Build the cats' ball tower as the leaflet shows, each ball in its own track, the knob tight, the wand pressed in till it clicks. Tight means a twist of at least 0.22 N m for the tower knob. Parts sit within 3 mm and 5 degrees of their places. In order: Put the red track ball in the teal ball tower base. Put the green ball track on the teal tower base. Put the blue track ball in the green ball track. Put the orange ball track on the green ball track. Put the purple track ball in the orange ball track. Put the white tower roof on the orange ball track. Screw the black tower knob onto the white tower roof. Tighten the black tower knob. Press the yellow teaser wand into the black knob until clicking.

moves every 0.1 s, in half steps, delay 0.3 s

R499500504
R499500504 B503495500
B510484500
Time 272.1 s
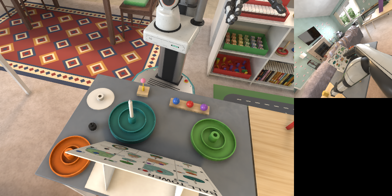C552 R601576414510530405401506491136t521485675i530648677m506649678r482650673l460647646e539511508

B519472500
B523466500
B521469500
B513481500
hold
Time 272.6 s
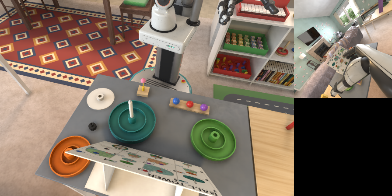C552 R591576413510530405401506491136t521484675i530648677m506649678r482650673l460647646e531511507

hold
hold
hold
hold
hold
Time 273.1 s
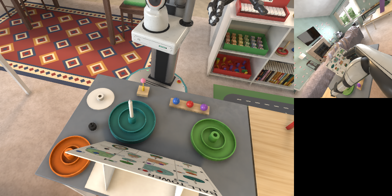C552 R584576412511530405401506491136t521484675i530649677m506649678r482650673l460647646e521511506

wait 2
Rr500499500
Ri502500500m501500500r500474501l501492504
Ri503500500m502500500r501432485l504456509
Ri503500500m503500500r503412443l509416484
Rr503439428l509419444
Rr502476441l506457435
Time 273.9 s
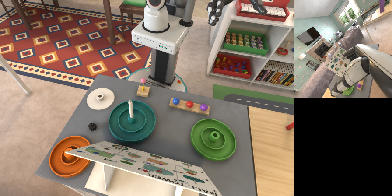C552 R583576411510530405401506491136t521485675i530648677m506649678r482644673l460646647e521511506

Rr501498474l501493459
Rl500502484
R497502503t500502501i500495501m500498500r500500496l501500493
R492510500503498503500t500507501i500489501m500492500r500500498
R483520494509494506500t500512502i501486501m500488500
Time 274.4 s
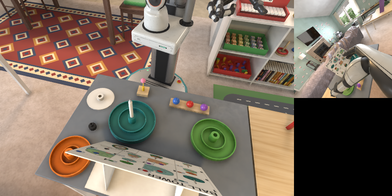C552 R583576412510530405401506491136t521484675i533648677m509649678r485557598l469555591e521511506

R472540487516488510500t500514501i501489500m500488500
R463562483523484514500i500489500m500488500
R458576480527482515500i500489500m500488500
R458584478531482518500t500503498i500489500m500488500
R458588478533480518500t500508500i500489500m500488500
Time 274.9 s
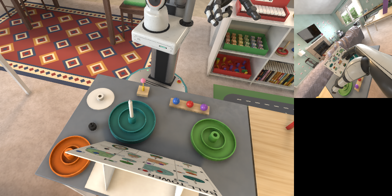C552 R580581409513537408401502487119t521495678i534633678m509638678r486557594l470555585e517510507

R460590478533480518500t500511500i500489500m500488500
R460590480531480518500t500512500i500489500m500488500
R462590479532480520500t500510500i500488500m500488500
R464588477530482520500t500510500i500489500m500488500
R465592475530482520500t500511500i500494500m500495500
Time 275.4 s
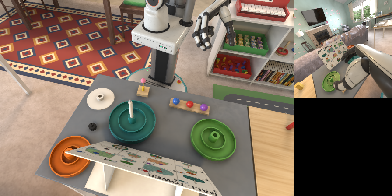C552 R570605403521562425405493469089t522507677i534616678m509619678r486557594l470555585e512510508

R465594475531482518500t500510500i500496500m500495500
R467594476531480518500t500511500m500497500
R471588477529482517500t500504499i500496499m500495499r500501499
R475582477527484517500t499500500i500500499m500499500r500501500
R481564483520486513500t500501500
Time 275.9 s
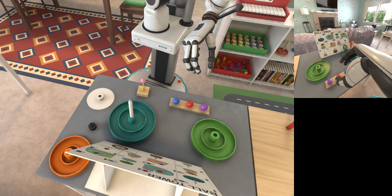C552 R560632397520584450414490450059t522524677i534603678m509605678r486557594l470555585e518511502

R488544489512490509500t501512498i499496499m500496499r500500498l500501498
R495522497505496505500t500502500i500501501m501500500r500499500l501500500
Rt500504500i500499501m500498500r500499500
R500500502500500502500t499496501i501503501m500502501r500500501
Ri500501500l500500501
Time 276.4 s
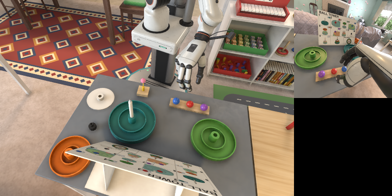C552 R554651392515595472424493436048t522531676i534600677m509601678r486557593l470555584e526513490

hold
Rm500501500
hold
R499500504
R499500506
hold
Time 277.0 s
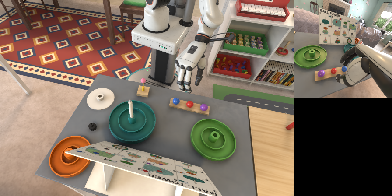C552 R554652392513595473424492436048t521532676i533601678m509602678r486557594l470555585e527514489

hold
hold
R499512498
R498526491
R498540483
R497550479
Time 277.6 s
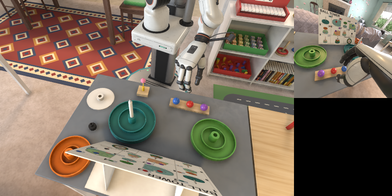C552 R554652392513595473424492436048t521532676i533601678m509602678r486557594l470555585e527514489

R497554479
R497554479
R500552484
R503548488
R504534493
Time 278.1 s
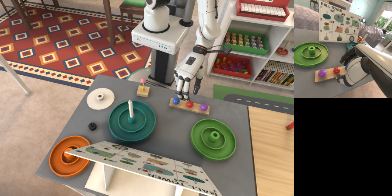C552 R554665386513595473424492435048t521532676i533601678m509602678r486557594l470555585e533519478

R501520496
R500508500
hold
hold
Rt500505500i500495500m500495500
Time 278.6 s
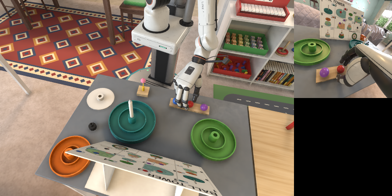C552 R554674383513595473424492436048t521532676i533601678m509602678r486557594l470555585e539525468

hold
Ri500495500m500495500
Rt500504500i500495500m500495500
Ri500495500m500495500
Rt500504500i500495500m500495500
Rt500504500i500495500m500495500
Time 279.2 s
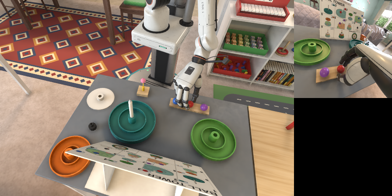C552 R555674383513595473424492436039t521536676i533597678m509597678r486557594l470555585e539525468

Rt500499500i500495500m500495500
Rt500499500i500500499m500495500
Rt500504499i500498499m500499499l500500499
Rt501511498i499497499m500499499r500501497l500501497
Rt501515497i499494499m500498498r500500496l501501496
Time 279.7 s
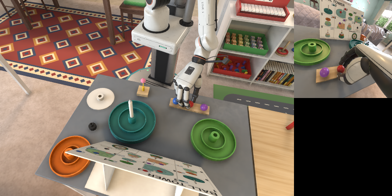C552 R555674383513595473424492436030t521539677i534591679m509590678r486557594l470555585e539525468

R499496504t501510498i499495499r500500496
R499486504r500500496l501501496
R496468501i499494498m500496498r500500496
R491448502500502500500t501509498r500501496l501501497
R482434500500502502500m500496499r500501496l500501497
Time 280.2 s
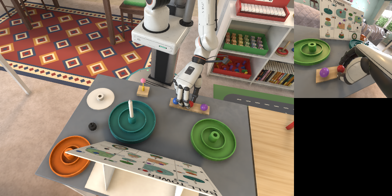C552 R555674383513595473424492436028t521541676i534591678m509590678r486557590l470556581e539525468

R467424498499502504500t501511498i499494499r500501496l500501497
R448424496499504504500t501512497i499493498r500501496l500501497
R432428494499506504500t501513497m500495498r499501496l500501497
R420436491501506504500t501512497l500501497
R416446490501504506500r499502498
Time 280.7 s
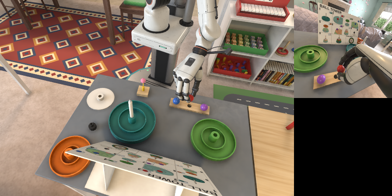C552 R551659382512595472423491437028t521540677i534590678m509589678r486558584l470558576e531518479

R412452489499504506500
R408458490499506506500
R404466489499506506500
R400472488498506508500
R400480488498506508500
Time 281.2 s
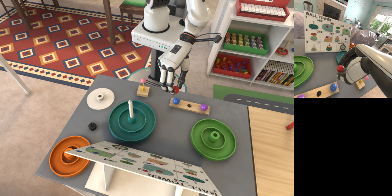C552 R529642379507596472421488439028t521541677i534590678m509589678r485560580l469559572e518512492

R398486488496506507500
R396496487496506507500
R398506488499506506500
R402520489499506506500
R406534490496506507500
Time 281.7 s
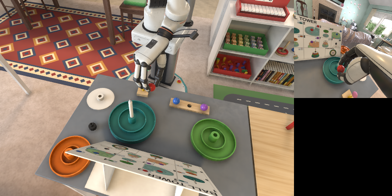C552 R502635375502596471419484443028t521541677i534590678m509589678r485560580l469559572e513511497

R416552490496506507500
R428568493498506508500
R444582495498506508500
R462586497496506507500
R480578499
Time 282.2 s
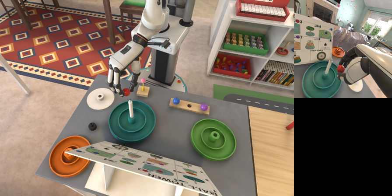C552 R477642372497596471418481446028t521541677i534590678m509589678r485560580l469559572e509513487

R492558500497504503500
R498536501
R500518502
hold
hold
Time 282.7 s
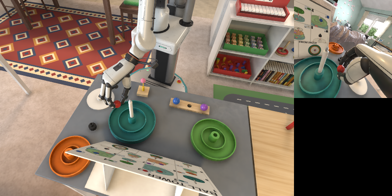C552 R467661370492595471417477450028t521541677i534590678m509589678r485560580l469559572e505520468

hold
R502512507
R504524509
R504534507
R502538507
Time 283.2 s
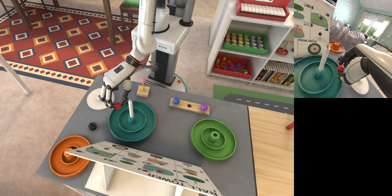C552 R467664370491595470417476450028t521541677i534590678m509589678r485560580l469559572e505522465

R501532504
R499520504
Rt502513497i499493498r500501499
hold
hold
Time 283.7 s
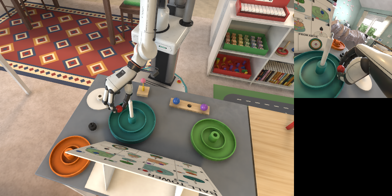C552 R468671371490595470417476450027t521540677i534590678m509589677r485560580l469559572e504526459

Rt501506499i499496499m500498500
Rt499500500i499500500m500500501r500499500
Rt500499500i500501500m500501500
Rt500499500i500502500m500502500
Rt500499500i500503500m500503500
Rt500498500i500503500m500504501
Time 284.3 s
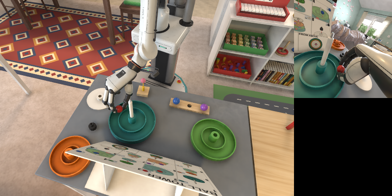C552 R468671371490595470417475450029t521539677i533590678m509589677r486560580l469559572e504526459

Rt500493499i500508500m500511502r500498503l501498505
Rt500494499m500513502r500498509l500498505
Rt500496500m500514503r500498507l501498508
Ri500502500m500509502l501498506
R497494503m500504501r500500503l500500504
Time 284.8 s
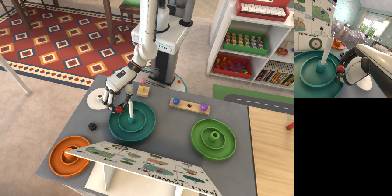C552 R468672371490595470417476450040t521534677i533597678m509595676r486559582l469558574e504526459

R499482504t501500500m500497500r500500503l500500502
R501458506m500495499r500500503l500500503
R504434509r500500503l501500502
R513416515500500498500r500500503l501500502
R528408521499500496500m500499500r500500503l501499501
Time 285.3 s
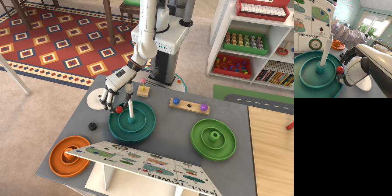C552 R468669372491595470417476450049t521532677i534600678m509604678r486557590l469556582e504525460

R544414521499500494500
R562426515501498494500
R580440509501498494500
R594456502502498492500
R600472493502498492500
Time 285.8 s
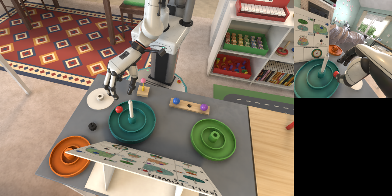C552 R476647375493595469416478451047t522532677i534600678m509601678r486557594l470555585e509514482

R604484488502498492500
R607496484502498492500
R608506481500498492500
R606512478500498492500
R605518476502498492500
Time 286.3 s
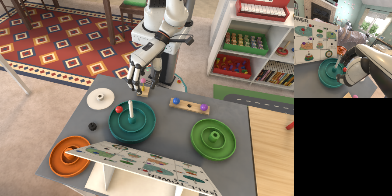C552 R502637373498595469415482450047t522532676i534600678m509601678r486557594l470555585e514512492

R601522473502498492500
R602526471500498492500
R600528468500498492500
R599532466500498492500
R595534465500498492500
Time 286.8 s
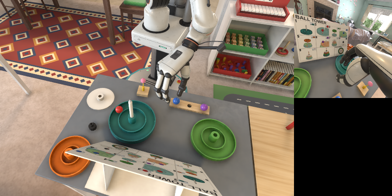C552 R531642366503595470414487450047t522532677i534600678m509601678r486557594l470555585e522515481

R591536464500500492500
R590538460498498493500
R587542453498498493500
R576544450500498492500
R563544445500498492500
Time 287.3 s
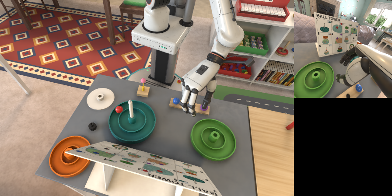C552 R557651355509595470414492450047t522532677i534600678m509601678r486557594l470555585e535524468

R545538449498498493500
R526528461
R509514478
R500504492499500498500
R498500501499500498500
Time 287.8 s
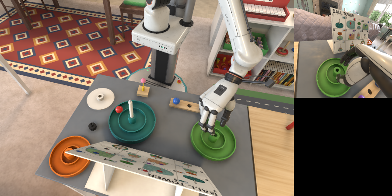C552 R576662340514594470414496449047t522532677i534600678m509601678r486557594l470555585e547540453

hold
hold
R498512501
R498524501
R499536504
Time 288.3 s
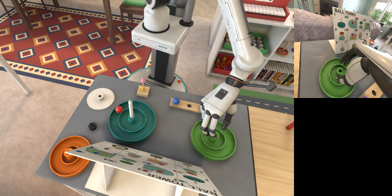C552 R576663339515594470414497449047t522532677i534600678m509601678r486557594l470555585e547541452

R499538504
R499532504
R500518502
hold
hold
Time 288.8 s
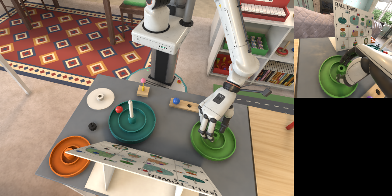C552 R576671339515594470414497449047t522532677i534600678m509601678r486557594l470555585e549544450

hold
R497500503
hold
R497500503
R497500503
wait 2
Rt500502500i500498500m500498500
Rt500504500i500496500m500495500
Rt500504500i500496500
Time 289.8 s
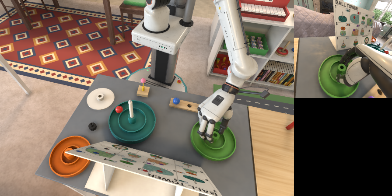C552 R576672339515594470414497449047t522532677i534600678m509601678r486557594l470555585e549545449

Rt499504500i500496500m500495500
Rt499504500i500496500m500495500
Rt500504500i500496500m500495500
Rt500504500i500496500m500495500
Rt500504500i500496500m500501500
Rt500504500i500496500m500501500
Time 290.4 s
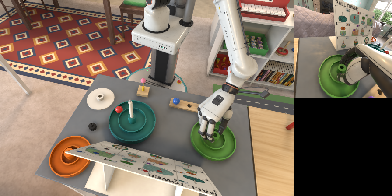C552 R576672339515594470414497449034t521538677i533594678m509593678r486557594l470555585e549545449

Rt500504499i500498500m500497499
Rt501515496i499493498m500491497r500500496l500501497
Rt502517495i499492497m500490497l501500496
R497498503t502519495i498491497m499491497r500500496l501501496
R497490503t502520494i498490497m499490497r500500496l501501496
R497478503t502522493i498489497m499489496r500500496
R490458506498502500500t502524493i499488497m500488496r500501496l501501497
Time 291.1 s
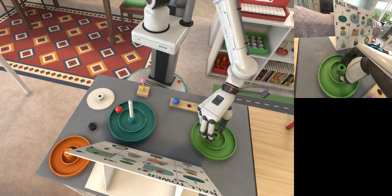C552 R576672339515594470414497449027t521542676i534591678m509590677r486557591l470556582e549545449

R479440509500506500500t502525492i499487496r500501496l500501497
R462426512500510500500t503528491i498485496m500486495r500501496l500501497
R445422516500512500500t503530490i498485495m499485494r499501496l500501497
R429426520500512500500r499501496l500501497
R419430520500514500500r499501497
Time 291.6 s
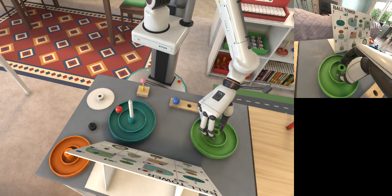C552 R574664339514594469413497451026t521543676i534590678m509590678r486558585l470557577e547541452

R413436520502516500500r500502498l500501498
R410438522502516500500
R410440524500514502500
R408444523500516502500r499502499
R406446523500516502500
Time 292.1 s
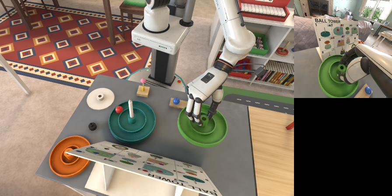C552 R555645344511594467408498462025t521543676i534590678m509589678r486559580l469559573e536528461

R406450523500516500500
R404452524502516500500
R402454524501516502500
R402458524500516502500
R399462525500516502500
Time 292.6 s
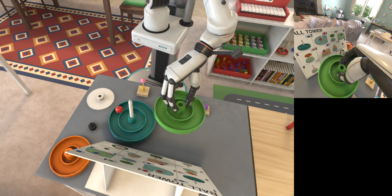C552 R530630349507594466403498475025t521543676i534590678m509589678r485561579l469560572e525519472

R397468525500516502500
R400480523500514502500
R406500523500514502500
R421518520501514502500
R447528514501512502500
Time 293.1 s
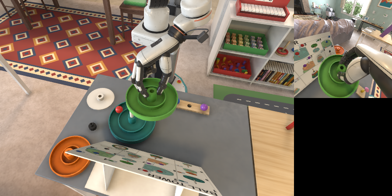C552 R501619355501594466401498490025t521543676i534590678m509589678r485561579l469559572e515514482

R469526509500508502500
R486516505
hold
hold
hold
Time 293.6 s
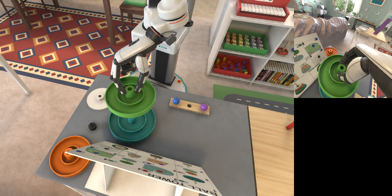C552 R485623359498594466400498499025t521543676i534590678m509589678r485561579l469559572e513515480

hold
hold
R501500504
hold
hold
hold
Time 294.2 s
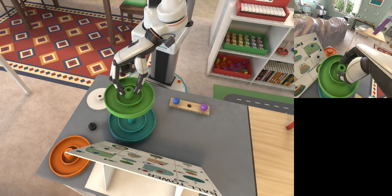C552 R485624359497594466400497499025t521543676i534590678m509589678r485561579l469559572e513515479

R499504504502500500500
R500510502504500501500
R500518502504500501500
R500526502
R500530502
R499534504500500500500
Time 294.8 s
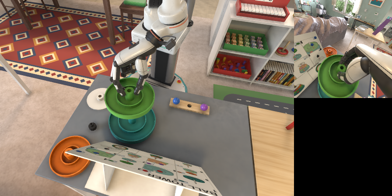C552 R485626359497595468400496499025t521543676i534590678m509589678r485561579l469559572e513516478

R499542504
R499552504
R499562504
R501562504
R501564504
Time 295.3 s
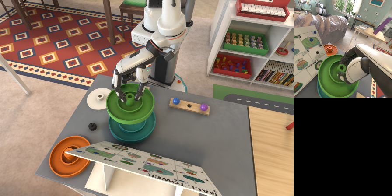C552 R485636358497595469400496499025t521543676i534590678m509589678r485561579l469559572e514518473

R499562504
R499554504
R501540504
R501526504
R499516504
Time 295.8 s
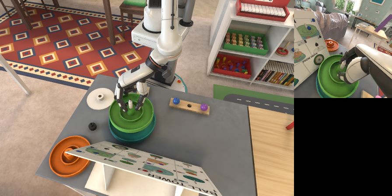C552 R485653358497595469400496499025t522543676i534590678m509589678r485561579l469559572e514523463

R499508504
hold
hold
Rt501515496i498492498m500493497
Rt499500500i500499500m500499500l500500501
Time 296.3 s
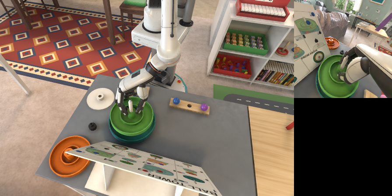C552 R485658358497595469400496499026t522543676i534590678m509589678r485561579l469559572e515525459

Rt500499500i500501500m500501500l500500501
Rt500499500i500501500m500501500l501500500
Rt500499500i500502500m500502500l501500500
Rt500498500i500502500m500503500
Rt500491500i500509500m500510500r501497504l501497503
Rt500491500i499509500m500510500r500498504l500498504
Ri499506500r500497509l501497508
Rm500502500r500500506l501500505
Rr500499504l501500503
Rr500500503l501500502
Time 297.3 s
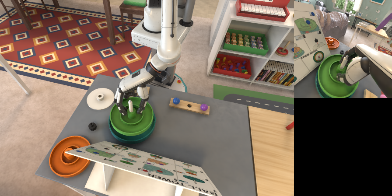C552 R485658359497595469400496499044t522534677i534600678m509599678r486559582l469557575e515525459

R499494504r500500503l500500502
R499480504r500500503l500500502
R499458504r500500503l500500502
R500436502
R500422502r500499502l501499502
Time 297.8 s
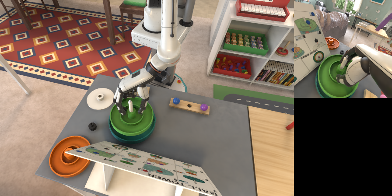C552 R485658359497595469400496500049t522531677i534601678m509602678r486558590l469556581e515525460

R499414504
R504416509
R515422514500496500500
R535446527502492500500
R556474542501488502500
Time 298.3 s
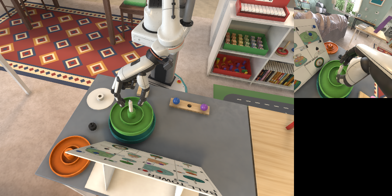C552 R485641359497595468400496500049t522531677i534601678m509602678r486557594l470556584e514519470

R572504552500486502500
R579528558500486500500
R579542558502486500500
R579550556502484500500
R578556554502484500500
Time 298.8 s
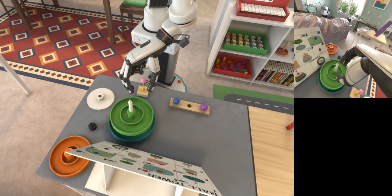C552 R497629367498595468400495492049t522531677i534601678m509602678r486557594l470555584e516514484

R577562556502484500500
R574564551500484500500
R571568546500484498500
R566574541502484499500
R558576532502484499500
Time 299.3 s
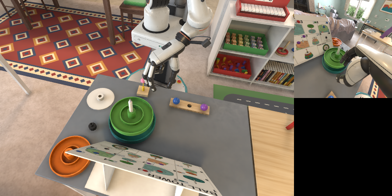C552 R519642381500595469403493478049t522531677i534601678m509602678r486557594l470555584e520513486

R542568522502488499500
R528554513502492499500
R515534508502494499500
hold
hold
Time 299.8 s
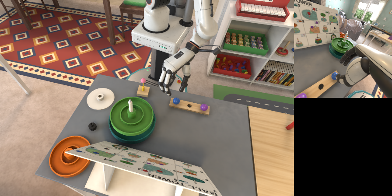C552 R535660390503595469406492466049t522531677i534601678m509602678r486557594l470555584e530518478

hold
R500512498
R501526494
R502536492
R500540490
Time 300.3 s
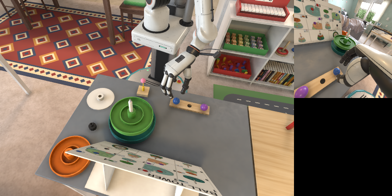C552 R537664390504595470407493463049t522531677i534601678m509602678r486557594l470555584e532519476

R499532494
R500520498
R500508500
hold
hold
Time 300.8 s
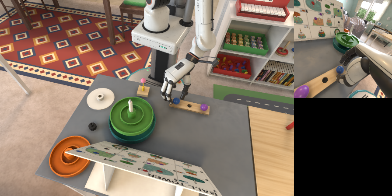C552 R538673388504596471407493463049t522531677i534601678m509602678r486557594l470555584e537524468

hold
Rt500505500i500494500m500494500
R499500504
Ri500494500m500494500
Rt499504500i500494500m500494500
Rt499504500i500494500m500494500
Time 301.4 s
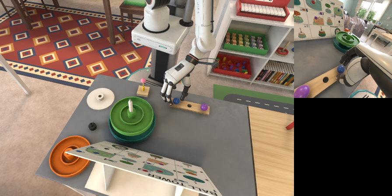C552 R538674387504595471407493463047t522532677i533600678m509601678r486557594l470555584e537525467

Rt500504500i500494500m500494500
Rt500504500i500494500m500494500
Rt500499500i500499500m500494500
Rt500503499i500497499m500498499
Rt501509498i499496498m500498498r500500497l500500498
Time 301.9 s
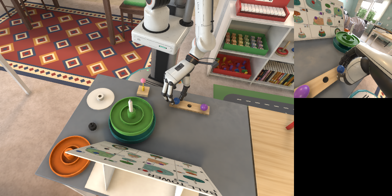C552 R538674387504595470407493463030t521538677i534590679m509590678r486557594l470555584e537525467

Rt501514497i499495498m500497497r500500496l501501496
Rt501511498i499496499m500497499r500500496
R500494502i499495499m500496499r500500496l501501496
R499484504r500500496l501501497
R495468503498500501500t501510498i499494498r500501496l501501497
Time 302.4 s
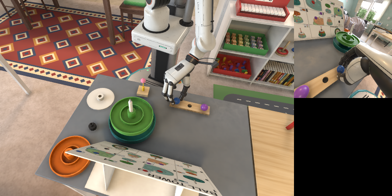C552 R538674387504595470407493463028t521539677i534589678m509588678r486557591l470556582e537525467

R491448502500498502500r500501496l500501497
R482430498500496502500r500501496l500501497
R465420494499496504500t501511498i499494499m500495498r500501496l500501497
R447420489501496506500t501513497i499493499r500501496l500501497
R432428484500494508500
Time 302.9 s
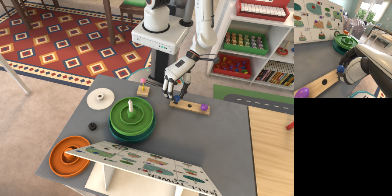C552 R537667387504595470408492462028t521539677i534589678m509588678r486558585l470558577e534521472

R418440482500494508500i499493498m499494498r499502498l500501498
R410450481498496508500
R405458477498496508500
R402468479498494508500
R400476478498494508500
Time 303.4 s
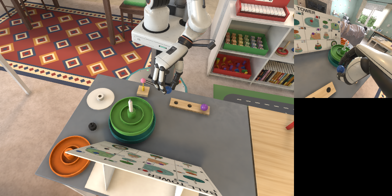C552 R522647383501596471410488457027t521540677i534589679m509588678r486559580l469559573e521513487

R396484477498496510500
R396496477498496510500
R400512478498496508500
R408528480498496508500
R424546482496496509500
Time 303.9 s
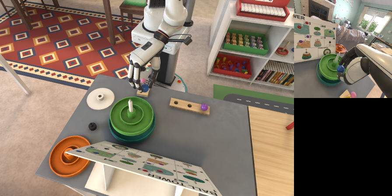C552 R493639376497596471414482452027t521540677i534589678m508588678r486560580l469560572e512512491

R447552489496498507500
R470546495497498505500
R486530499
R496516501
hold
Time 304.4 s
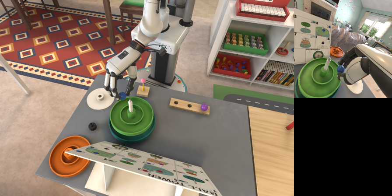C552 R473647371493595471417478448027t521540677i534589678m508588678r486560580l469560572e508515481

hold
R499514504
R497528503
R497540503
R497542503
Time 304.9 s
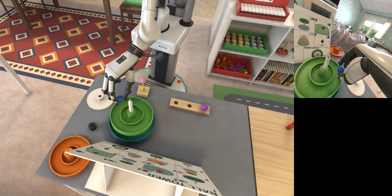C552 R471651370492595470418476448027t521540677i534589678m508588678r486560580l469560572e508516477

R499534504
R499520504
hold
hold
R499506504500500500500
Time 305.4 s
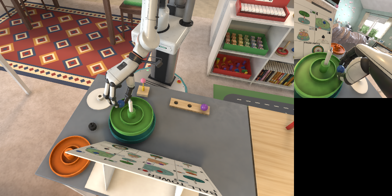C552 R471660370492595470418476448027t521540677i534589678m508588678r486560580l469560572e507519469

hold
hold
Rt500510498i499495499m500497499r500501499
Rt500503499i500498499m500499499
Rt500499500i500501500m500501500r500499500
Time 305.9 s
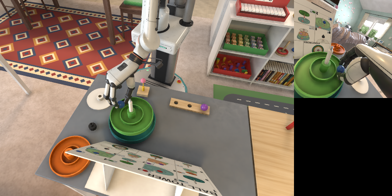C552 R471660370491595469418475448027t521540677i534589678m508587678r486560580l469560572e507520468

Rt500499500i500501500m500501500r500499500
Rt500499500i500502500m500502501
Rt500498500i500503500m500503501
Rt500495500i500507500m500509501r500500502l500499502
Rt501492500i500510500m500514501r500499505
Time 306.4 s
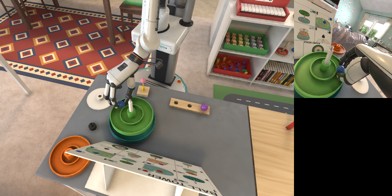C552 R471660370491595469418475448030t521537677i534590679m508588677r486560580l469560572e507520468

Rt501496500m500515500l501497507
Rr500498509l501498504
R497500503t500501500i500501500m500502500l501498508
Rt500501500m500497500r500499506
R499498504t500501500m500496500r500500503l501499506
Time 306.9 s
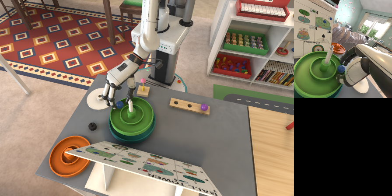C552 R471661370491595469418476448050t521531677i534601678m509603678r486559584l469557577e507520468

R499486504r500500503l500500502
R498472501l500500502
R488454491500504498500
R477446478499508496500
R461454458498512493500
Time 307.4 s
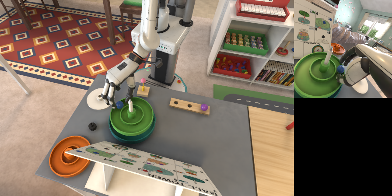C552 R471659370491595469418476448048t522532677i534601678m509601678r486557593l470556584e507519469

R444468441498516493500
R433486426498520491500
R428496421496522491500
R427504419494522490500
R428508421494522492500
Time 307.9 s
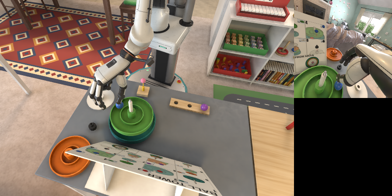C552 R461648359493595469412480457047t522532677i534601678m509601678r486557594l469556585e505518472

R430514424496522493500
R430518422496522493500
R428524421494522492500
R432532424494522492500
R440540434494522492500
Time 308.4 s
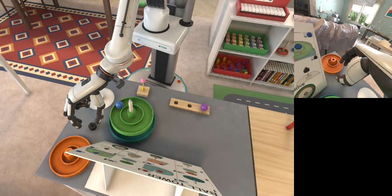C552 R440650334496595467403489479047t522532677i534601678m509601678r486557594l469556585e495533451

R448546444496520493500
R464544463495514495500
R478534480496510499500
R489518495
R498506501498502501500
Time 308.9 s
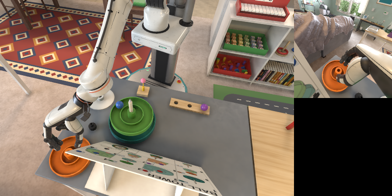C552 R426660317499594466400497496047t522532677i534601678m509601678r486557594l469556585e488551437

hold
hold
R502512507
R504524509
R504538509
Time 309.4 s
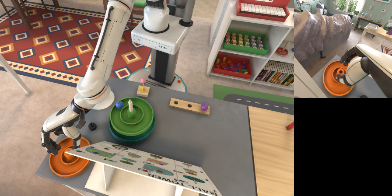C552 R424663315498593464400497499047t522532677i534601678m509601678r486557594l469556585e487557434

R502540507
R501534506
R499520504
R499508504
hold
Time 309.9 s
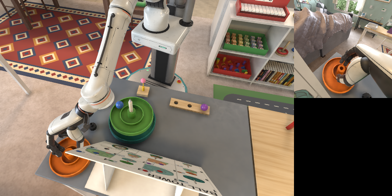C552 R425671316497593464400497499047t522532677i534601678m509601678r486557594l469556585e487560433

hold
Rt500503500i500496500m500498500
Rt500505500i500494500m500496500
Rt500505500i500494500m500496500
Rt500505500i500494500m500496500
Rt500504500i500493500m500496500
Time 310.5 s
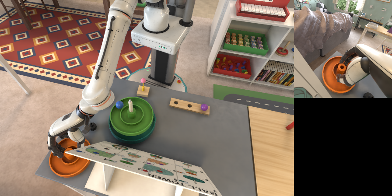C552 R425672316497593464400497499045t522534677i534599678m509600678r486557594l469556585e487561432

Rt499504500i500499500m500496501
Rt499505500m500496500
Rt499500500m500495500
Rt500499500m500494500
Rt500505499i499496499m500498499
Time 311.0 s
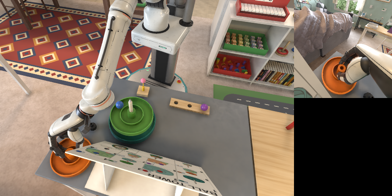C552 R425672316497593464400497499031t522540677i534592679m508594678r486557594l469556585e487561432

Rt501515497i499492498m500497498r500501497l501500497
Rt502518496i499491498m500496498r500500496l501501496
Ri499492498m500494498r500500496
R499492504t502518494i498490497m500492497r500500496l501501496
R499480506t502521493i498488496m500491496r500500496
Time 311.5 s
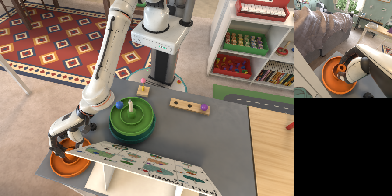C552 R425673316497593464400497499027t521543677i534592678m508591678r486558592l470556583e487561432

R497460512t502522493r500500496l501501497
R495444521t502521494r500501496l500501497
R498430534t503524492i498487496m500490496r499501496l500501497
R505424548t503527491i498486496m499489495r499501496l500501497
R515420557t504530490i498484496m499487495r499501496l500501497
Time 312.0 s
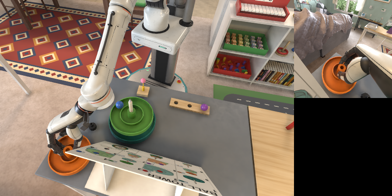C552 R425667317497593464400497499025t521544676i534591678m509590677r486557586l470557578e487558433

R526422562l500501497
R537426562r500502498l500501498
R545430562i497484495
R552434560
R556438557t504529490r499502499
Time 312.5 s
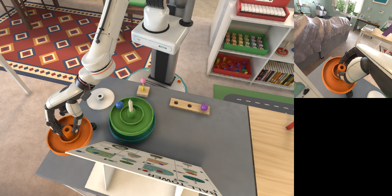C552 R429646330497593463400496499025t521545676i534591678m508590677r486559580l469559573e491539446

R562442558
R567446557
R571448554
R576452553
R581460550
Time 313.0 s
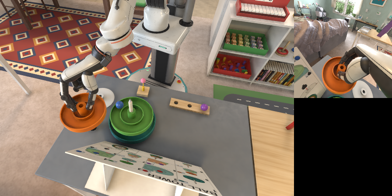C552 R444629345497593463400496499025t521544676i534592678m508590677r485561579l469560572e500523464

R584466545
R590478538
R590492530
R585512514
R576528502
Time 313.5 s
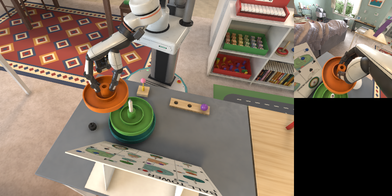C552 R466618358496593463400496499025t521545676i534592678m508590677r485561579l469560572e508515481

R553534494
R530528493500500498500
R513514497
hold
hold
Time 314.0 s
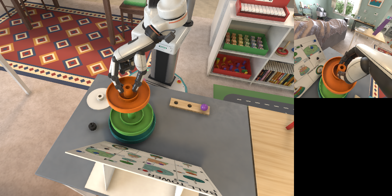C552 R485622359496593464400496500025t521544676i534592678m508590677r485561579l469560572e513514482

hold
R500504502
R500510500500500502500
R500518500499500504500
R500524500
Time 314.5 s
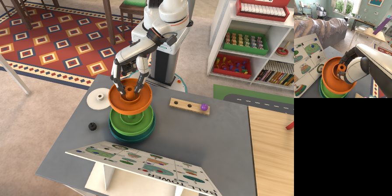C552 R486624359497593464400496500025t521544676i534592678m508590677r485561579l469560572e513515480

R500526502
R499528504
R499532504
R499542504
R499552504
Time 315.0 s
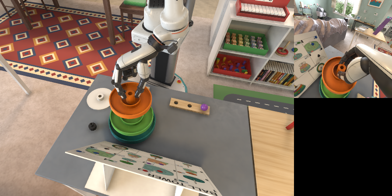C552 R486630358495593464400495500025t521544676i534592678m508590677r485561579l469560572e514516476

R501556502
R501548502
R501538502
R501524502t504528490i497482494
R501516502
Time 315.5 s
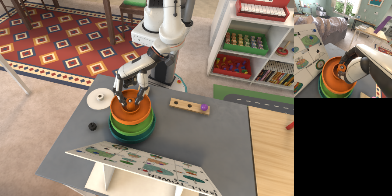C552 R486642358495593464400495500025t521545676i534592678m508591678r485561579l469560572e514519470

hold
hold
hold
R501502502t502514496i499491497m500493497
Rt500499500i500499500m500499500
Ri500501500m500501500
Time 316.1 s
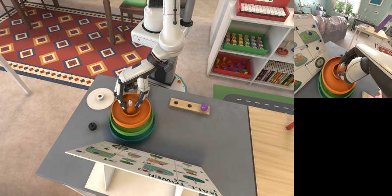C552 R486647358495593464400495500025t521545676i533592678m508591678r485561579l469560572e515521466

Rt500498500i500501500m500502500
Rt500498500i500502500m500502500
Rt500497500i499502500m500502500
Rt500491500i499507499m500508500r500498505l501497503
Rt501490500i500509499m501511499l500498504
Ri500505500m501509500r500497510l501497508
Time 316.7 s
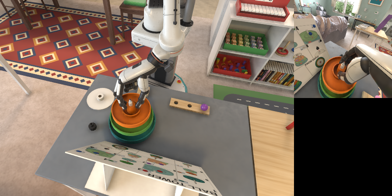C552 R486647358495593464400495500030t520543676i534595679m508594678r485561579l469560572e515521466

Rt501493501m501502500r500499506l501499504
R499494504t500494501i500498500r500500505l501500502
R499480504500500502500t500497501r500500503l501500502
R499458504t500499500m500499500r500500503
R499438504t500501500r500500503l500500502
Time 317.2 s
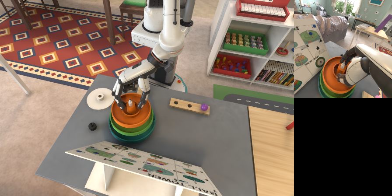C552 R486647358495593464400495500049t521533676i533603678m509604678r485558588l469556580e515521466

R508430508500498500500r500499502l500500502
R524432512500492500500r500499502l500500502
R547448519502488500500
R570474527502484500500l501499502
R585500531502480500500
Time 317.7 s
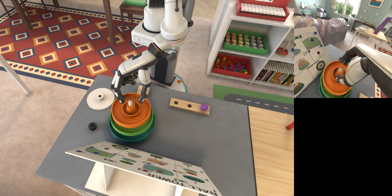C552 R487635358495593463400494499050t521531677i533601678m509602678r486558593l469556582e515517474

R593518533502480500500
R594528535502480500500
R593532535502478500500
R593536533502478499500
R591540532502478499500
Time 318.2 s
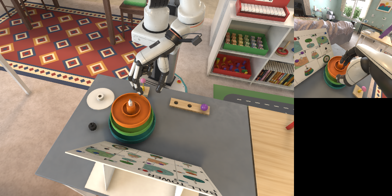C552 R509630366499593464402492482049t521531677i533601678m509602678r486557594l470555585e518514485

R593544533502478499500
R591544530502478499500
R590546530502478499500
R590550530502478499500
R588552527502480499500
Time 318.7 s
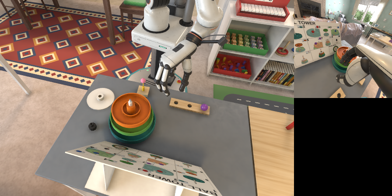C552 R532638373504594466407492465049t521531677i533601678m509602678r486557594l470555585e523514485

R587556525502478500500
R579560521502478500500
R572564517502480499500
R555556509502484499500
R534544504502488499500
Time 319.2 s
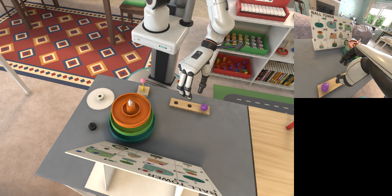C552 R557651379509594469415491448049t521531677i533601678m509602678r486557594l470555585e533518480

R518528502500492498500
R505512503
hold
hold
hold
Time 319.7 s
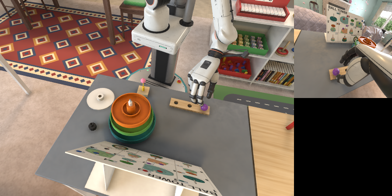C552 R570665381513595471423491437049t521531677i533601678m509602678r486557594l470555585e543524473

R500512498
R504524493
R504536491
R504538491
R504532493
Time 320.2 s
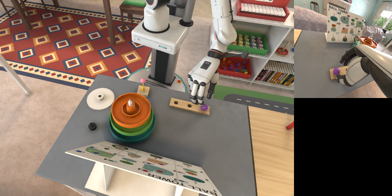C552 R570665381513595471423492437049t521531677i533601678m509602678r486557594l470555585e543524473

R502520499
R500508502
hold
hold
hold
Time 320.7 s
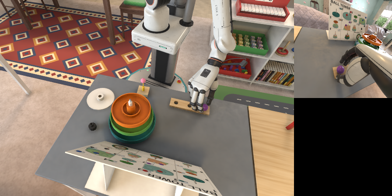C552 R572674378513595472423492437049t521531677i533601678m509602678r486557594l470555585e547529467

Rt500503500i500498500m500498500
Rt500505500i500496500m500495500
Rt500505500i500496500
Rt500505500i500496500m500495500
Rt500505500i500496500m500495500
Rt500504500i500496500m500495500
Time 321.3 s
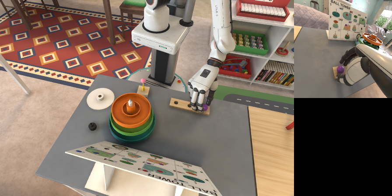C552 R572674378513595471423492437043t521534677i533599678m509599678r486557594l470555585e548529467

Rt500504500i500496500m500495500
Rt500505500i500496500m500495500
Rt500501500i500496500m500495500
Rt500502499i500499500m500499500
Rt500507498i500498499m500498499r500500498l500500498
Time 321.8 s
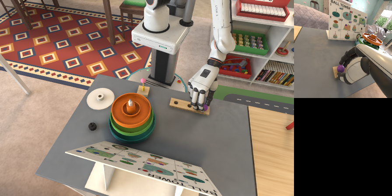C552 R572674378513595471423492437031t522540677i533593678m509592678r486557594l470555585e548529467

Rt501513497i500497499m500497498r500500496l501500496
Rt501514497i499495499m500495498r500500496l501501496
R500492502i499494499m499494498r500500496l501501496
R500478502i499493498r500500496l501501496
R495458503r500501496
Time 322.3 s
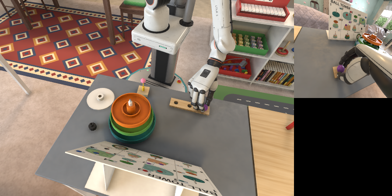C552 R572674378513595471423492437028t522542676i534592678m509591678r486557591l470555582e548529467

R487442503m500494498r500501496l500501497
R473430502500502502500r500501496l500501497
R457426498501502504500
R441428496501502504500r500501496l500501497
R427434495499502504500
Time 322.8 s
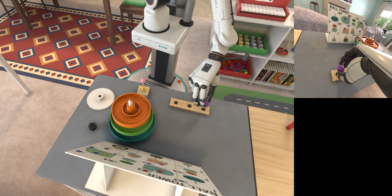C552 R570664378513595471423491437027t522542677i534592678m508590678r486558585l470557577e543525471

R417442495499504506500
R413450494499504506500r499502498l500501499
R411456493499504506500
R411460495499504506500
R405462494499504506500
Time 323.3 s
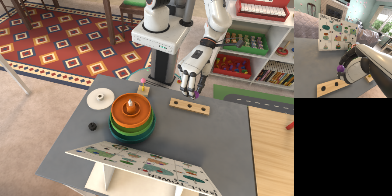C552 R551646376509595471422489439027t522542677i534592678m509590678r486558581l469558573e529516482

R405466494498504508500
R403470493498504508500
R403472493499504506500
R401476493499504506500
R401480493498504508500
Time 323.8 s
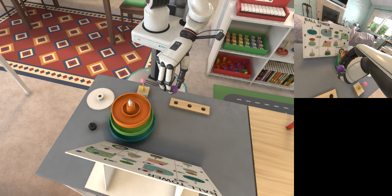C552 R524635374503596471421485441027t522542677i534592678m509590678r485560580l469559572e517512493

R401486493498504508500
R399492492498504508500
R401502493498504508500
R403512493497504505500
R413526494497506505500
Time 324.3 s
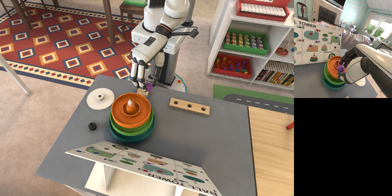C552 R497630371498596471420481442027t522542677i534592678m509590678r485560580l469559572e512511497

R431540496499504506500
R453542497499504506500
R475534500
R491518502497502503500
hold
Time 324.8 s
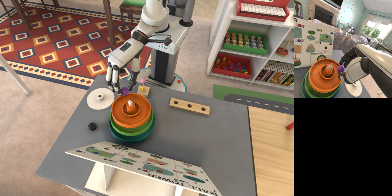C552 R477636369495595471420478444027t522542677i534592678m509590678r485560580l469559572e510512491

R500502502
hold
hold
hold
R499514506
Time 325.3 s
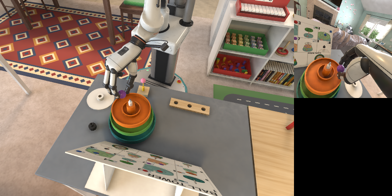C552 R475639369493595470420476446027t522542677i534592678m509590678r485560580l469559572e509513486

R498528508
R498538508
R499542506
R497534505
R497520505
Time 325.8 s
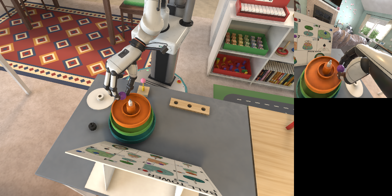C552 R475643369493595470420476446027t522542677i534592678m509590678r485560580l469559572e509514484

R499508504
hold
R499506504
hold
Rt500509498i499495499m500496499r500501499
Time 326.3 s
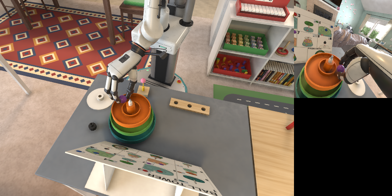C552 R475649369492595469420476446027t522542677i534591678m509589677r485560580l469559572e509515479

Rt500503500i500498500m500499500
Rt500499500i500501500m500501500r500499500
Rt500499500i500502500r500499500
Rt500499499m500502500
Rt500498500i500503500m500503501
Rt500494500i500506500m500508501r500500502l500499502
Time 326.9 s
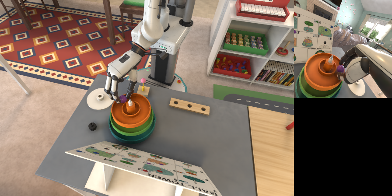C552 R475649369492595469420476446030t522540677i534592678m509590677r486560580l469559572e509515479

Rt500492500i500507500m500512501r500497504
Rt500494500i500505500m500512501r500498508l501497507
Rm500509501l501499504
R499498504m500503500r500500505l501498507
R499488504m500498500r500500503l501499506
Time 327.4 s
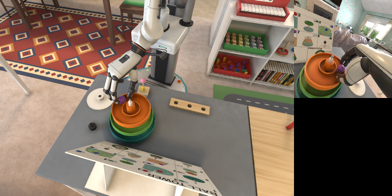C552 R475649370492595470420476446045t521533677i534599678m509600678r486558583l468558574e509516478

R497474505m500496500r500500503
R485462511502502499500r500500503
R471460518505506497500r500500503
R454482528509510496500r500500503
R435510538514514495500
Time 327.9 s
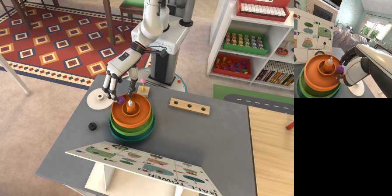C552 R475645370493595470419476446048t521532677i534601678m509602678r486557591l470556584e509515481

R426536542516514494500
R421552545518516494500
R421562547518518494500
R426564544518518494500
R432570541518518494500
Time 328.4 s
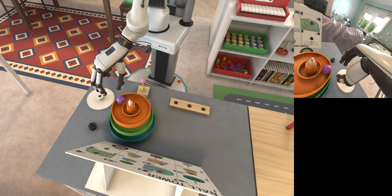C552 R459647379495598481413487453048t521532677i534601678m509601678r486557594l470556584e506514485

R443566534515516495500
R459554523511512498500
R475538517508508500500
R490518508
R497506505
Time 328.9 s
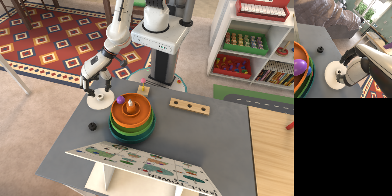C552 R442664390501600497406500466048t521532677i534601678m509601678r486557594l470556584e497519473

hold
hold
R501512504
R504522507
R506534508
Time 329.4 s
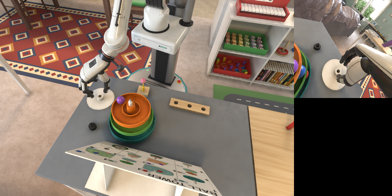C552 R440668391500600500405500468048t521532677i534601678m509601678r486557594l470556584e494521469

R505538505
R501532504
R499520504
hold
hold
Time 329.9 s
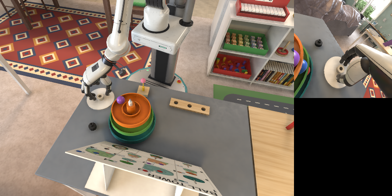C552 R441675392500600500405500468048t521532677i534601678m509601678r486557594l470556584e493524465

hold
Rt500506500i500495500m500494500
hold
Ri500495500m500494500
Rt500505500i500495500m500494500
Rt500505500i500495500m500494500
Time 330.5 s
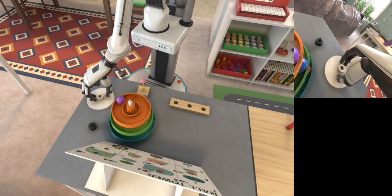C552 R441676392500600500405500468046t522533677i534600678m509600678r486557594l470556584e492525463

Rt500505500i500495500m500494500
Rt500505500i500495500m500499500
Rt500500499i500495500
Rt500502499i500499500m500497499
Rt500511497i499496498m500492497r500500498l500500499
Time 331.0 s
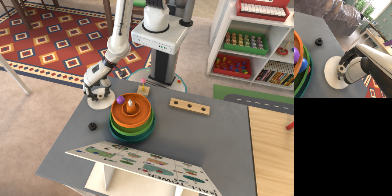C552 R441676392500600500405500468029t522541677i534591678m509591679r486557594l470556584e492525463

Rt501520495i498494497m500490496r500500496l501500496
Rt501521495i498493498r500500496l501501496
R498496501m500490496r500500496l501501496
R498488501i499492498r500500496l501501496
R499472504m499489496r500500496
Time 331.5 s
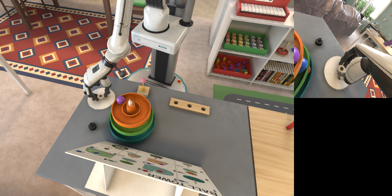C552 R441676392500600500405500468026t522542677i534589677m509590678r486557592l470556583e492525463

R501450504t501520494i499491497r500501496l500501497
R504430501t501521493m499488495r500501496l500501497
R507414496t502524493i498490497m500487495r500501496l500501497
R514406491500498500500t502525492i498489497m500486495r499501496l500501497
R522402485r499501497
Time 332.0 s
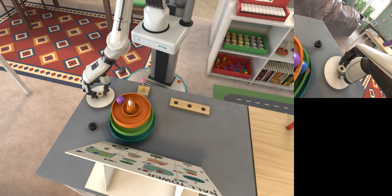C552 R441670392500600500405500468025t522543677i534589678m509590678r486557586l470557577e494522468

R530408478r499502498l500501498
R540414471
R550420463500498498500
R560428457r500502499
R567442452
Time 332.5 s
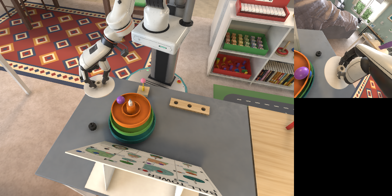C552 R446645388499600499405499468025t522543676i534589678m509590679r486559580l469559573e502515483

R575454446500498498500
R578466442
R580478441500498498500
R578494442
R575508446
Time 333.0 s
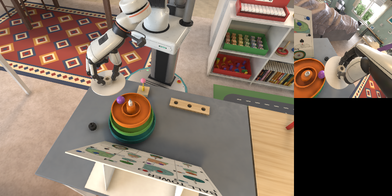C552 R463628376499600499406499467025t522543676i534589678m509590679r486561579l469559572e507513485

R560516457
R540516472499498498500
R520512486
R507506498
hold
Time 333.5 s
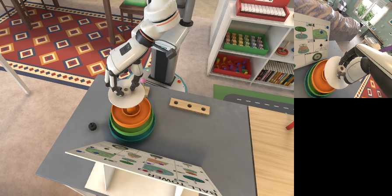C552 R483627360499600500406499466025t522543676i534589678m509590679r486561579l469559572e511517474

hold
hold
R498504501500500502500
R498510500
R498518500500500502500
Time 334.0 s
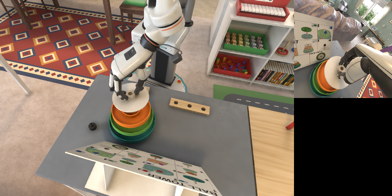C552 R486628358500600500406500465025t522543676i534589678m509590679r486561579l469559572e512518472

R498524501500500502500
R498528501500500502500
R500528502
R499528504
R499526506
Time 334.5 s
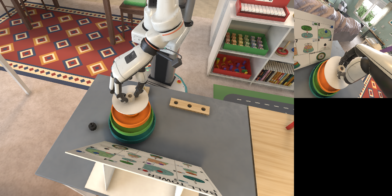C552 R485632358498600500406498465025t522543676i534589678m509590679r486561579l469559572e512519469

R499520504
R500514502
hold
R499502504
hold
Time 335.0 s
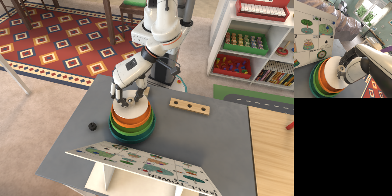C552 R485639357498600500406498465025t522543676i534589678m509590679r486561579l469559572e513521466

hold
Rt501512497i499494498m499493497
Rt500501500i500499500m500499500
Rt500499500i500501500m500501500
R499502504t500498500i500502500m500502500
Rt500498500i500502500m500502500
Rt500498500i500503500m500502500
R499500504t500492500i500508500m500508499r500500504l501498504
Rt500491500i500508500r500498505l500498505
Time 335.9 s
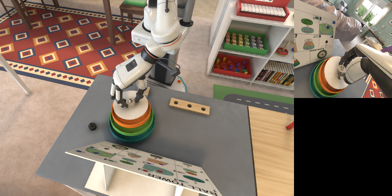C552 R485639357498600500406498465029t522541677i534591678m509592679r486561579l469559572e513521466

Rt500492500r500497510l501497509
Rt500498500m500501500
Rr500500505l500500504
Rr500500503l500500502
R499494504r500500503l500500503
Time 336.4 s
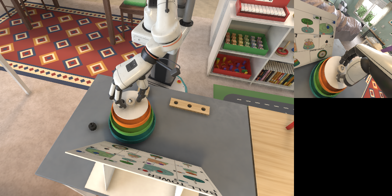C552 R485640357498600500406498465046t522532677i534599678m509601678r486559585l469557577e513521466

R499480504l501500502
R493460502500496500500r500499502l501500502
R485442501500488500500
R467442498500476500500
R444454493500464500500
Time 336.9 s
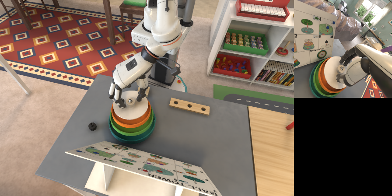C552 R485638358498600500406498466046t522532677i534600678m509600678r486558592l469556584e513521467

R422480490500456500500
R409508486500452498500
R410530489500452498500
R420540491498456500500
R432542492496460501500
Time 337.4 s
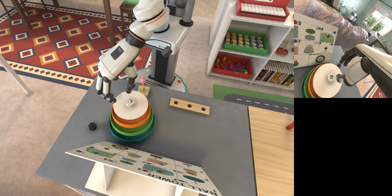C552 R474626355498600500418498442046t522532677i534600678m509600678r486557594l470556585e508517475

R444540495496468499500
R453538497498474500500
R462534497498476500500
R469532499498478500500
R471532499498482500500
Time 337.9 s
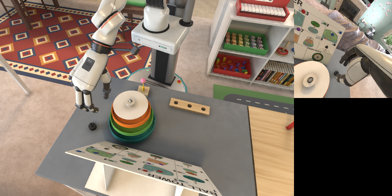C552 R455635352499600501447500415046t522532677i534600678m509600678r486557594l470556585e498520471

R473534500498482500500
R475536500498482500500
R477538503498480500500
R479538501499480498500
R477544501499478498500
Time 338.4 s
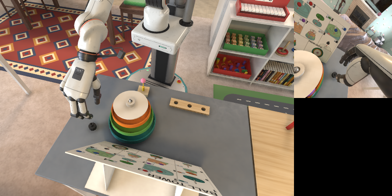C552 R447644350499600500466500406046t522532677i534600678m509600678r486557594l470556585e491524466

R479552501498474500500
R481560502498470500500
R485566501499468498500
R489562502499472498500
R495548503498478500500
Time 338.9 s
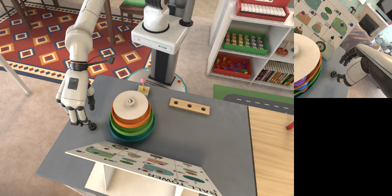C552 R441655349499600500486500401046t522532677i534600678m509600678r486557594l470556585e483531460

R497530505500486500500
hold
hold
R501502504498500500500
R501502504
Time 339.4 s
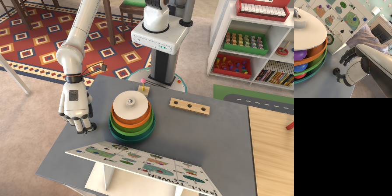C552 R438668349500600500509500400046t522532677i534600678m509600678r486557594l470556585e475540453

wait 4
R501502504
hold
hold
hold
R501512506
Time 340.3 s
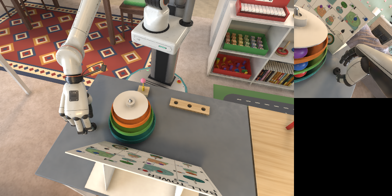C552 R439669349500600500510500400046t522532677i534600678m509600678r486557594l470556585e474540453

R502524511
R502536511
R501538506
R499532504
R499522504500500500500
R499508504
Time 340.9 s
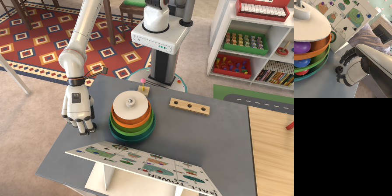C552 R439674350500600500510500400046t522532677i534600678m509600678r486557594l470556585e474542452

hold
hold
hold
Rt500505500i499494500m500495500
hold
Rt500505500i500494500m500495500
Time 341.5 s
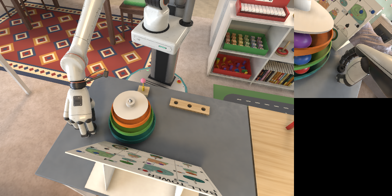C552 R439678350500600500510500400046t522532677i534600678m509600678r486557594l470556585e473544450

Rt500504500i500494500m500495500
Rt500504500i500494500m500495500
Rt499504500i500494500m500495500
Rt499505500i500494500m500495500
Rt499500500i500499500m500495500
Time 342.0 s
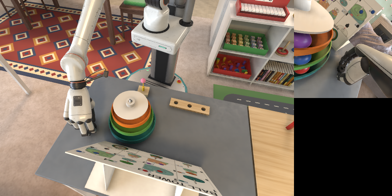C552 R439678350500600500510500400032t522539677i534592678m509593678r486557594l470556585e473544450

Rt500503499i500497499m500498499
Rt501510497i499495498m500496498r500500497l500500498
Rt502518496i499492498m500495497r500500496l501500496
Rt502514497i499494498r500500496
R499496504i499493498r500500496l501501496
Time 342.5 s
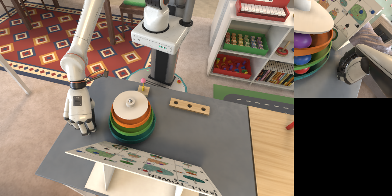C552 R439678350500600500510500400027t521540677i534587678m509589678r486557594l470556585e473544450

R499488504t501512497m500494498r500500496l501501496
R501470504500496500500t501513497r500501496
R503448505500490500500r500501496l500501497
R507426506500480500500t501514496i498492497m499493497r500501496l500501497
R515412508500468498500t501516496i498491497m499492497r499501496l500501497
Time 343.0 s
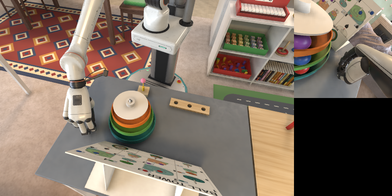C552 R439676350500600500510500401024t522542677i534587678m509589678r486557587l470557578e473544451

R525406508500460498500t502518495i498490497r499501497l500501497
R536404511502454499500r499501497
R548408514502454499500r500502498l500501498
R558412514502454499500
R569420514503454497500
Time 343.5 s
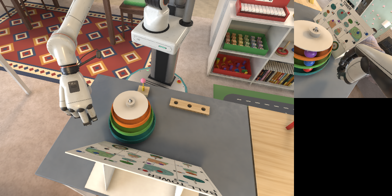C552 R445651351499600499540500409024t521542677i534587678m508588678r486558581l469559573e477535457

R576430516503454497500t501517495r499502499
R584440518503454497500
R592450518502454499500
R592470518502454499500
R588492519503456497500
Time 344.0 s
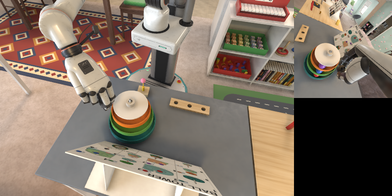C552 R461632354499600499572500431024t521542676i534587678m508588678r486560579l469559572e482530460

R569510514503464497500
R545520511503474497500
R523518508503486497500
R509510506
R501502502
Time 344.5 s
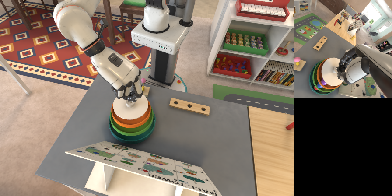C552 R483628357499600499593501463024t521542676i534587678m508588678r485561579l469559572e489529459

hold
hold
R499504504500500498500
R497508503
R497512503500500498500
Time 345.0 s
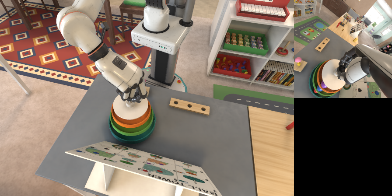C552 R485630357500600500594500466024t521542676i534587678m508588678r485561579l469559572e489530457

R497514503
R497514503
R499514504
R499512504
R499508504
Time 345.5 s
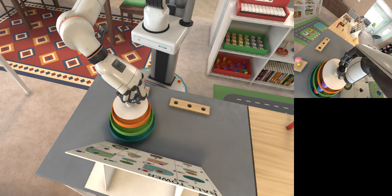C552 R485633357501600501594499466024t521542676i534587678m508588678r485561579l469559572e488532456

R499504504
hold
hold
R499502504498524500500
R501502504499554498500
R501502504498576500500
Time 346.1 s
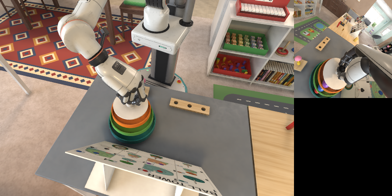C552 R485634357501600501594499466024t521542676i534587678m508588678r485561579l469559572e488532455

R501502504498586500500
R501502504498588500500
R501502504498582501500
R501502504498570501500
R501502504498558501500
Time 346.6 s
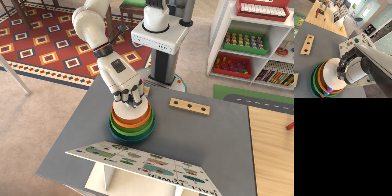C552 R485634357502600500565499424024t520542676i534586678m508588678r485561579l469559572e493523467

R501502504498548501500t504518496m500492497
R501502504500540502500
R501502504500534502500
R501502504500530502500
R501502504500526502500
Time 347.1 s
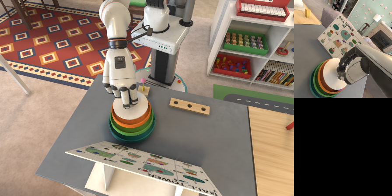C552 R485634357502600499509499400024t520542676i534586678m508589678r485561579l469559572e502516478

R501502504500524502500
R501502504500524500500
R501502504500522500500
R499502504500524500500
R501502504500528500500
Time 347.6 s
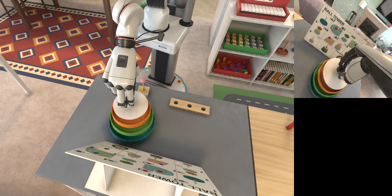C552 R485634357501600499479499402024t520543677i534586678m508589678r485561579l469559572e505515481

R501502504500532500500
R501502502500536500500t505517495m500491496
R501502502500546500500
R501502502500558502500
R501502502501570502500
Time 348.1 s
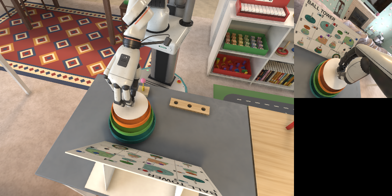C552 R485634357501600498457499410024t520543676i534587678m509589678r485561579l469559572e507515481

R502502500502580500500
R502502500502590500500
R502502500502594500500
R500502502502594500500
R500502502502596500500
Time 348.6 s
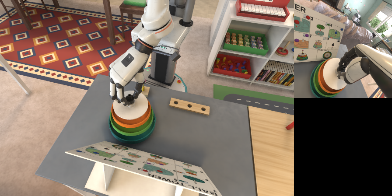C552 R485635357500600498414499448024t521543676i534587678m509589678r485561579l469559572e511518473

R500502502502594500500
R500502502502592499500
R500502502502592499500
R499502504502590499500
R498504508500586498500
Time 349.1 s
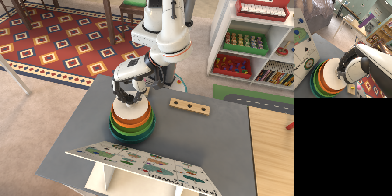C552 R485634357498600499409499542024t522543676i534587678m509589677r485561579l469559572e513535447

R498504510501580496500
R499504512501570496500
R501506513500550498500
R501506513500524498500
hold
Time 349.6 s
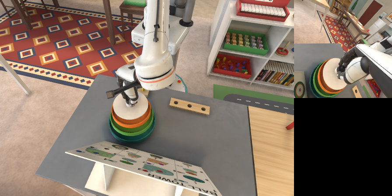C552 R485634357498600501461498592024t523542676i534587678m509588677r485561579l469559572e508552433

Rt501517496i498489497m500492498
hold
Rt500509498i499494498m500496499
Rt500501500i500499500m500500499
Rt500499500i500501500m500501499
Rt500498500i500502500m500501500
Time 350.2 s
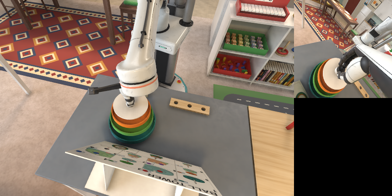C552 R485634357499600502483498598026t523542677i535588679m509589678r485561579l469559572e504559430

Ri499502500m500502500
Rt500498500i499502500m500503500
Rt500493500i499510500m500509500r500499502l500499502
Rt499494500i500511499m500507500r500497509l501497507
Ri500507499r500499507l501498505
Rr500499504l502496505
R499502512500490500500i500499500r500500503l501498504
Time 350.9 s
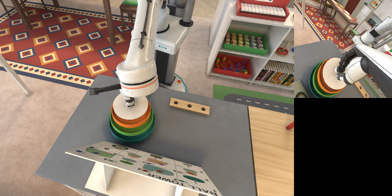C552 R485635357500600502482498598038t523537677i534595679m509596678r486560580l469559573e504559430

R497502512498466500500i500499500l501498504
R500502510498444501500r500500503
R502498507498428501500r500500503l501500502
R501498504498418501500r500500503l500501502
R501498504498414501500r500500503
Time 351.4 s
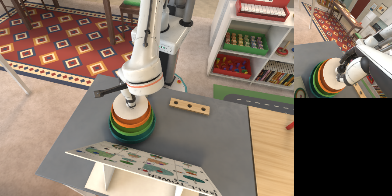C552 R485635357500600502466498594043t522534677i534599678m509598678r486558589l470555582e506556431

R501496504500410502500r500499502l500501502
R501496504500408502500
R501498504498404501500r500499501
R501498506498404501500
R502496507498406501500
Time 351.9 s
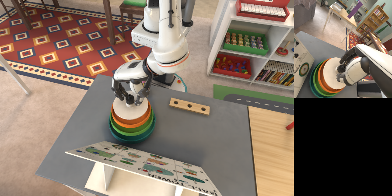C552 R485635357499600501410499543043t522534677i534599678m509598678r486558593l470555584e513536446

R501498506498406501500
R498498508498408500500
R498498508498416500500
R496496507496426499500
R496498507496434499500
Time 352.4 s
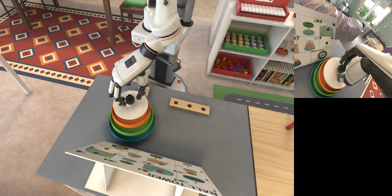C552 R486635358500600501415500448043t522534677i534599678m509598678r486557594l470556585e511518472

R497498505498446500500
R497498503498456500500
R495498503498464500500
R495498503499470498500
R495498503499474498500
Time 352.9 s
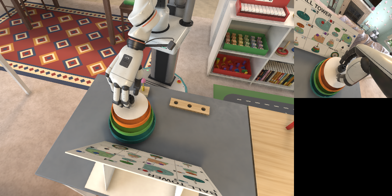C552 R486635358500600500454500411043t522534677i534599678m509598678r486557594l470556585e508515480

R495498503498476500500
R495498505498476500500
R495500505499476498500
R495500503500476498500
R495500503500472498500
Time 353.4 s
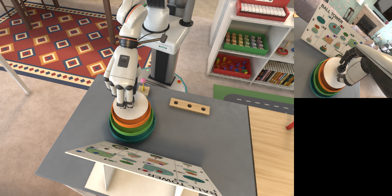C552 R485635358500600500479500402043t522534677i534599678m509598678r486557594l470556585e505515481

R495500503498468500500
R495502505498464500500
R495502503500456498500
R495502503500446498500
R495502503500436498500
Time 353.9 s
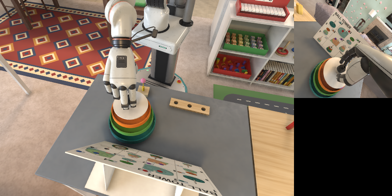C552 R485635358500600499506499400043t522534677i534599678m509598678r486557594l470556585e503516479

R495502503500426498500
R495502503500414498500
R495504503502408499500
R495504503502406500500
R495504503504410499500
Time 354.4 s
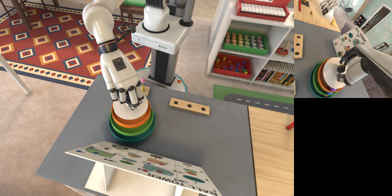C552 R484635358500600499561499421043t522534677i534599678m509598678r486557594l470556585e496520471

R497502503504420499500
R497504503504438499500
R497504503504466501500
hold
hold
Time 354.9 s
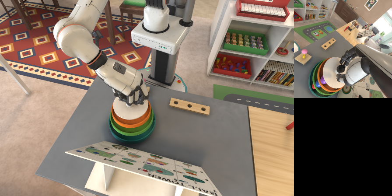C552 R484635357500600498600499491043t522534677i534599678m509598678r486557594l470556585e487535452

R499500506
R499500504502500500500t500503500i500498500m500498500
Rt500506500i500496500m500495500
Ri500496500
Rt499505500i500496500m500495500
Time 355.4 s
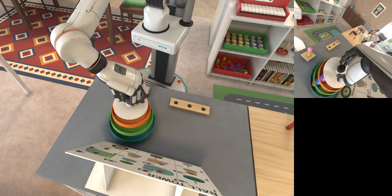C552 R484635357500600499600500500043t522534677i534599678m509598678r486557594l470556585e487540447

Rt499505500i500496500m500495500
Ri500496500m500495500
Rt500504500i500495500m500501500
Rt500501500i499500500m500499500
Rt501506498i499498499m500496498r500500498l501500498
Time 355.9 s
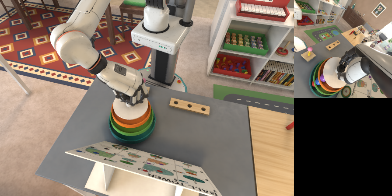C552 R484635357500600500600500501029t521542677i534593678m509592678r486557594l470556585e487540447

Rt501509497i499497499m500494498r500500496l501500496
R499502506500504500500i500496499r500500496
R499500506500524500500i500495499m500494498r500500496l501501496
R499500506500550500500r500500496l501501496
R498500508498574500500t501509498i499495499m499493498r500501496
R500500508498590500500t501511498r500501496l500501497
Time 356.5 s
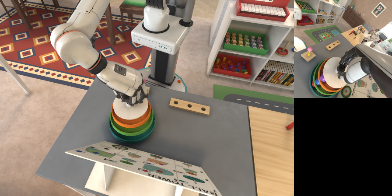C552 R484635357500600500600500499026t521544676i534592678m509592678r486557590l470556582e487540447

R500500508498596501500i499495499r500501496l500501497
R500500508496594501500t502511497r500501496l500501497
R500500508496586501500r500501496l500501497
R500500508498578501500l500501497
R502500507498568501500t501510497i499494498r499502498
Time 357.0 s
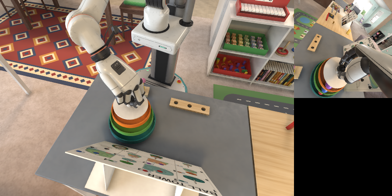C552 R484635358500600502577501436025t521544676i534592678m508591678r486558584l470557576e491526463

R502500507497558503500
R501500506497548503500
R501500506500540502500m500492497r500502499l500501500
R501500506500532502500
R501500506500528502500
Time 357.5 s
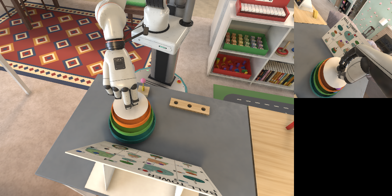C552 R484635358501600501518501402025t522545676i534592678m508592678r486560580l469559573e500517477

R501500506500526502500
R501500506500526500500
R501500506500524500500
R501500506500524500500
R501500506500526500500
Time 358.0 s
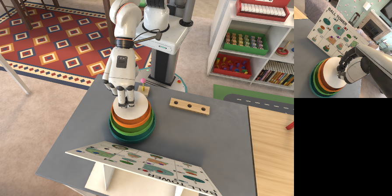C552 R485635358500600501487501401025t522545676i534592678m509591678r486561580l469560572e504515480

R501500504502528500500
R503500505502532500500t499509498
R503500505500538500500
R503500505500550502500
R503500505501562502500
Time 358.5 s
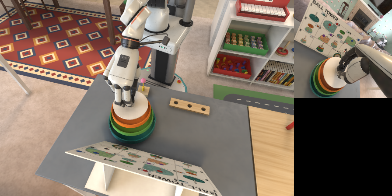C552 R485635358500600501463501407025t522545676i534592678m509592678r486561580l469560572e506515481

R503500503502576500500
R501500502502588500500
R501500502501596502500
R501500502501598502500
R501500502502598500500
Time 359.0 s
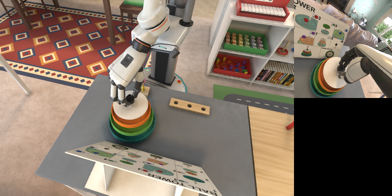C552 R485635358501600500422501437025t521545676i534592678m509592678r486561580l469560572e510517475

R501500502502598499500
R501500502502598499500
R501500502502596499500
R500502502502592499500
R499502504502590499500
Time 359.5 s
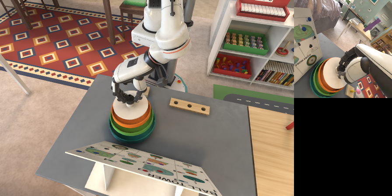C552 R485635357500600500403500523025t521544676i534592678m509591678r486561580l469560572e514529454

R498502508502580499500
R500502510502568499500
R500504510500546498500
R502504511500520498500
R501502513500504498500
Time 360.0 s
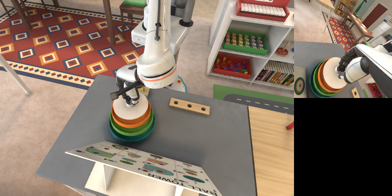C552 R485635357500600501454499589025t521544677i534591678m509591678r486561580l469560572e508550434

hold
hold
Rt500505499i499497500m500497499
Rt500501500i500500501m500499500
Rt500499500i500501500m500501500
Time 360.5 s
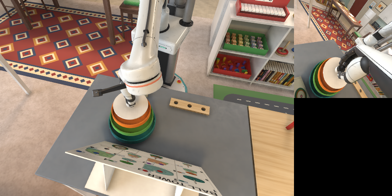C552 R485635357501600501474499597027t521544677i534592678m509591678r486561580l469560572e505557431

Rt500498500i500502500m500502500
Ri500502499m500502499
Rt500497500i500503500m500503500
Rt500492500i500507500m500506500r500497504l501497503
Rt500493500i500506500r500496505l500498504
Ri500502500r500497509l501497508
Rr500500506l501499505
R500502510500486500500r500500504
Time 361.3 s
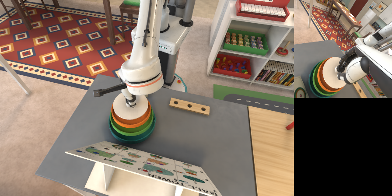C552 R486635357501600501474499596035t521539677i534597678m509595678r486560580l469559573e506556431

R500502510498462500500r500500503l500500502
R500500508498438500500r500500503l500500502
R501498506498420501500r500500503l500500502
R501496504498412501500r500500503l501500502
R501496506498408501500l501500502
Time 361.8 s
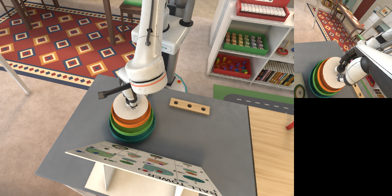C552 R486635357501600501461499592043t521535677i534599678m509599678r486558589l469556580e507553433

R500496508500406502500
R501498506500404502500l500499501
R499496506498404501500l500499501
R499496506498404501500
R500496508496404501500
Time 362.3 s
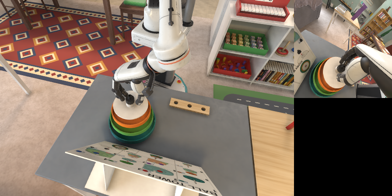C552 R486635357501600501406500535043t521535677i534599678m509599678r486558593l470556584e513532450

R498498508496406499500
R496498507498408500500
R497498505498418500500
R497498505496434499500
R497496505497448497500
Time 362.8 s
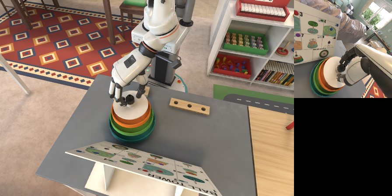C552 R486635358500600502415501448043t521535677i534599678m509599678r486557594l470555585e511518472

R495496505497458497500
R493498502496464499500
R495498503498470500500
R495498503499474498500
R495498503499476498500
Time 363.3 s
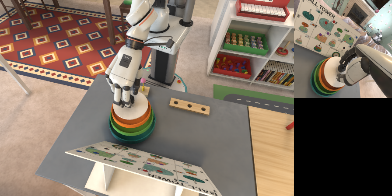C552 R486635359500600502459501409043t521535677i534599678m509599678r486557594l470555585e507515480

R495500503499476498500
R495500503499474498500
R495500503500472500500
R495500503500470500500
R495500505499466498500
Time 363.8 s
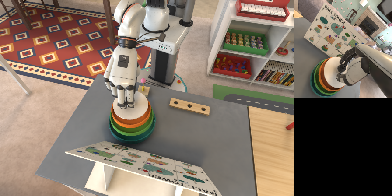C552 R485635359500600501484501401043t521535677i534599678m509599678r486557594l470555585e505515481

R495500503499460498500
R495500503500452498500
R495502503500444498500
R495502503500436498500
R495502503501424496500
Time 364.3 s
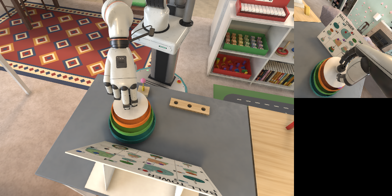C552 R485635359499600500516500401043t521535677i534599678m509599678r486557594l470555585e501516478

R495502503501414496500
R496502501502408499500
R496502501502406499500
R495504503505418497500
R495504503504436499500
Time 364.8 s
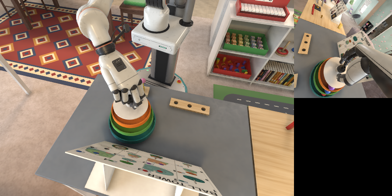C552 R484635358499600499573500432043t521535677i534599678m509599678r486557594l470555585e493523466

R497502503504464499500
hold
hold
R499502504
Rt500503500i500497500m500497500
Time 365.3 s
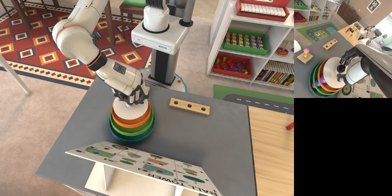C552 R484635357500600499600500492043t521535677i534599678m509599678r486557594l470555585e487537450

Rt500505500i500495500m500495500
Rt500505500i500495500m500495500
Rt500505500i499495500m500495500
Rt500505500i500495500m500495500
Ri500495500m500499500
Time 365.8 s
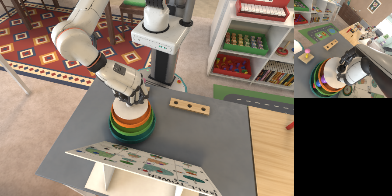C552 R484635358501600500600499492038t521537677i534596678m509596678r486557594l470555585e487538449

Rt500504500i500494500
Rt500501499i499499499m500498499
Rt501505499i499497499m500495499r500500499l501500499
Rt501509497i499495498m500493498r500500496l501501496
R499500504500504500500
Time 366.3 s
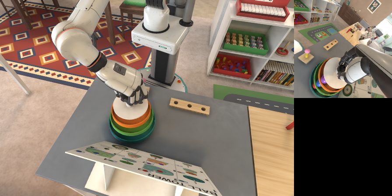C552 R484635358501600500600499492027t521543677i534590679m509593678r486557594l470555585e487538449

R499500506500524500500t501509498r500500496l501501496
R499500506500548500500t501510498i499494499m500494498r500500496l501501496
R501500506498572501500t501511497i499494498m500493497r500500496
R501500506498588501500r500501496l500501497
R500500508498592501500m500493498r499501496l500501497
R501498506496592501500r499501496l500501497
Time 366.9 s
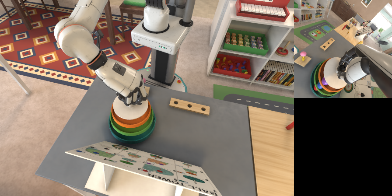C552 R484635358501600501596500474025t521544676i534590678m509592678r486557588l470557579e488534453

R502498507496584501500
R502498507496574501500r500501497l500501497
R501500506498562501500
R501500506500552502500
R501500506500544502500t502510498r499502499
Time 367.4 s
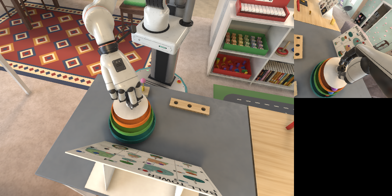C552 R485635358501600501540501408025t520545676i534589678m509592678r486558582l470558574e498518474

R502500507498538501500
R503500505498532501500
R501500504500528502500
R501500504500524502500
R501500504500522500500
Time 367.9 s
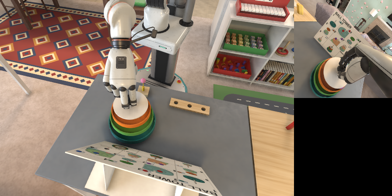C552 R485635358501600500500500400025t521545676i534590678m509592678r486560580l469559572e503516479

R501500504500522500500
R501500504500524500500
R501500504500526500500
R501500504502528500500
R501500504502534500500t504510498m499492497r500501499
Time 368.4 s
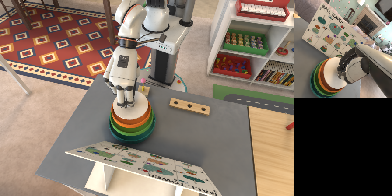C552 R485635358500600500476500403025t520545676i534590678m509592678r485560580l469559572e505515481

R503500505500540500500
R503500505500552502500
R501500502501564502500
R502500500502576500500
R502500500500588500500
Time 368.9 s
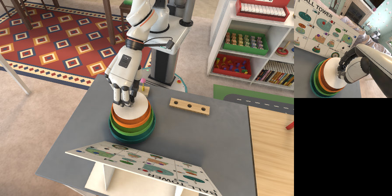C552 R486635358501600500449500414024t521545676i534590678m508592678r486561580l469559572e508515480

R502500500501594502500
R502500499501596502500
R500500498502596500500t500510497
R500500500502598500500
R500500500502596500500
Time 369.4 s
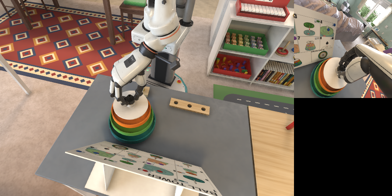C552 R486635357500600500404500471024t523545677i534590678m508592678r486561580l469559572e512521467

R498500501502594499500
R497500503502592499500
R497502505500590498500
R498502508500580498500
R498502510500570498500
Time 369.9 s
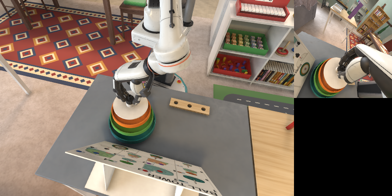C552 R485635356499600500418499557024t521545676i534590678m508592678r486561580l469559572e513538444

R500504510500546498500
R500504510500522498500
hold
hold
Rt501508498i499495499m500494498
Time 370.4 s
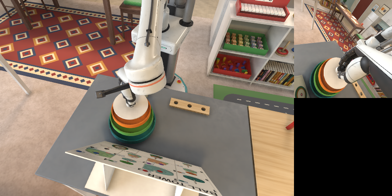C552 R485635356499600501471499596024t521545676i534590678m508591678r486561580l469559572e506556431

Rt500503499i500498499m500498499
Rt500499500i500501500m500501500
Rt500499500i500501500m500501500
Rt500498500i500502500m500502500
Rt500497500i500502500m500502500
Rt500493500i500506500m500505500r500499502l500499502
Rt500492500i499507500m500506499
Ri499505500m500503499r500497508l501497507
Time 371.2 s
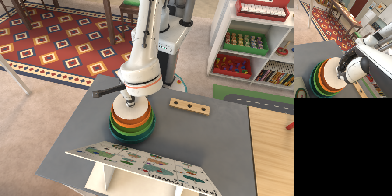C552 R485635356500600502474498596029t521543676i534592678m508594678r486561580l469559572e505557430

R499502512r500498506l501498505
R499502512500496500500m501500500l501497505
R500502510500476500500r500500503l501498504
R502502509498452500500r500500503
R502500509498432500500r500500503
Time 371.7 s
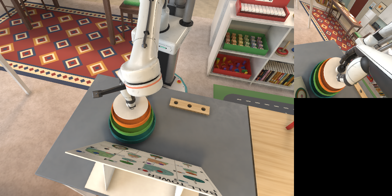C552 R485635356500600502473498596043t521535676i533599678m508599677r486558587l469556578e505557430

R502498507498418501500r500500503l501501502
R502498507500412502500r500500503
R502498507500410502500r500500503l500501502
R501498506500406502500r500499502
R501498506498404501500
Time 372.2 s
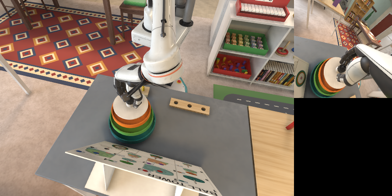C552 R485636356500600501426500567043t521535676i533599678m509599678r486558591l470555583e511544439

R500498508498404500500
R500498508498404500500
R500498508498404501500
R498498510498406501500
R496498507498416500500
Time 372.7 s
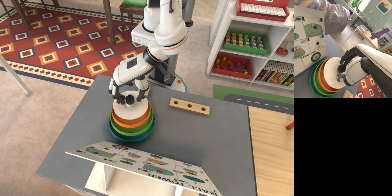C552 R486636357500600502401501485043t521534676i533599678m509599678r486557594l470555584e513525460

R496498507499428498500
R497498505497440497500
R495500505496450499500
R495498505498458500500
R495500505499466498500
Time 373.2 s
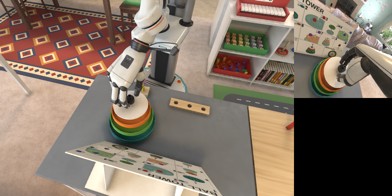C552 R486636358500600502441501419043t521535676i533599678m509599678r486557594l470555584e509516477

R495498503499472498500
R495498503499476498500
R495498503498478500500
R495500505498478500500
R495502505500476498500
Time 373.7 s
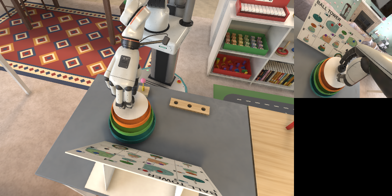C552 R486636358499600501472501404043t521535676i533599678m509599678r486557594l470555584e506515480

R495500503500474498500
R495500503500472498500
R497502505500470498500
R497502505499464498500
R495502503499456498500
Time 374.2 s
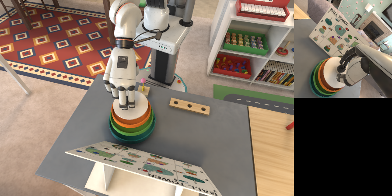C552 R485635358499600501495501400043t521535676i533599678m509599678r486557594l470555584e504515480

R495502503500448498500
R495502503500438498500
R495502503500428498500
R495502503500418498500
R495504503502412499500
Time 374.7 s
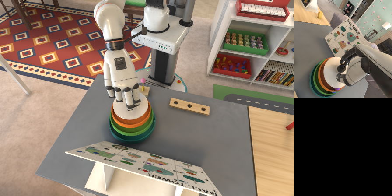C552 R485635358499600500536501407043t521535676i533599678m509599678r486557594l470555584e499518475

R495504503504408499500
R495504503505412497500
R495502503505426497500
R497502503504448499500
R499504504504476499500
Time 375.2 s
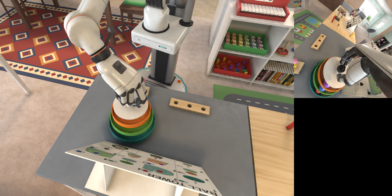C552 R484635357499600499592501461043t521534676i533599678m509599678r486557594l470555584e490528459

R499504506
hold
hold
hold
Rt500502500i500498500m500498500
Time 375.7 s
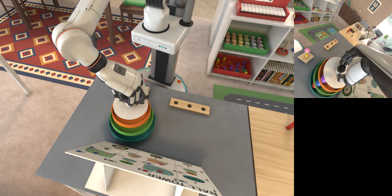C552 R484635357500600500600500492043t521534676i533599678m509599678r486557594l470555584e487538449

Rt500504500i500496500m500496500
Ri500496500m500496500
Rt500504500i500496500m500496500
Rt500503500i500496500m500496500
Rt500503500i500496500m500496500
Rt500503500i500496500m500501500
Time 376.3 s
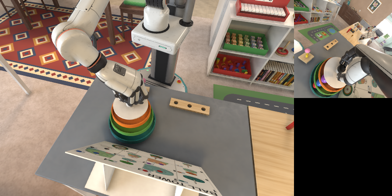C552 R484635357500600500600500492036t521538676i533595678m509595678r486557594l470555584e487538449

Rt500504500i500501500
R497500503i500501500
Rt500503500
Rt500504500
Rt500499500
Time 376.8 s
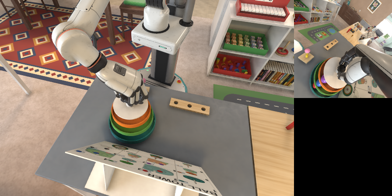C552 R484635357500600500600500492029t521543676i534593678m509595678r486557594l470555584e487538449

Rt500503499i500497499m500498499r500500499
Rt500507498i499495499m499496499r500500496l501501497
R499500504500502500500t501510497i499494498m499495498l501501496
R499500504500522500500r500500496
R501500504500548500500t501510498m500496499r500500496l501501496
R501498506498570501500t501510498i499494499r500500496
R502498507498586501500r500501496l501501497
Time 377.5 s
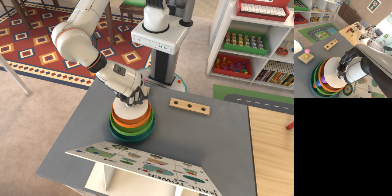C552 R484636357500600501599500489026t521545676i533592678m508593677r486557590l470556581e487538449

R502500507496592499500m500496499r500501496l500501497
R503500505496592501500t502511497r500501496l500501497
R501500504496584501500
R503500505496576501500r499501497l500501497
R501500504497564503500
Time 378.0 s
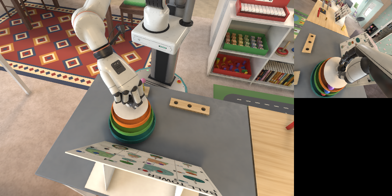C552 R484636358501600502567501426025t520546676i533591678m509593677r486558584l470558576e492524464

R501500504497554503500
R501500504498544501500r500502498l500501499
R501500502500536502500
R501500502500530502500
R501500502500528502500
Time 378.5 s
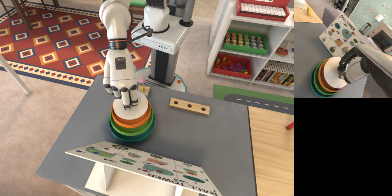C552 R485636358501600501510501401025t520546676i534592678m509593677r486558581l469559573e501517477

R501500502500526502500
R500500502500522502500
R500500502500522502500t504510497r499502500
R500500502500522502500
R500500502500524500500
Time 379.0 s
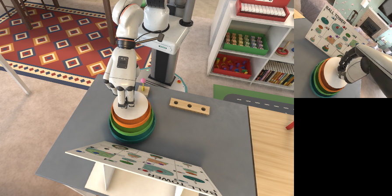C552 R485636358500600501482501402025t520546676i533591678m509593677r486560579l469560572e504515480

R500500502500528500500
R501500502500532502500
R501500502500538502500
R500500502502552500500
R500500500502564500500
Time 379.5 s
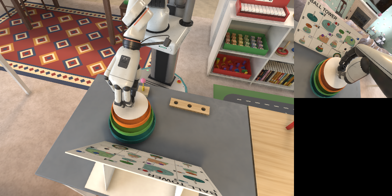C552 R485636358501600500459501409025t520546676i533591678m509593677r485561580l469560572e506515480

R502500500501578502500
R500500498501588502500
R500500498501594502500
R500500498501596502500
R498500500501596502500
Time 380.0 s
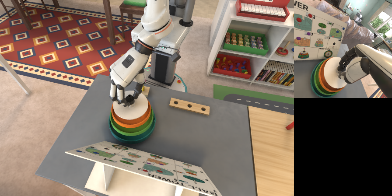C552 R486636357501600500411501454025t521546676i533591678m509593677r485562580l469560572e511519471

R498500500502596500500
R498500500502596499500
R496500501502596499500
R495500503502590499500
R497502505502588499500
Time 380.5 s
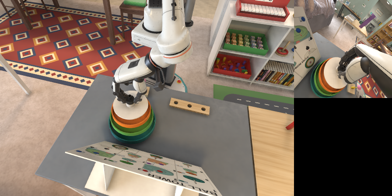C552 R486636357499600499406500533025t521546676i533592678m509593677r485562580l469560572e514530453

R496502507500580498500
R496502509500568498500
R497502512500548498500
R500504510500524498500
hold
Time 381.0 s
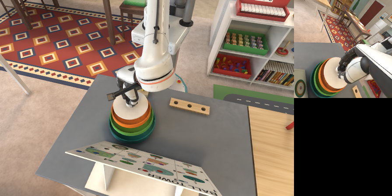C552 R485636356499600501459499591025t521546676i533591678m509593678r485562580l469560572e509551434

Rt503508498r500500499
Rt503506499i499495499m500497499
Rt501503499i500498499m500499499
Rt499500500i500499500m500500501r500500501
Rt499499500i500501500m500501500
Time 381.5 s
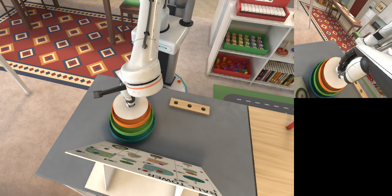C552 R485636356500600501474499597025t522546676i534592678m509593677r485561579l469560572e505558430

Rt500499500i500502500m500502500
Rt500498500i500502500
Rt500497500i500503500m500503500r500500499
Rt500492500i500505500m500505500r500499502l501497503
Rt500492500i500504500m500503500r500497508l500498504
Rr500498506l501497508
Rl501499505
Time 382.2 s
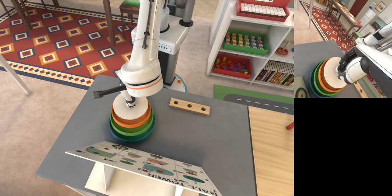C552 R485636356500600501474499597032t521542676i534596678m509597678r486561580l469560572e505558430

R499502512500486500500t500499501r500497505
R500502510500462500500l500500502
R502500509498438500500r500498505l500500502
R502498507498422500500l500500502
R502496507498414501500r500501502l501500502
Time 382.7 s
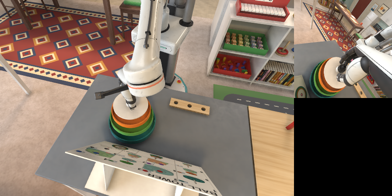C552 R485636356500600502466499594043t521535677i534599678m509599678r486557589l469556580e506557431

R502498507500412502500r500501502l501500502
R501498506500408502500
R501498506500404502500l500499502
R500496508498406501500
R500498508498406500500
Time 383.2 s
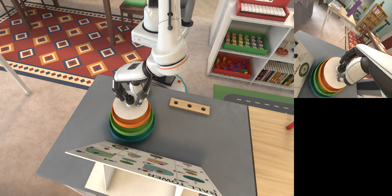C552 R486636357500600501411500545043t521535677i534599678m509599678r486557593l470556583e513537444

R500498508498406500500l501500500
R498498508498406500500
R496498507498408500500
R496498507498418500500
R496498507496434499500
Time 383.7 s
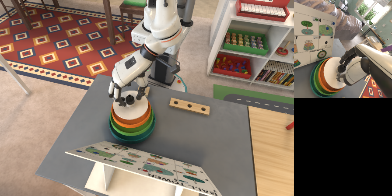C552 R486636357500600502409501458043t521535677i534599678m509599678r486557594l470555584e512521467

R497498505496446499500
R497498505498456500500
R495500505499464498500
R495498503499470498500
R493498502499474498500
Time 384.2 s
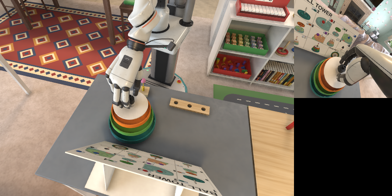C552 R486636358499600501455501411043t521535677i534599678m509599678r486557594l470556584e508515479

R495498503499474498500
R495500505499476498500
R495500503498476500500
R495500503500474500500
R497502505500472498500
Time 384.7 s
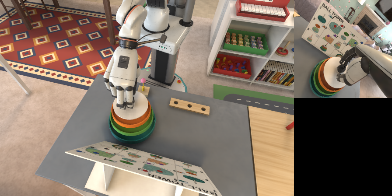C552 R485636358499600501481501402043t521535677i534599678m509599678r486557594l470556584e505515480

R497502505500468498500
R495502505500462498500
R495502503500456498500
R495502503500448498500
R495502503500436498500
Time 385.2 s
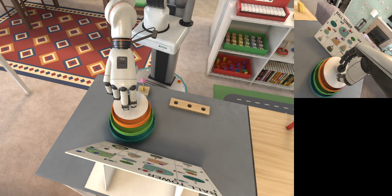C552 R485635358499600501508501400043t521535677i534599678m509599678r486557594l470556584e503516479

R495502503500424498500
R495502503501416496500
R495502503503410497500
R495504503504408499500
R495504503504420499500
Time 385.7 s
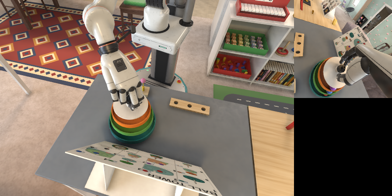C552 R484635358498600500563501422043t521535677i534599678m509599678r486557594l470556584e496520470

R497504503505438497500
R497504505505466497500
hold
hold
R499500504
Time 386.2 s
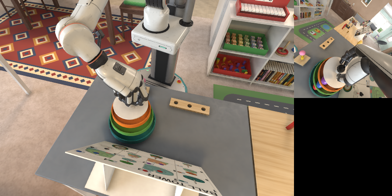C552 R484635357500600499599500483043t521535677i534599678m509599678r486557594l470556584e487535452

Rt500505500i500496500m500497500
Rt500506500i500494500m500496500
Rt500506500m500496500
Rt500506500i500494500m500496500
Rt500505500i500494500m500496500
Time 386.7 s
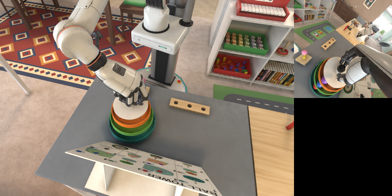C552 R484635357500600500599500483039t521537677i534597678m509598678r486557594l470556584e487536451

Rt500505499i500499499m500496500
Rt500501499i499497499m501500500
Rt501510497i499493498m500496498r500501498l500500499
Rt502518495i498488498m500492497r500500496l500500496
Ri498489497r500500496l501501496
R499500504500506502500r500500496l501501496
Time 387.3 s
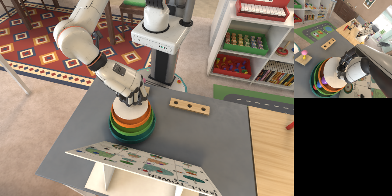C552 R484635357500600501599500483028t521543677i534592678m509593678r486557594l470556584e487536451

R499500506500528502500t501516495r500500496l501501496
R499500506498552500500t502517495r500500496
R499500506498576500500t503520494i498489497m500492497r500501496l500501497
R501500506498588501500t504524492i498487496m499490496r500501496l500501497
R501500506498590501500r500501496l500501497
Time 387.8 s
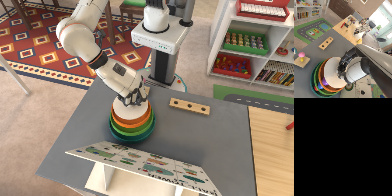C552 R484636358500600501595501469024t520545676i534590678m509592677r486557587l470557578e488534453

R501500506496590501500r499501496l500501497
R501500506495578503500
R501498506497568503500
R501500504498556501500t505522493r500502498l500501499
R501500504497546503500
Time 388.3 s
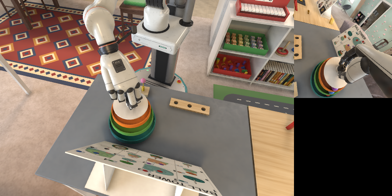C552 R485636358501600502544501410023t520546676i534590678m508592677r486558581l469558574e496520470

R501500504499538504500
R501500504500532502500
R499500504500528502500
R499500504500526502500
R501500504500524502500
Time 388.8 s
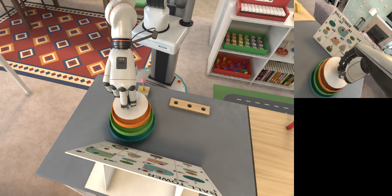C552 R485636358500600501498501400024t520546676i534590678m508592677r486560580l469560572e503516479

R501500504500524500500
R499498504500524500500
R499498504500526502500
R501500504501528502500
R501500504502532500500
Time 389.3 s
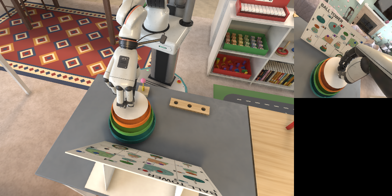C552 R485636358501600500474501403023t520546676i534590678m508592677r486560579l469560572e505515480

R501500504500542500500
R501500502500552502500
R501500502501566502500t506522493i497486496m500489496r499501500
R502500500502582500500
R502500500501592502500
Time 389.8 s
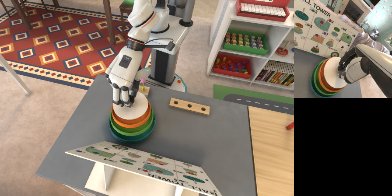C552 R486636358501600500445500417023t520547676i534591678m508592677r486560579l469560572e508515479

R502500500501596502500
R500500500502596500500
R500500500502596500500
R500500502502592500500t509522493i498487496
R501500502502580499500
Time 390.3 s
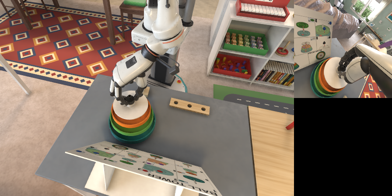C552 R486636357500600499402500482023t519547676i534590678m508592677r485561580l469560572e513521466

R501500504502556499500t512522493m500488495
R501500506502528499500
hold
Rt514522493m499486494
hold
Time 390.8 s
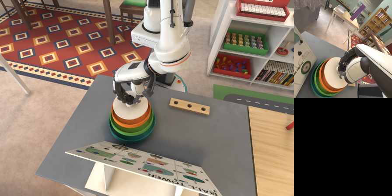C552 R485636356499600500412499547023t516547675i535589678m509594678r485561580l469560572e514535447

R502500507500508500500
R501500506500522500500t515522493m499486495
R501500506500532498500
R501500506500534498500
R502500507500528498500t504519494m499484494
R505502505500516498500t498515495
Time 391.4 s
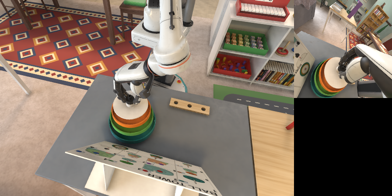C552 R485636356499600500417499555022t524548676i535588678m509594678r485561580l469560572e513539443

Rt496513496m499483493
hold
Rt496513496m500482493
hold
Rt495513495i498492497
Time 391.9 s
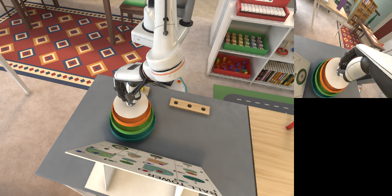C552 R485636356499600501427499568016t529553675i534586677m508595678r485561580l469560572e512542440

hold
Rt493513495
Rt495510497i499494498m500485495
Rt498504499i500498499m500494498
Rt501500500i500501500m500501500
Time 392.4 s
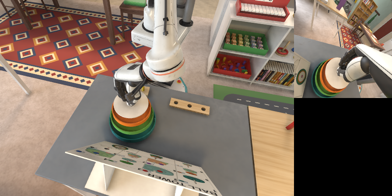C552 R485636356499600501427499568017t529552675i533586677m508595678r485561580l469560572e512542440

Rt500499500i500501500
Rt500497500i499501500m500500499
Rt499497500i499500499m500500499
Rt499493500i499504499m500502499r500499501l500499501
Rt496490501i500505500m500502500r500499502l501497504
Rt495490502i500506501r500497509l502496506
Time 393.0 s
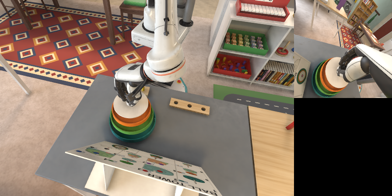C552 R485636356500600501427499568022t529551675i534590678m509599678r485561580l469560572e512542440

R501500506t494493501i500504501r500498507l501499506
Rt496496501i499503501l501499504
R499488506i500501500r500500503l500500502
R499474506t499498500i500499500r500500503l500500502
R499454512500496500500m500499500r500500503l501500502
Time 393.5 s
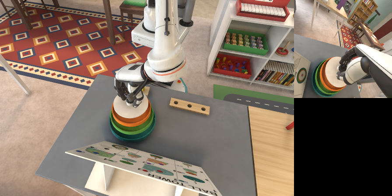C552 R486636356500600500427500568039t524540676i534597678m509602678r486557587l469556578e512542440

R501442523500490500500m500497500r500500503l501500502
R508452545500480500500i500499500m500496500r500500503l501500502
R513478567500472500500m500495500l500500502
R515508584502468500500r500500502l500500502
R514530588501468502500
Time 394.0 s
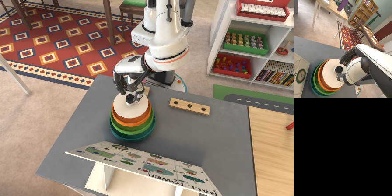C552 R486627358500600500425500566041t522537676i533597678m509601678r486557591l470556582e512537444

R518546589500466502500
R518552589500464500500
R517560591502462500500
R516564588502464500500
R515566582502466500500
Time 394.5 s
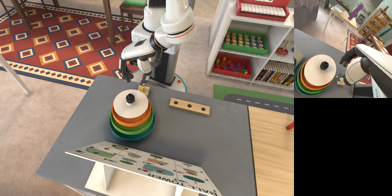C552 R491631381500600500407500537038t522537676i533596678m509596678r486557594l469556584e515518471

R513566573502466500500
R510556554500472498500
R504540536500482498500
R502522519500492500500
hold
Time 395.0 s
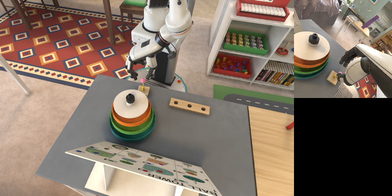C552 R495647400499600500400499506038t522537676i533596678m509596678r486557594l469556584e515514483

hold
hold
hold
hold
R497500503
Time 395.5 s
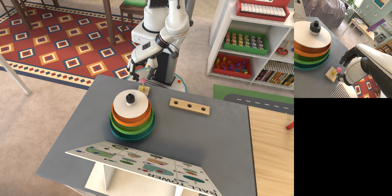C552 R496653405500600500400500498038t522537676i533596678m509596678r486557594l469556584e516514485

hold
hold
R501514504500498500500
R505530505
R505548505
R501560502
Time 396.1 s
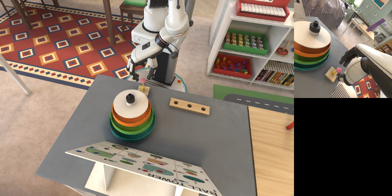C552 R496654405500600500400500497038t522537676i533596678m509596678r486557594l469556584e516514484

R499564504
R499558504
R499544504
R500528502
hold
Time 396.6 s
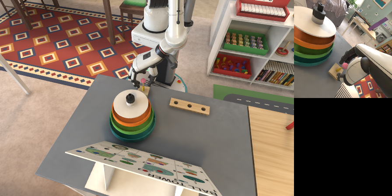C552 R496667405499600501400499497038t522537676i533596678m509596678r486557594l469556584e518517474

R499502504
hold
hold
Rt500501500i500497500m500497500
Rt500503500i500495500m500495500
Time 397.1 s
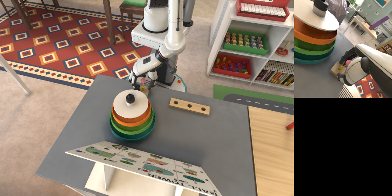C552 R497672405499600501400499497038t522537676i533596678m509596678r486557594l469556584e519520468

Ri500495500
Rt499504500i500495500m500495500
Rt499503500i500495500m500495500
Rt500503500i500495500m500495500
Rt500503500i500494500m500495500
Rt500504500i500494500m500495500
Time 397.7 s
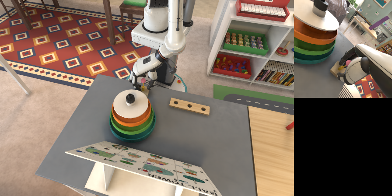C552 R497672405500600501400500497028t521540676i534590678m509590678r486557594l469556584e519520469

Rt500504500i500494500m500495500
Rt500504500i500494500m500495500
Rt500504501i500494500m500495500
Rt500504501i500494500m500495500
Rt500505500i500495500m500495500
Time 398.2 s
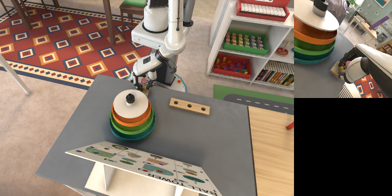C552 R497672405499600501400500497013t521546676i534580678m509581678r486557594l469556584e519520469

Rt500503499i500497499m500499500
Rt501509497i499495497m500498498r500500498l501500499
Rt502515495i498492496m500495497r500500496l501501496
Rt503520494i497489496m500492496r500500496
R498496501t503518494i497488496r500500496l501501496
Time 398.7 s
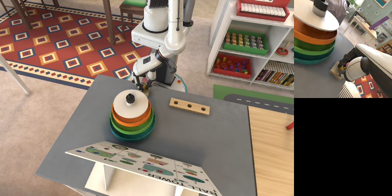C552 R497672405499600501400500497005t521549677i534576679m509576678r486557594l469556584e519520469

R498486501t503513496i497489496m500496498r500500496l501501497
R500472502t503512496r500501496l501501497
R500460502500498500500r500501496l500501497
R498440493500496500500r500501496l500501497
R494424482500494500500t504514496i496489496r500501496l500501497
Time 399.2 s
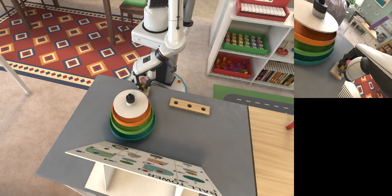C552 R496669405500600500400500497000t521553676i535576678m509574677r486558587l470558578e518519471

R491414469500492500500t504516495i496488495m499495497r500501496l500501497
R488412456500490500500t504518494i496486495m499494497r500501496l500501497
R485414443500490500500t504519493i496485494r500501497
R482420436500490500500i496485494m500493497r499502498
R482422428500490500500t505519494
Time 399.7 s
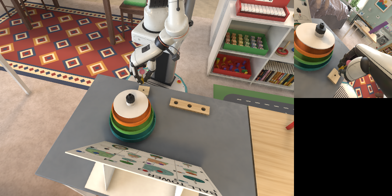C552 R495651400500600500400500492000t521553676i534576679m509574676r486559582l469559574e516514482

R481428424500490500500
R480438421500490500500t505517494m499494497
R478442419498488501500t505515495i496486495m499495498r500501499
R480454419498490501500t505514496i496487495m500496498
R481464424498490501500t505516495i496486494m500496498
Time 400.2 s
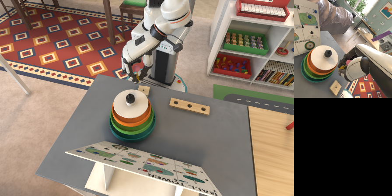C552 R491630380500600501402500482000t521554676i535576679m509573676r485560580l469560572e514514484

R485484443t505518494i495484494m500495498
R488494464496496499500t505520493m499495497
R494500484i495484493
R497500497498498501500t505517494i496484493m500496498
Rt505515495i497485494m500498499
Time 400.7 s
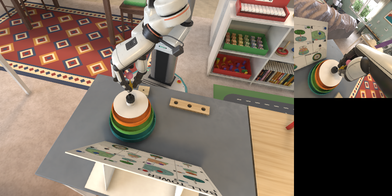C552 R486621360500600502403500475000t521553676i534576679m509572676r486561579l469560572e513517474

Rt505513496i497487495m501499500
R499500504498500500500m500498499
R499504506496500501500t502514495i497491496m500497498
R499508506494500501500t502514496
R499512506493500502500
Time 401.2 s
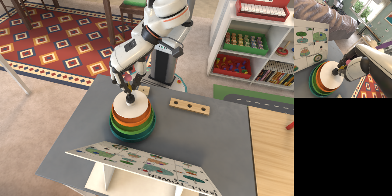C552 R486620359500600501404500473000t521553676i535576679m509573676r486561579l469560572e512518472

R496514507493500504500
R498516508493500502500
R499514506
R499510504
R499508504
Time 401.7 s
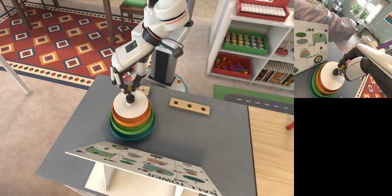C552 R485623359497600495404496473000t520554676i535576679m508574676r486561579l469560572e513517474

R498506501
hold
hold
R499500504t503514495i496489496m500495498
Rt503517494i496488496m500494497
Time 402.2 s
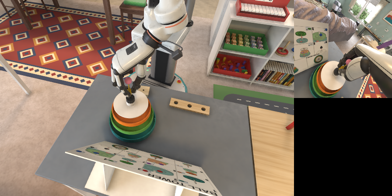C552 R485625359497600495404496473000t520554676i535576678m508573676r486561579l469560572e513517474

R499504504t503515495m500495498
R499508504t503513496i497489496m500496498
R499514504
R499518504
R499522504t503514495
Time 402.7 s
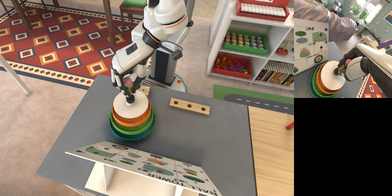C552 R485626359497600495404496474000t520555676i535577679m509574676r486561579l469560572e513517474

R499528504t503516495i496488496m499495498
R499532504t503519493i496487495m499494497
R497530503
R497524503t504519493m500496499
hold
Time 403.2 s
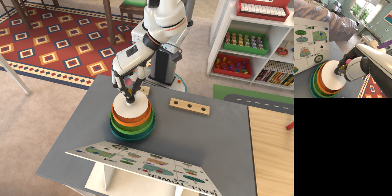C552 R485628359497600494404496473000t520554676i535575679m508571675r486561579l469560572e513518473

R499514504
R499502504
R499492504
R499486504
R499484504
hold
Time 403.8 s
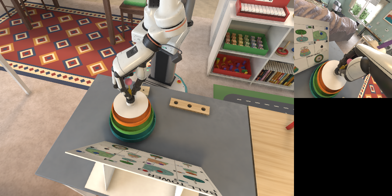C552 R485628359497600494404496473000t520554675i534575678m508570674r486561579l469560572e513518472

R497486503
hold
Rt503519493m500495497
Rt503510496i498494497m501502499r500499502l501499502
Rt502494500i500511501m501513501r500497509l501497507
Rt501481501i499516500m501522502r500497508l502495509
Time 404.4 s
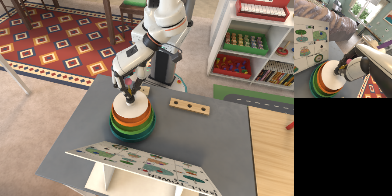C552 R485627359498600495404496473000t520555675i535576679m508571676r486561579l469560572e513518473

Rt500480502i500517500m500519502r500498511l501497509
Ri499514499m500516501
Rt500495500i499507499m500507500r500499504l500500503
Rr500500502l500500502
Rt500501500
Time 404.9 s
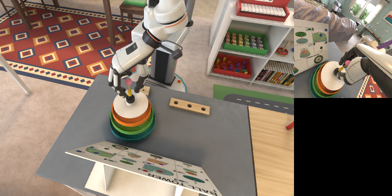C552 R485625359497600494404496473034t521537677i534593679m509592677r486557590l470555582e513517474

Rm500499500
R499500504
R499488504
R499470504
R499446504
R499428506
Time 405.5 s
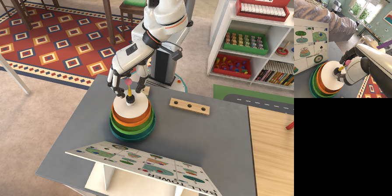C552 R485626359497600495404496473040t521536677i533597678m509597677r486557594l470555585e513517473

R501418515498500500500
R502418527494500501500
R506428553487500501500
R510442577481500502500
R513454592477500503500
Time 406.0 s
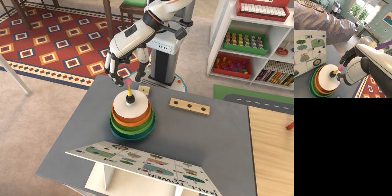C552 R486608361497600493404496474040t521536677i533597678m509597677r486557594l470555585e513515480

R513468594479500503500
R511480575484500500500
R507490549490500500500
R502496525
hold
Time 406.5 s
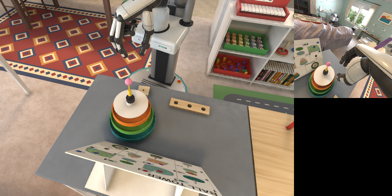C552 R489595380495596474404488475040t521536677i533597678m509597677r486557594l470555585e511510510

hold
hold
hold
hold
hold
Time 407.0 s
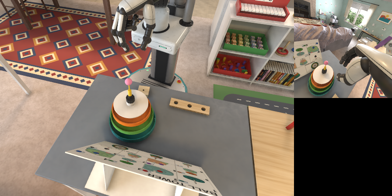C552 R490593384495596471404488475040t521536677i533597678m509597677r486557594l470555585e510511519

hold
hold
hold
hold
hold
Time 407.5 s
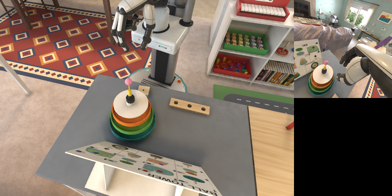C552 R490594384495596471404488475040t521536677i533597678m509597677r486557594l470555585e510511519

hold
hold
hold
hold
hold
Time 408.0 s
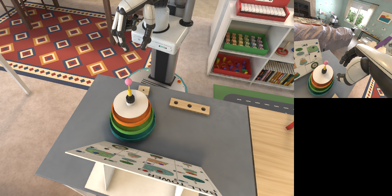C552 R490594384495596471404488475040t521536677i533597678m509597677r486557594l470555585e510511519

done
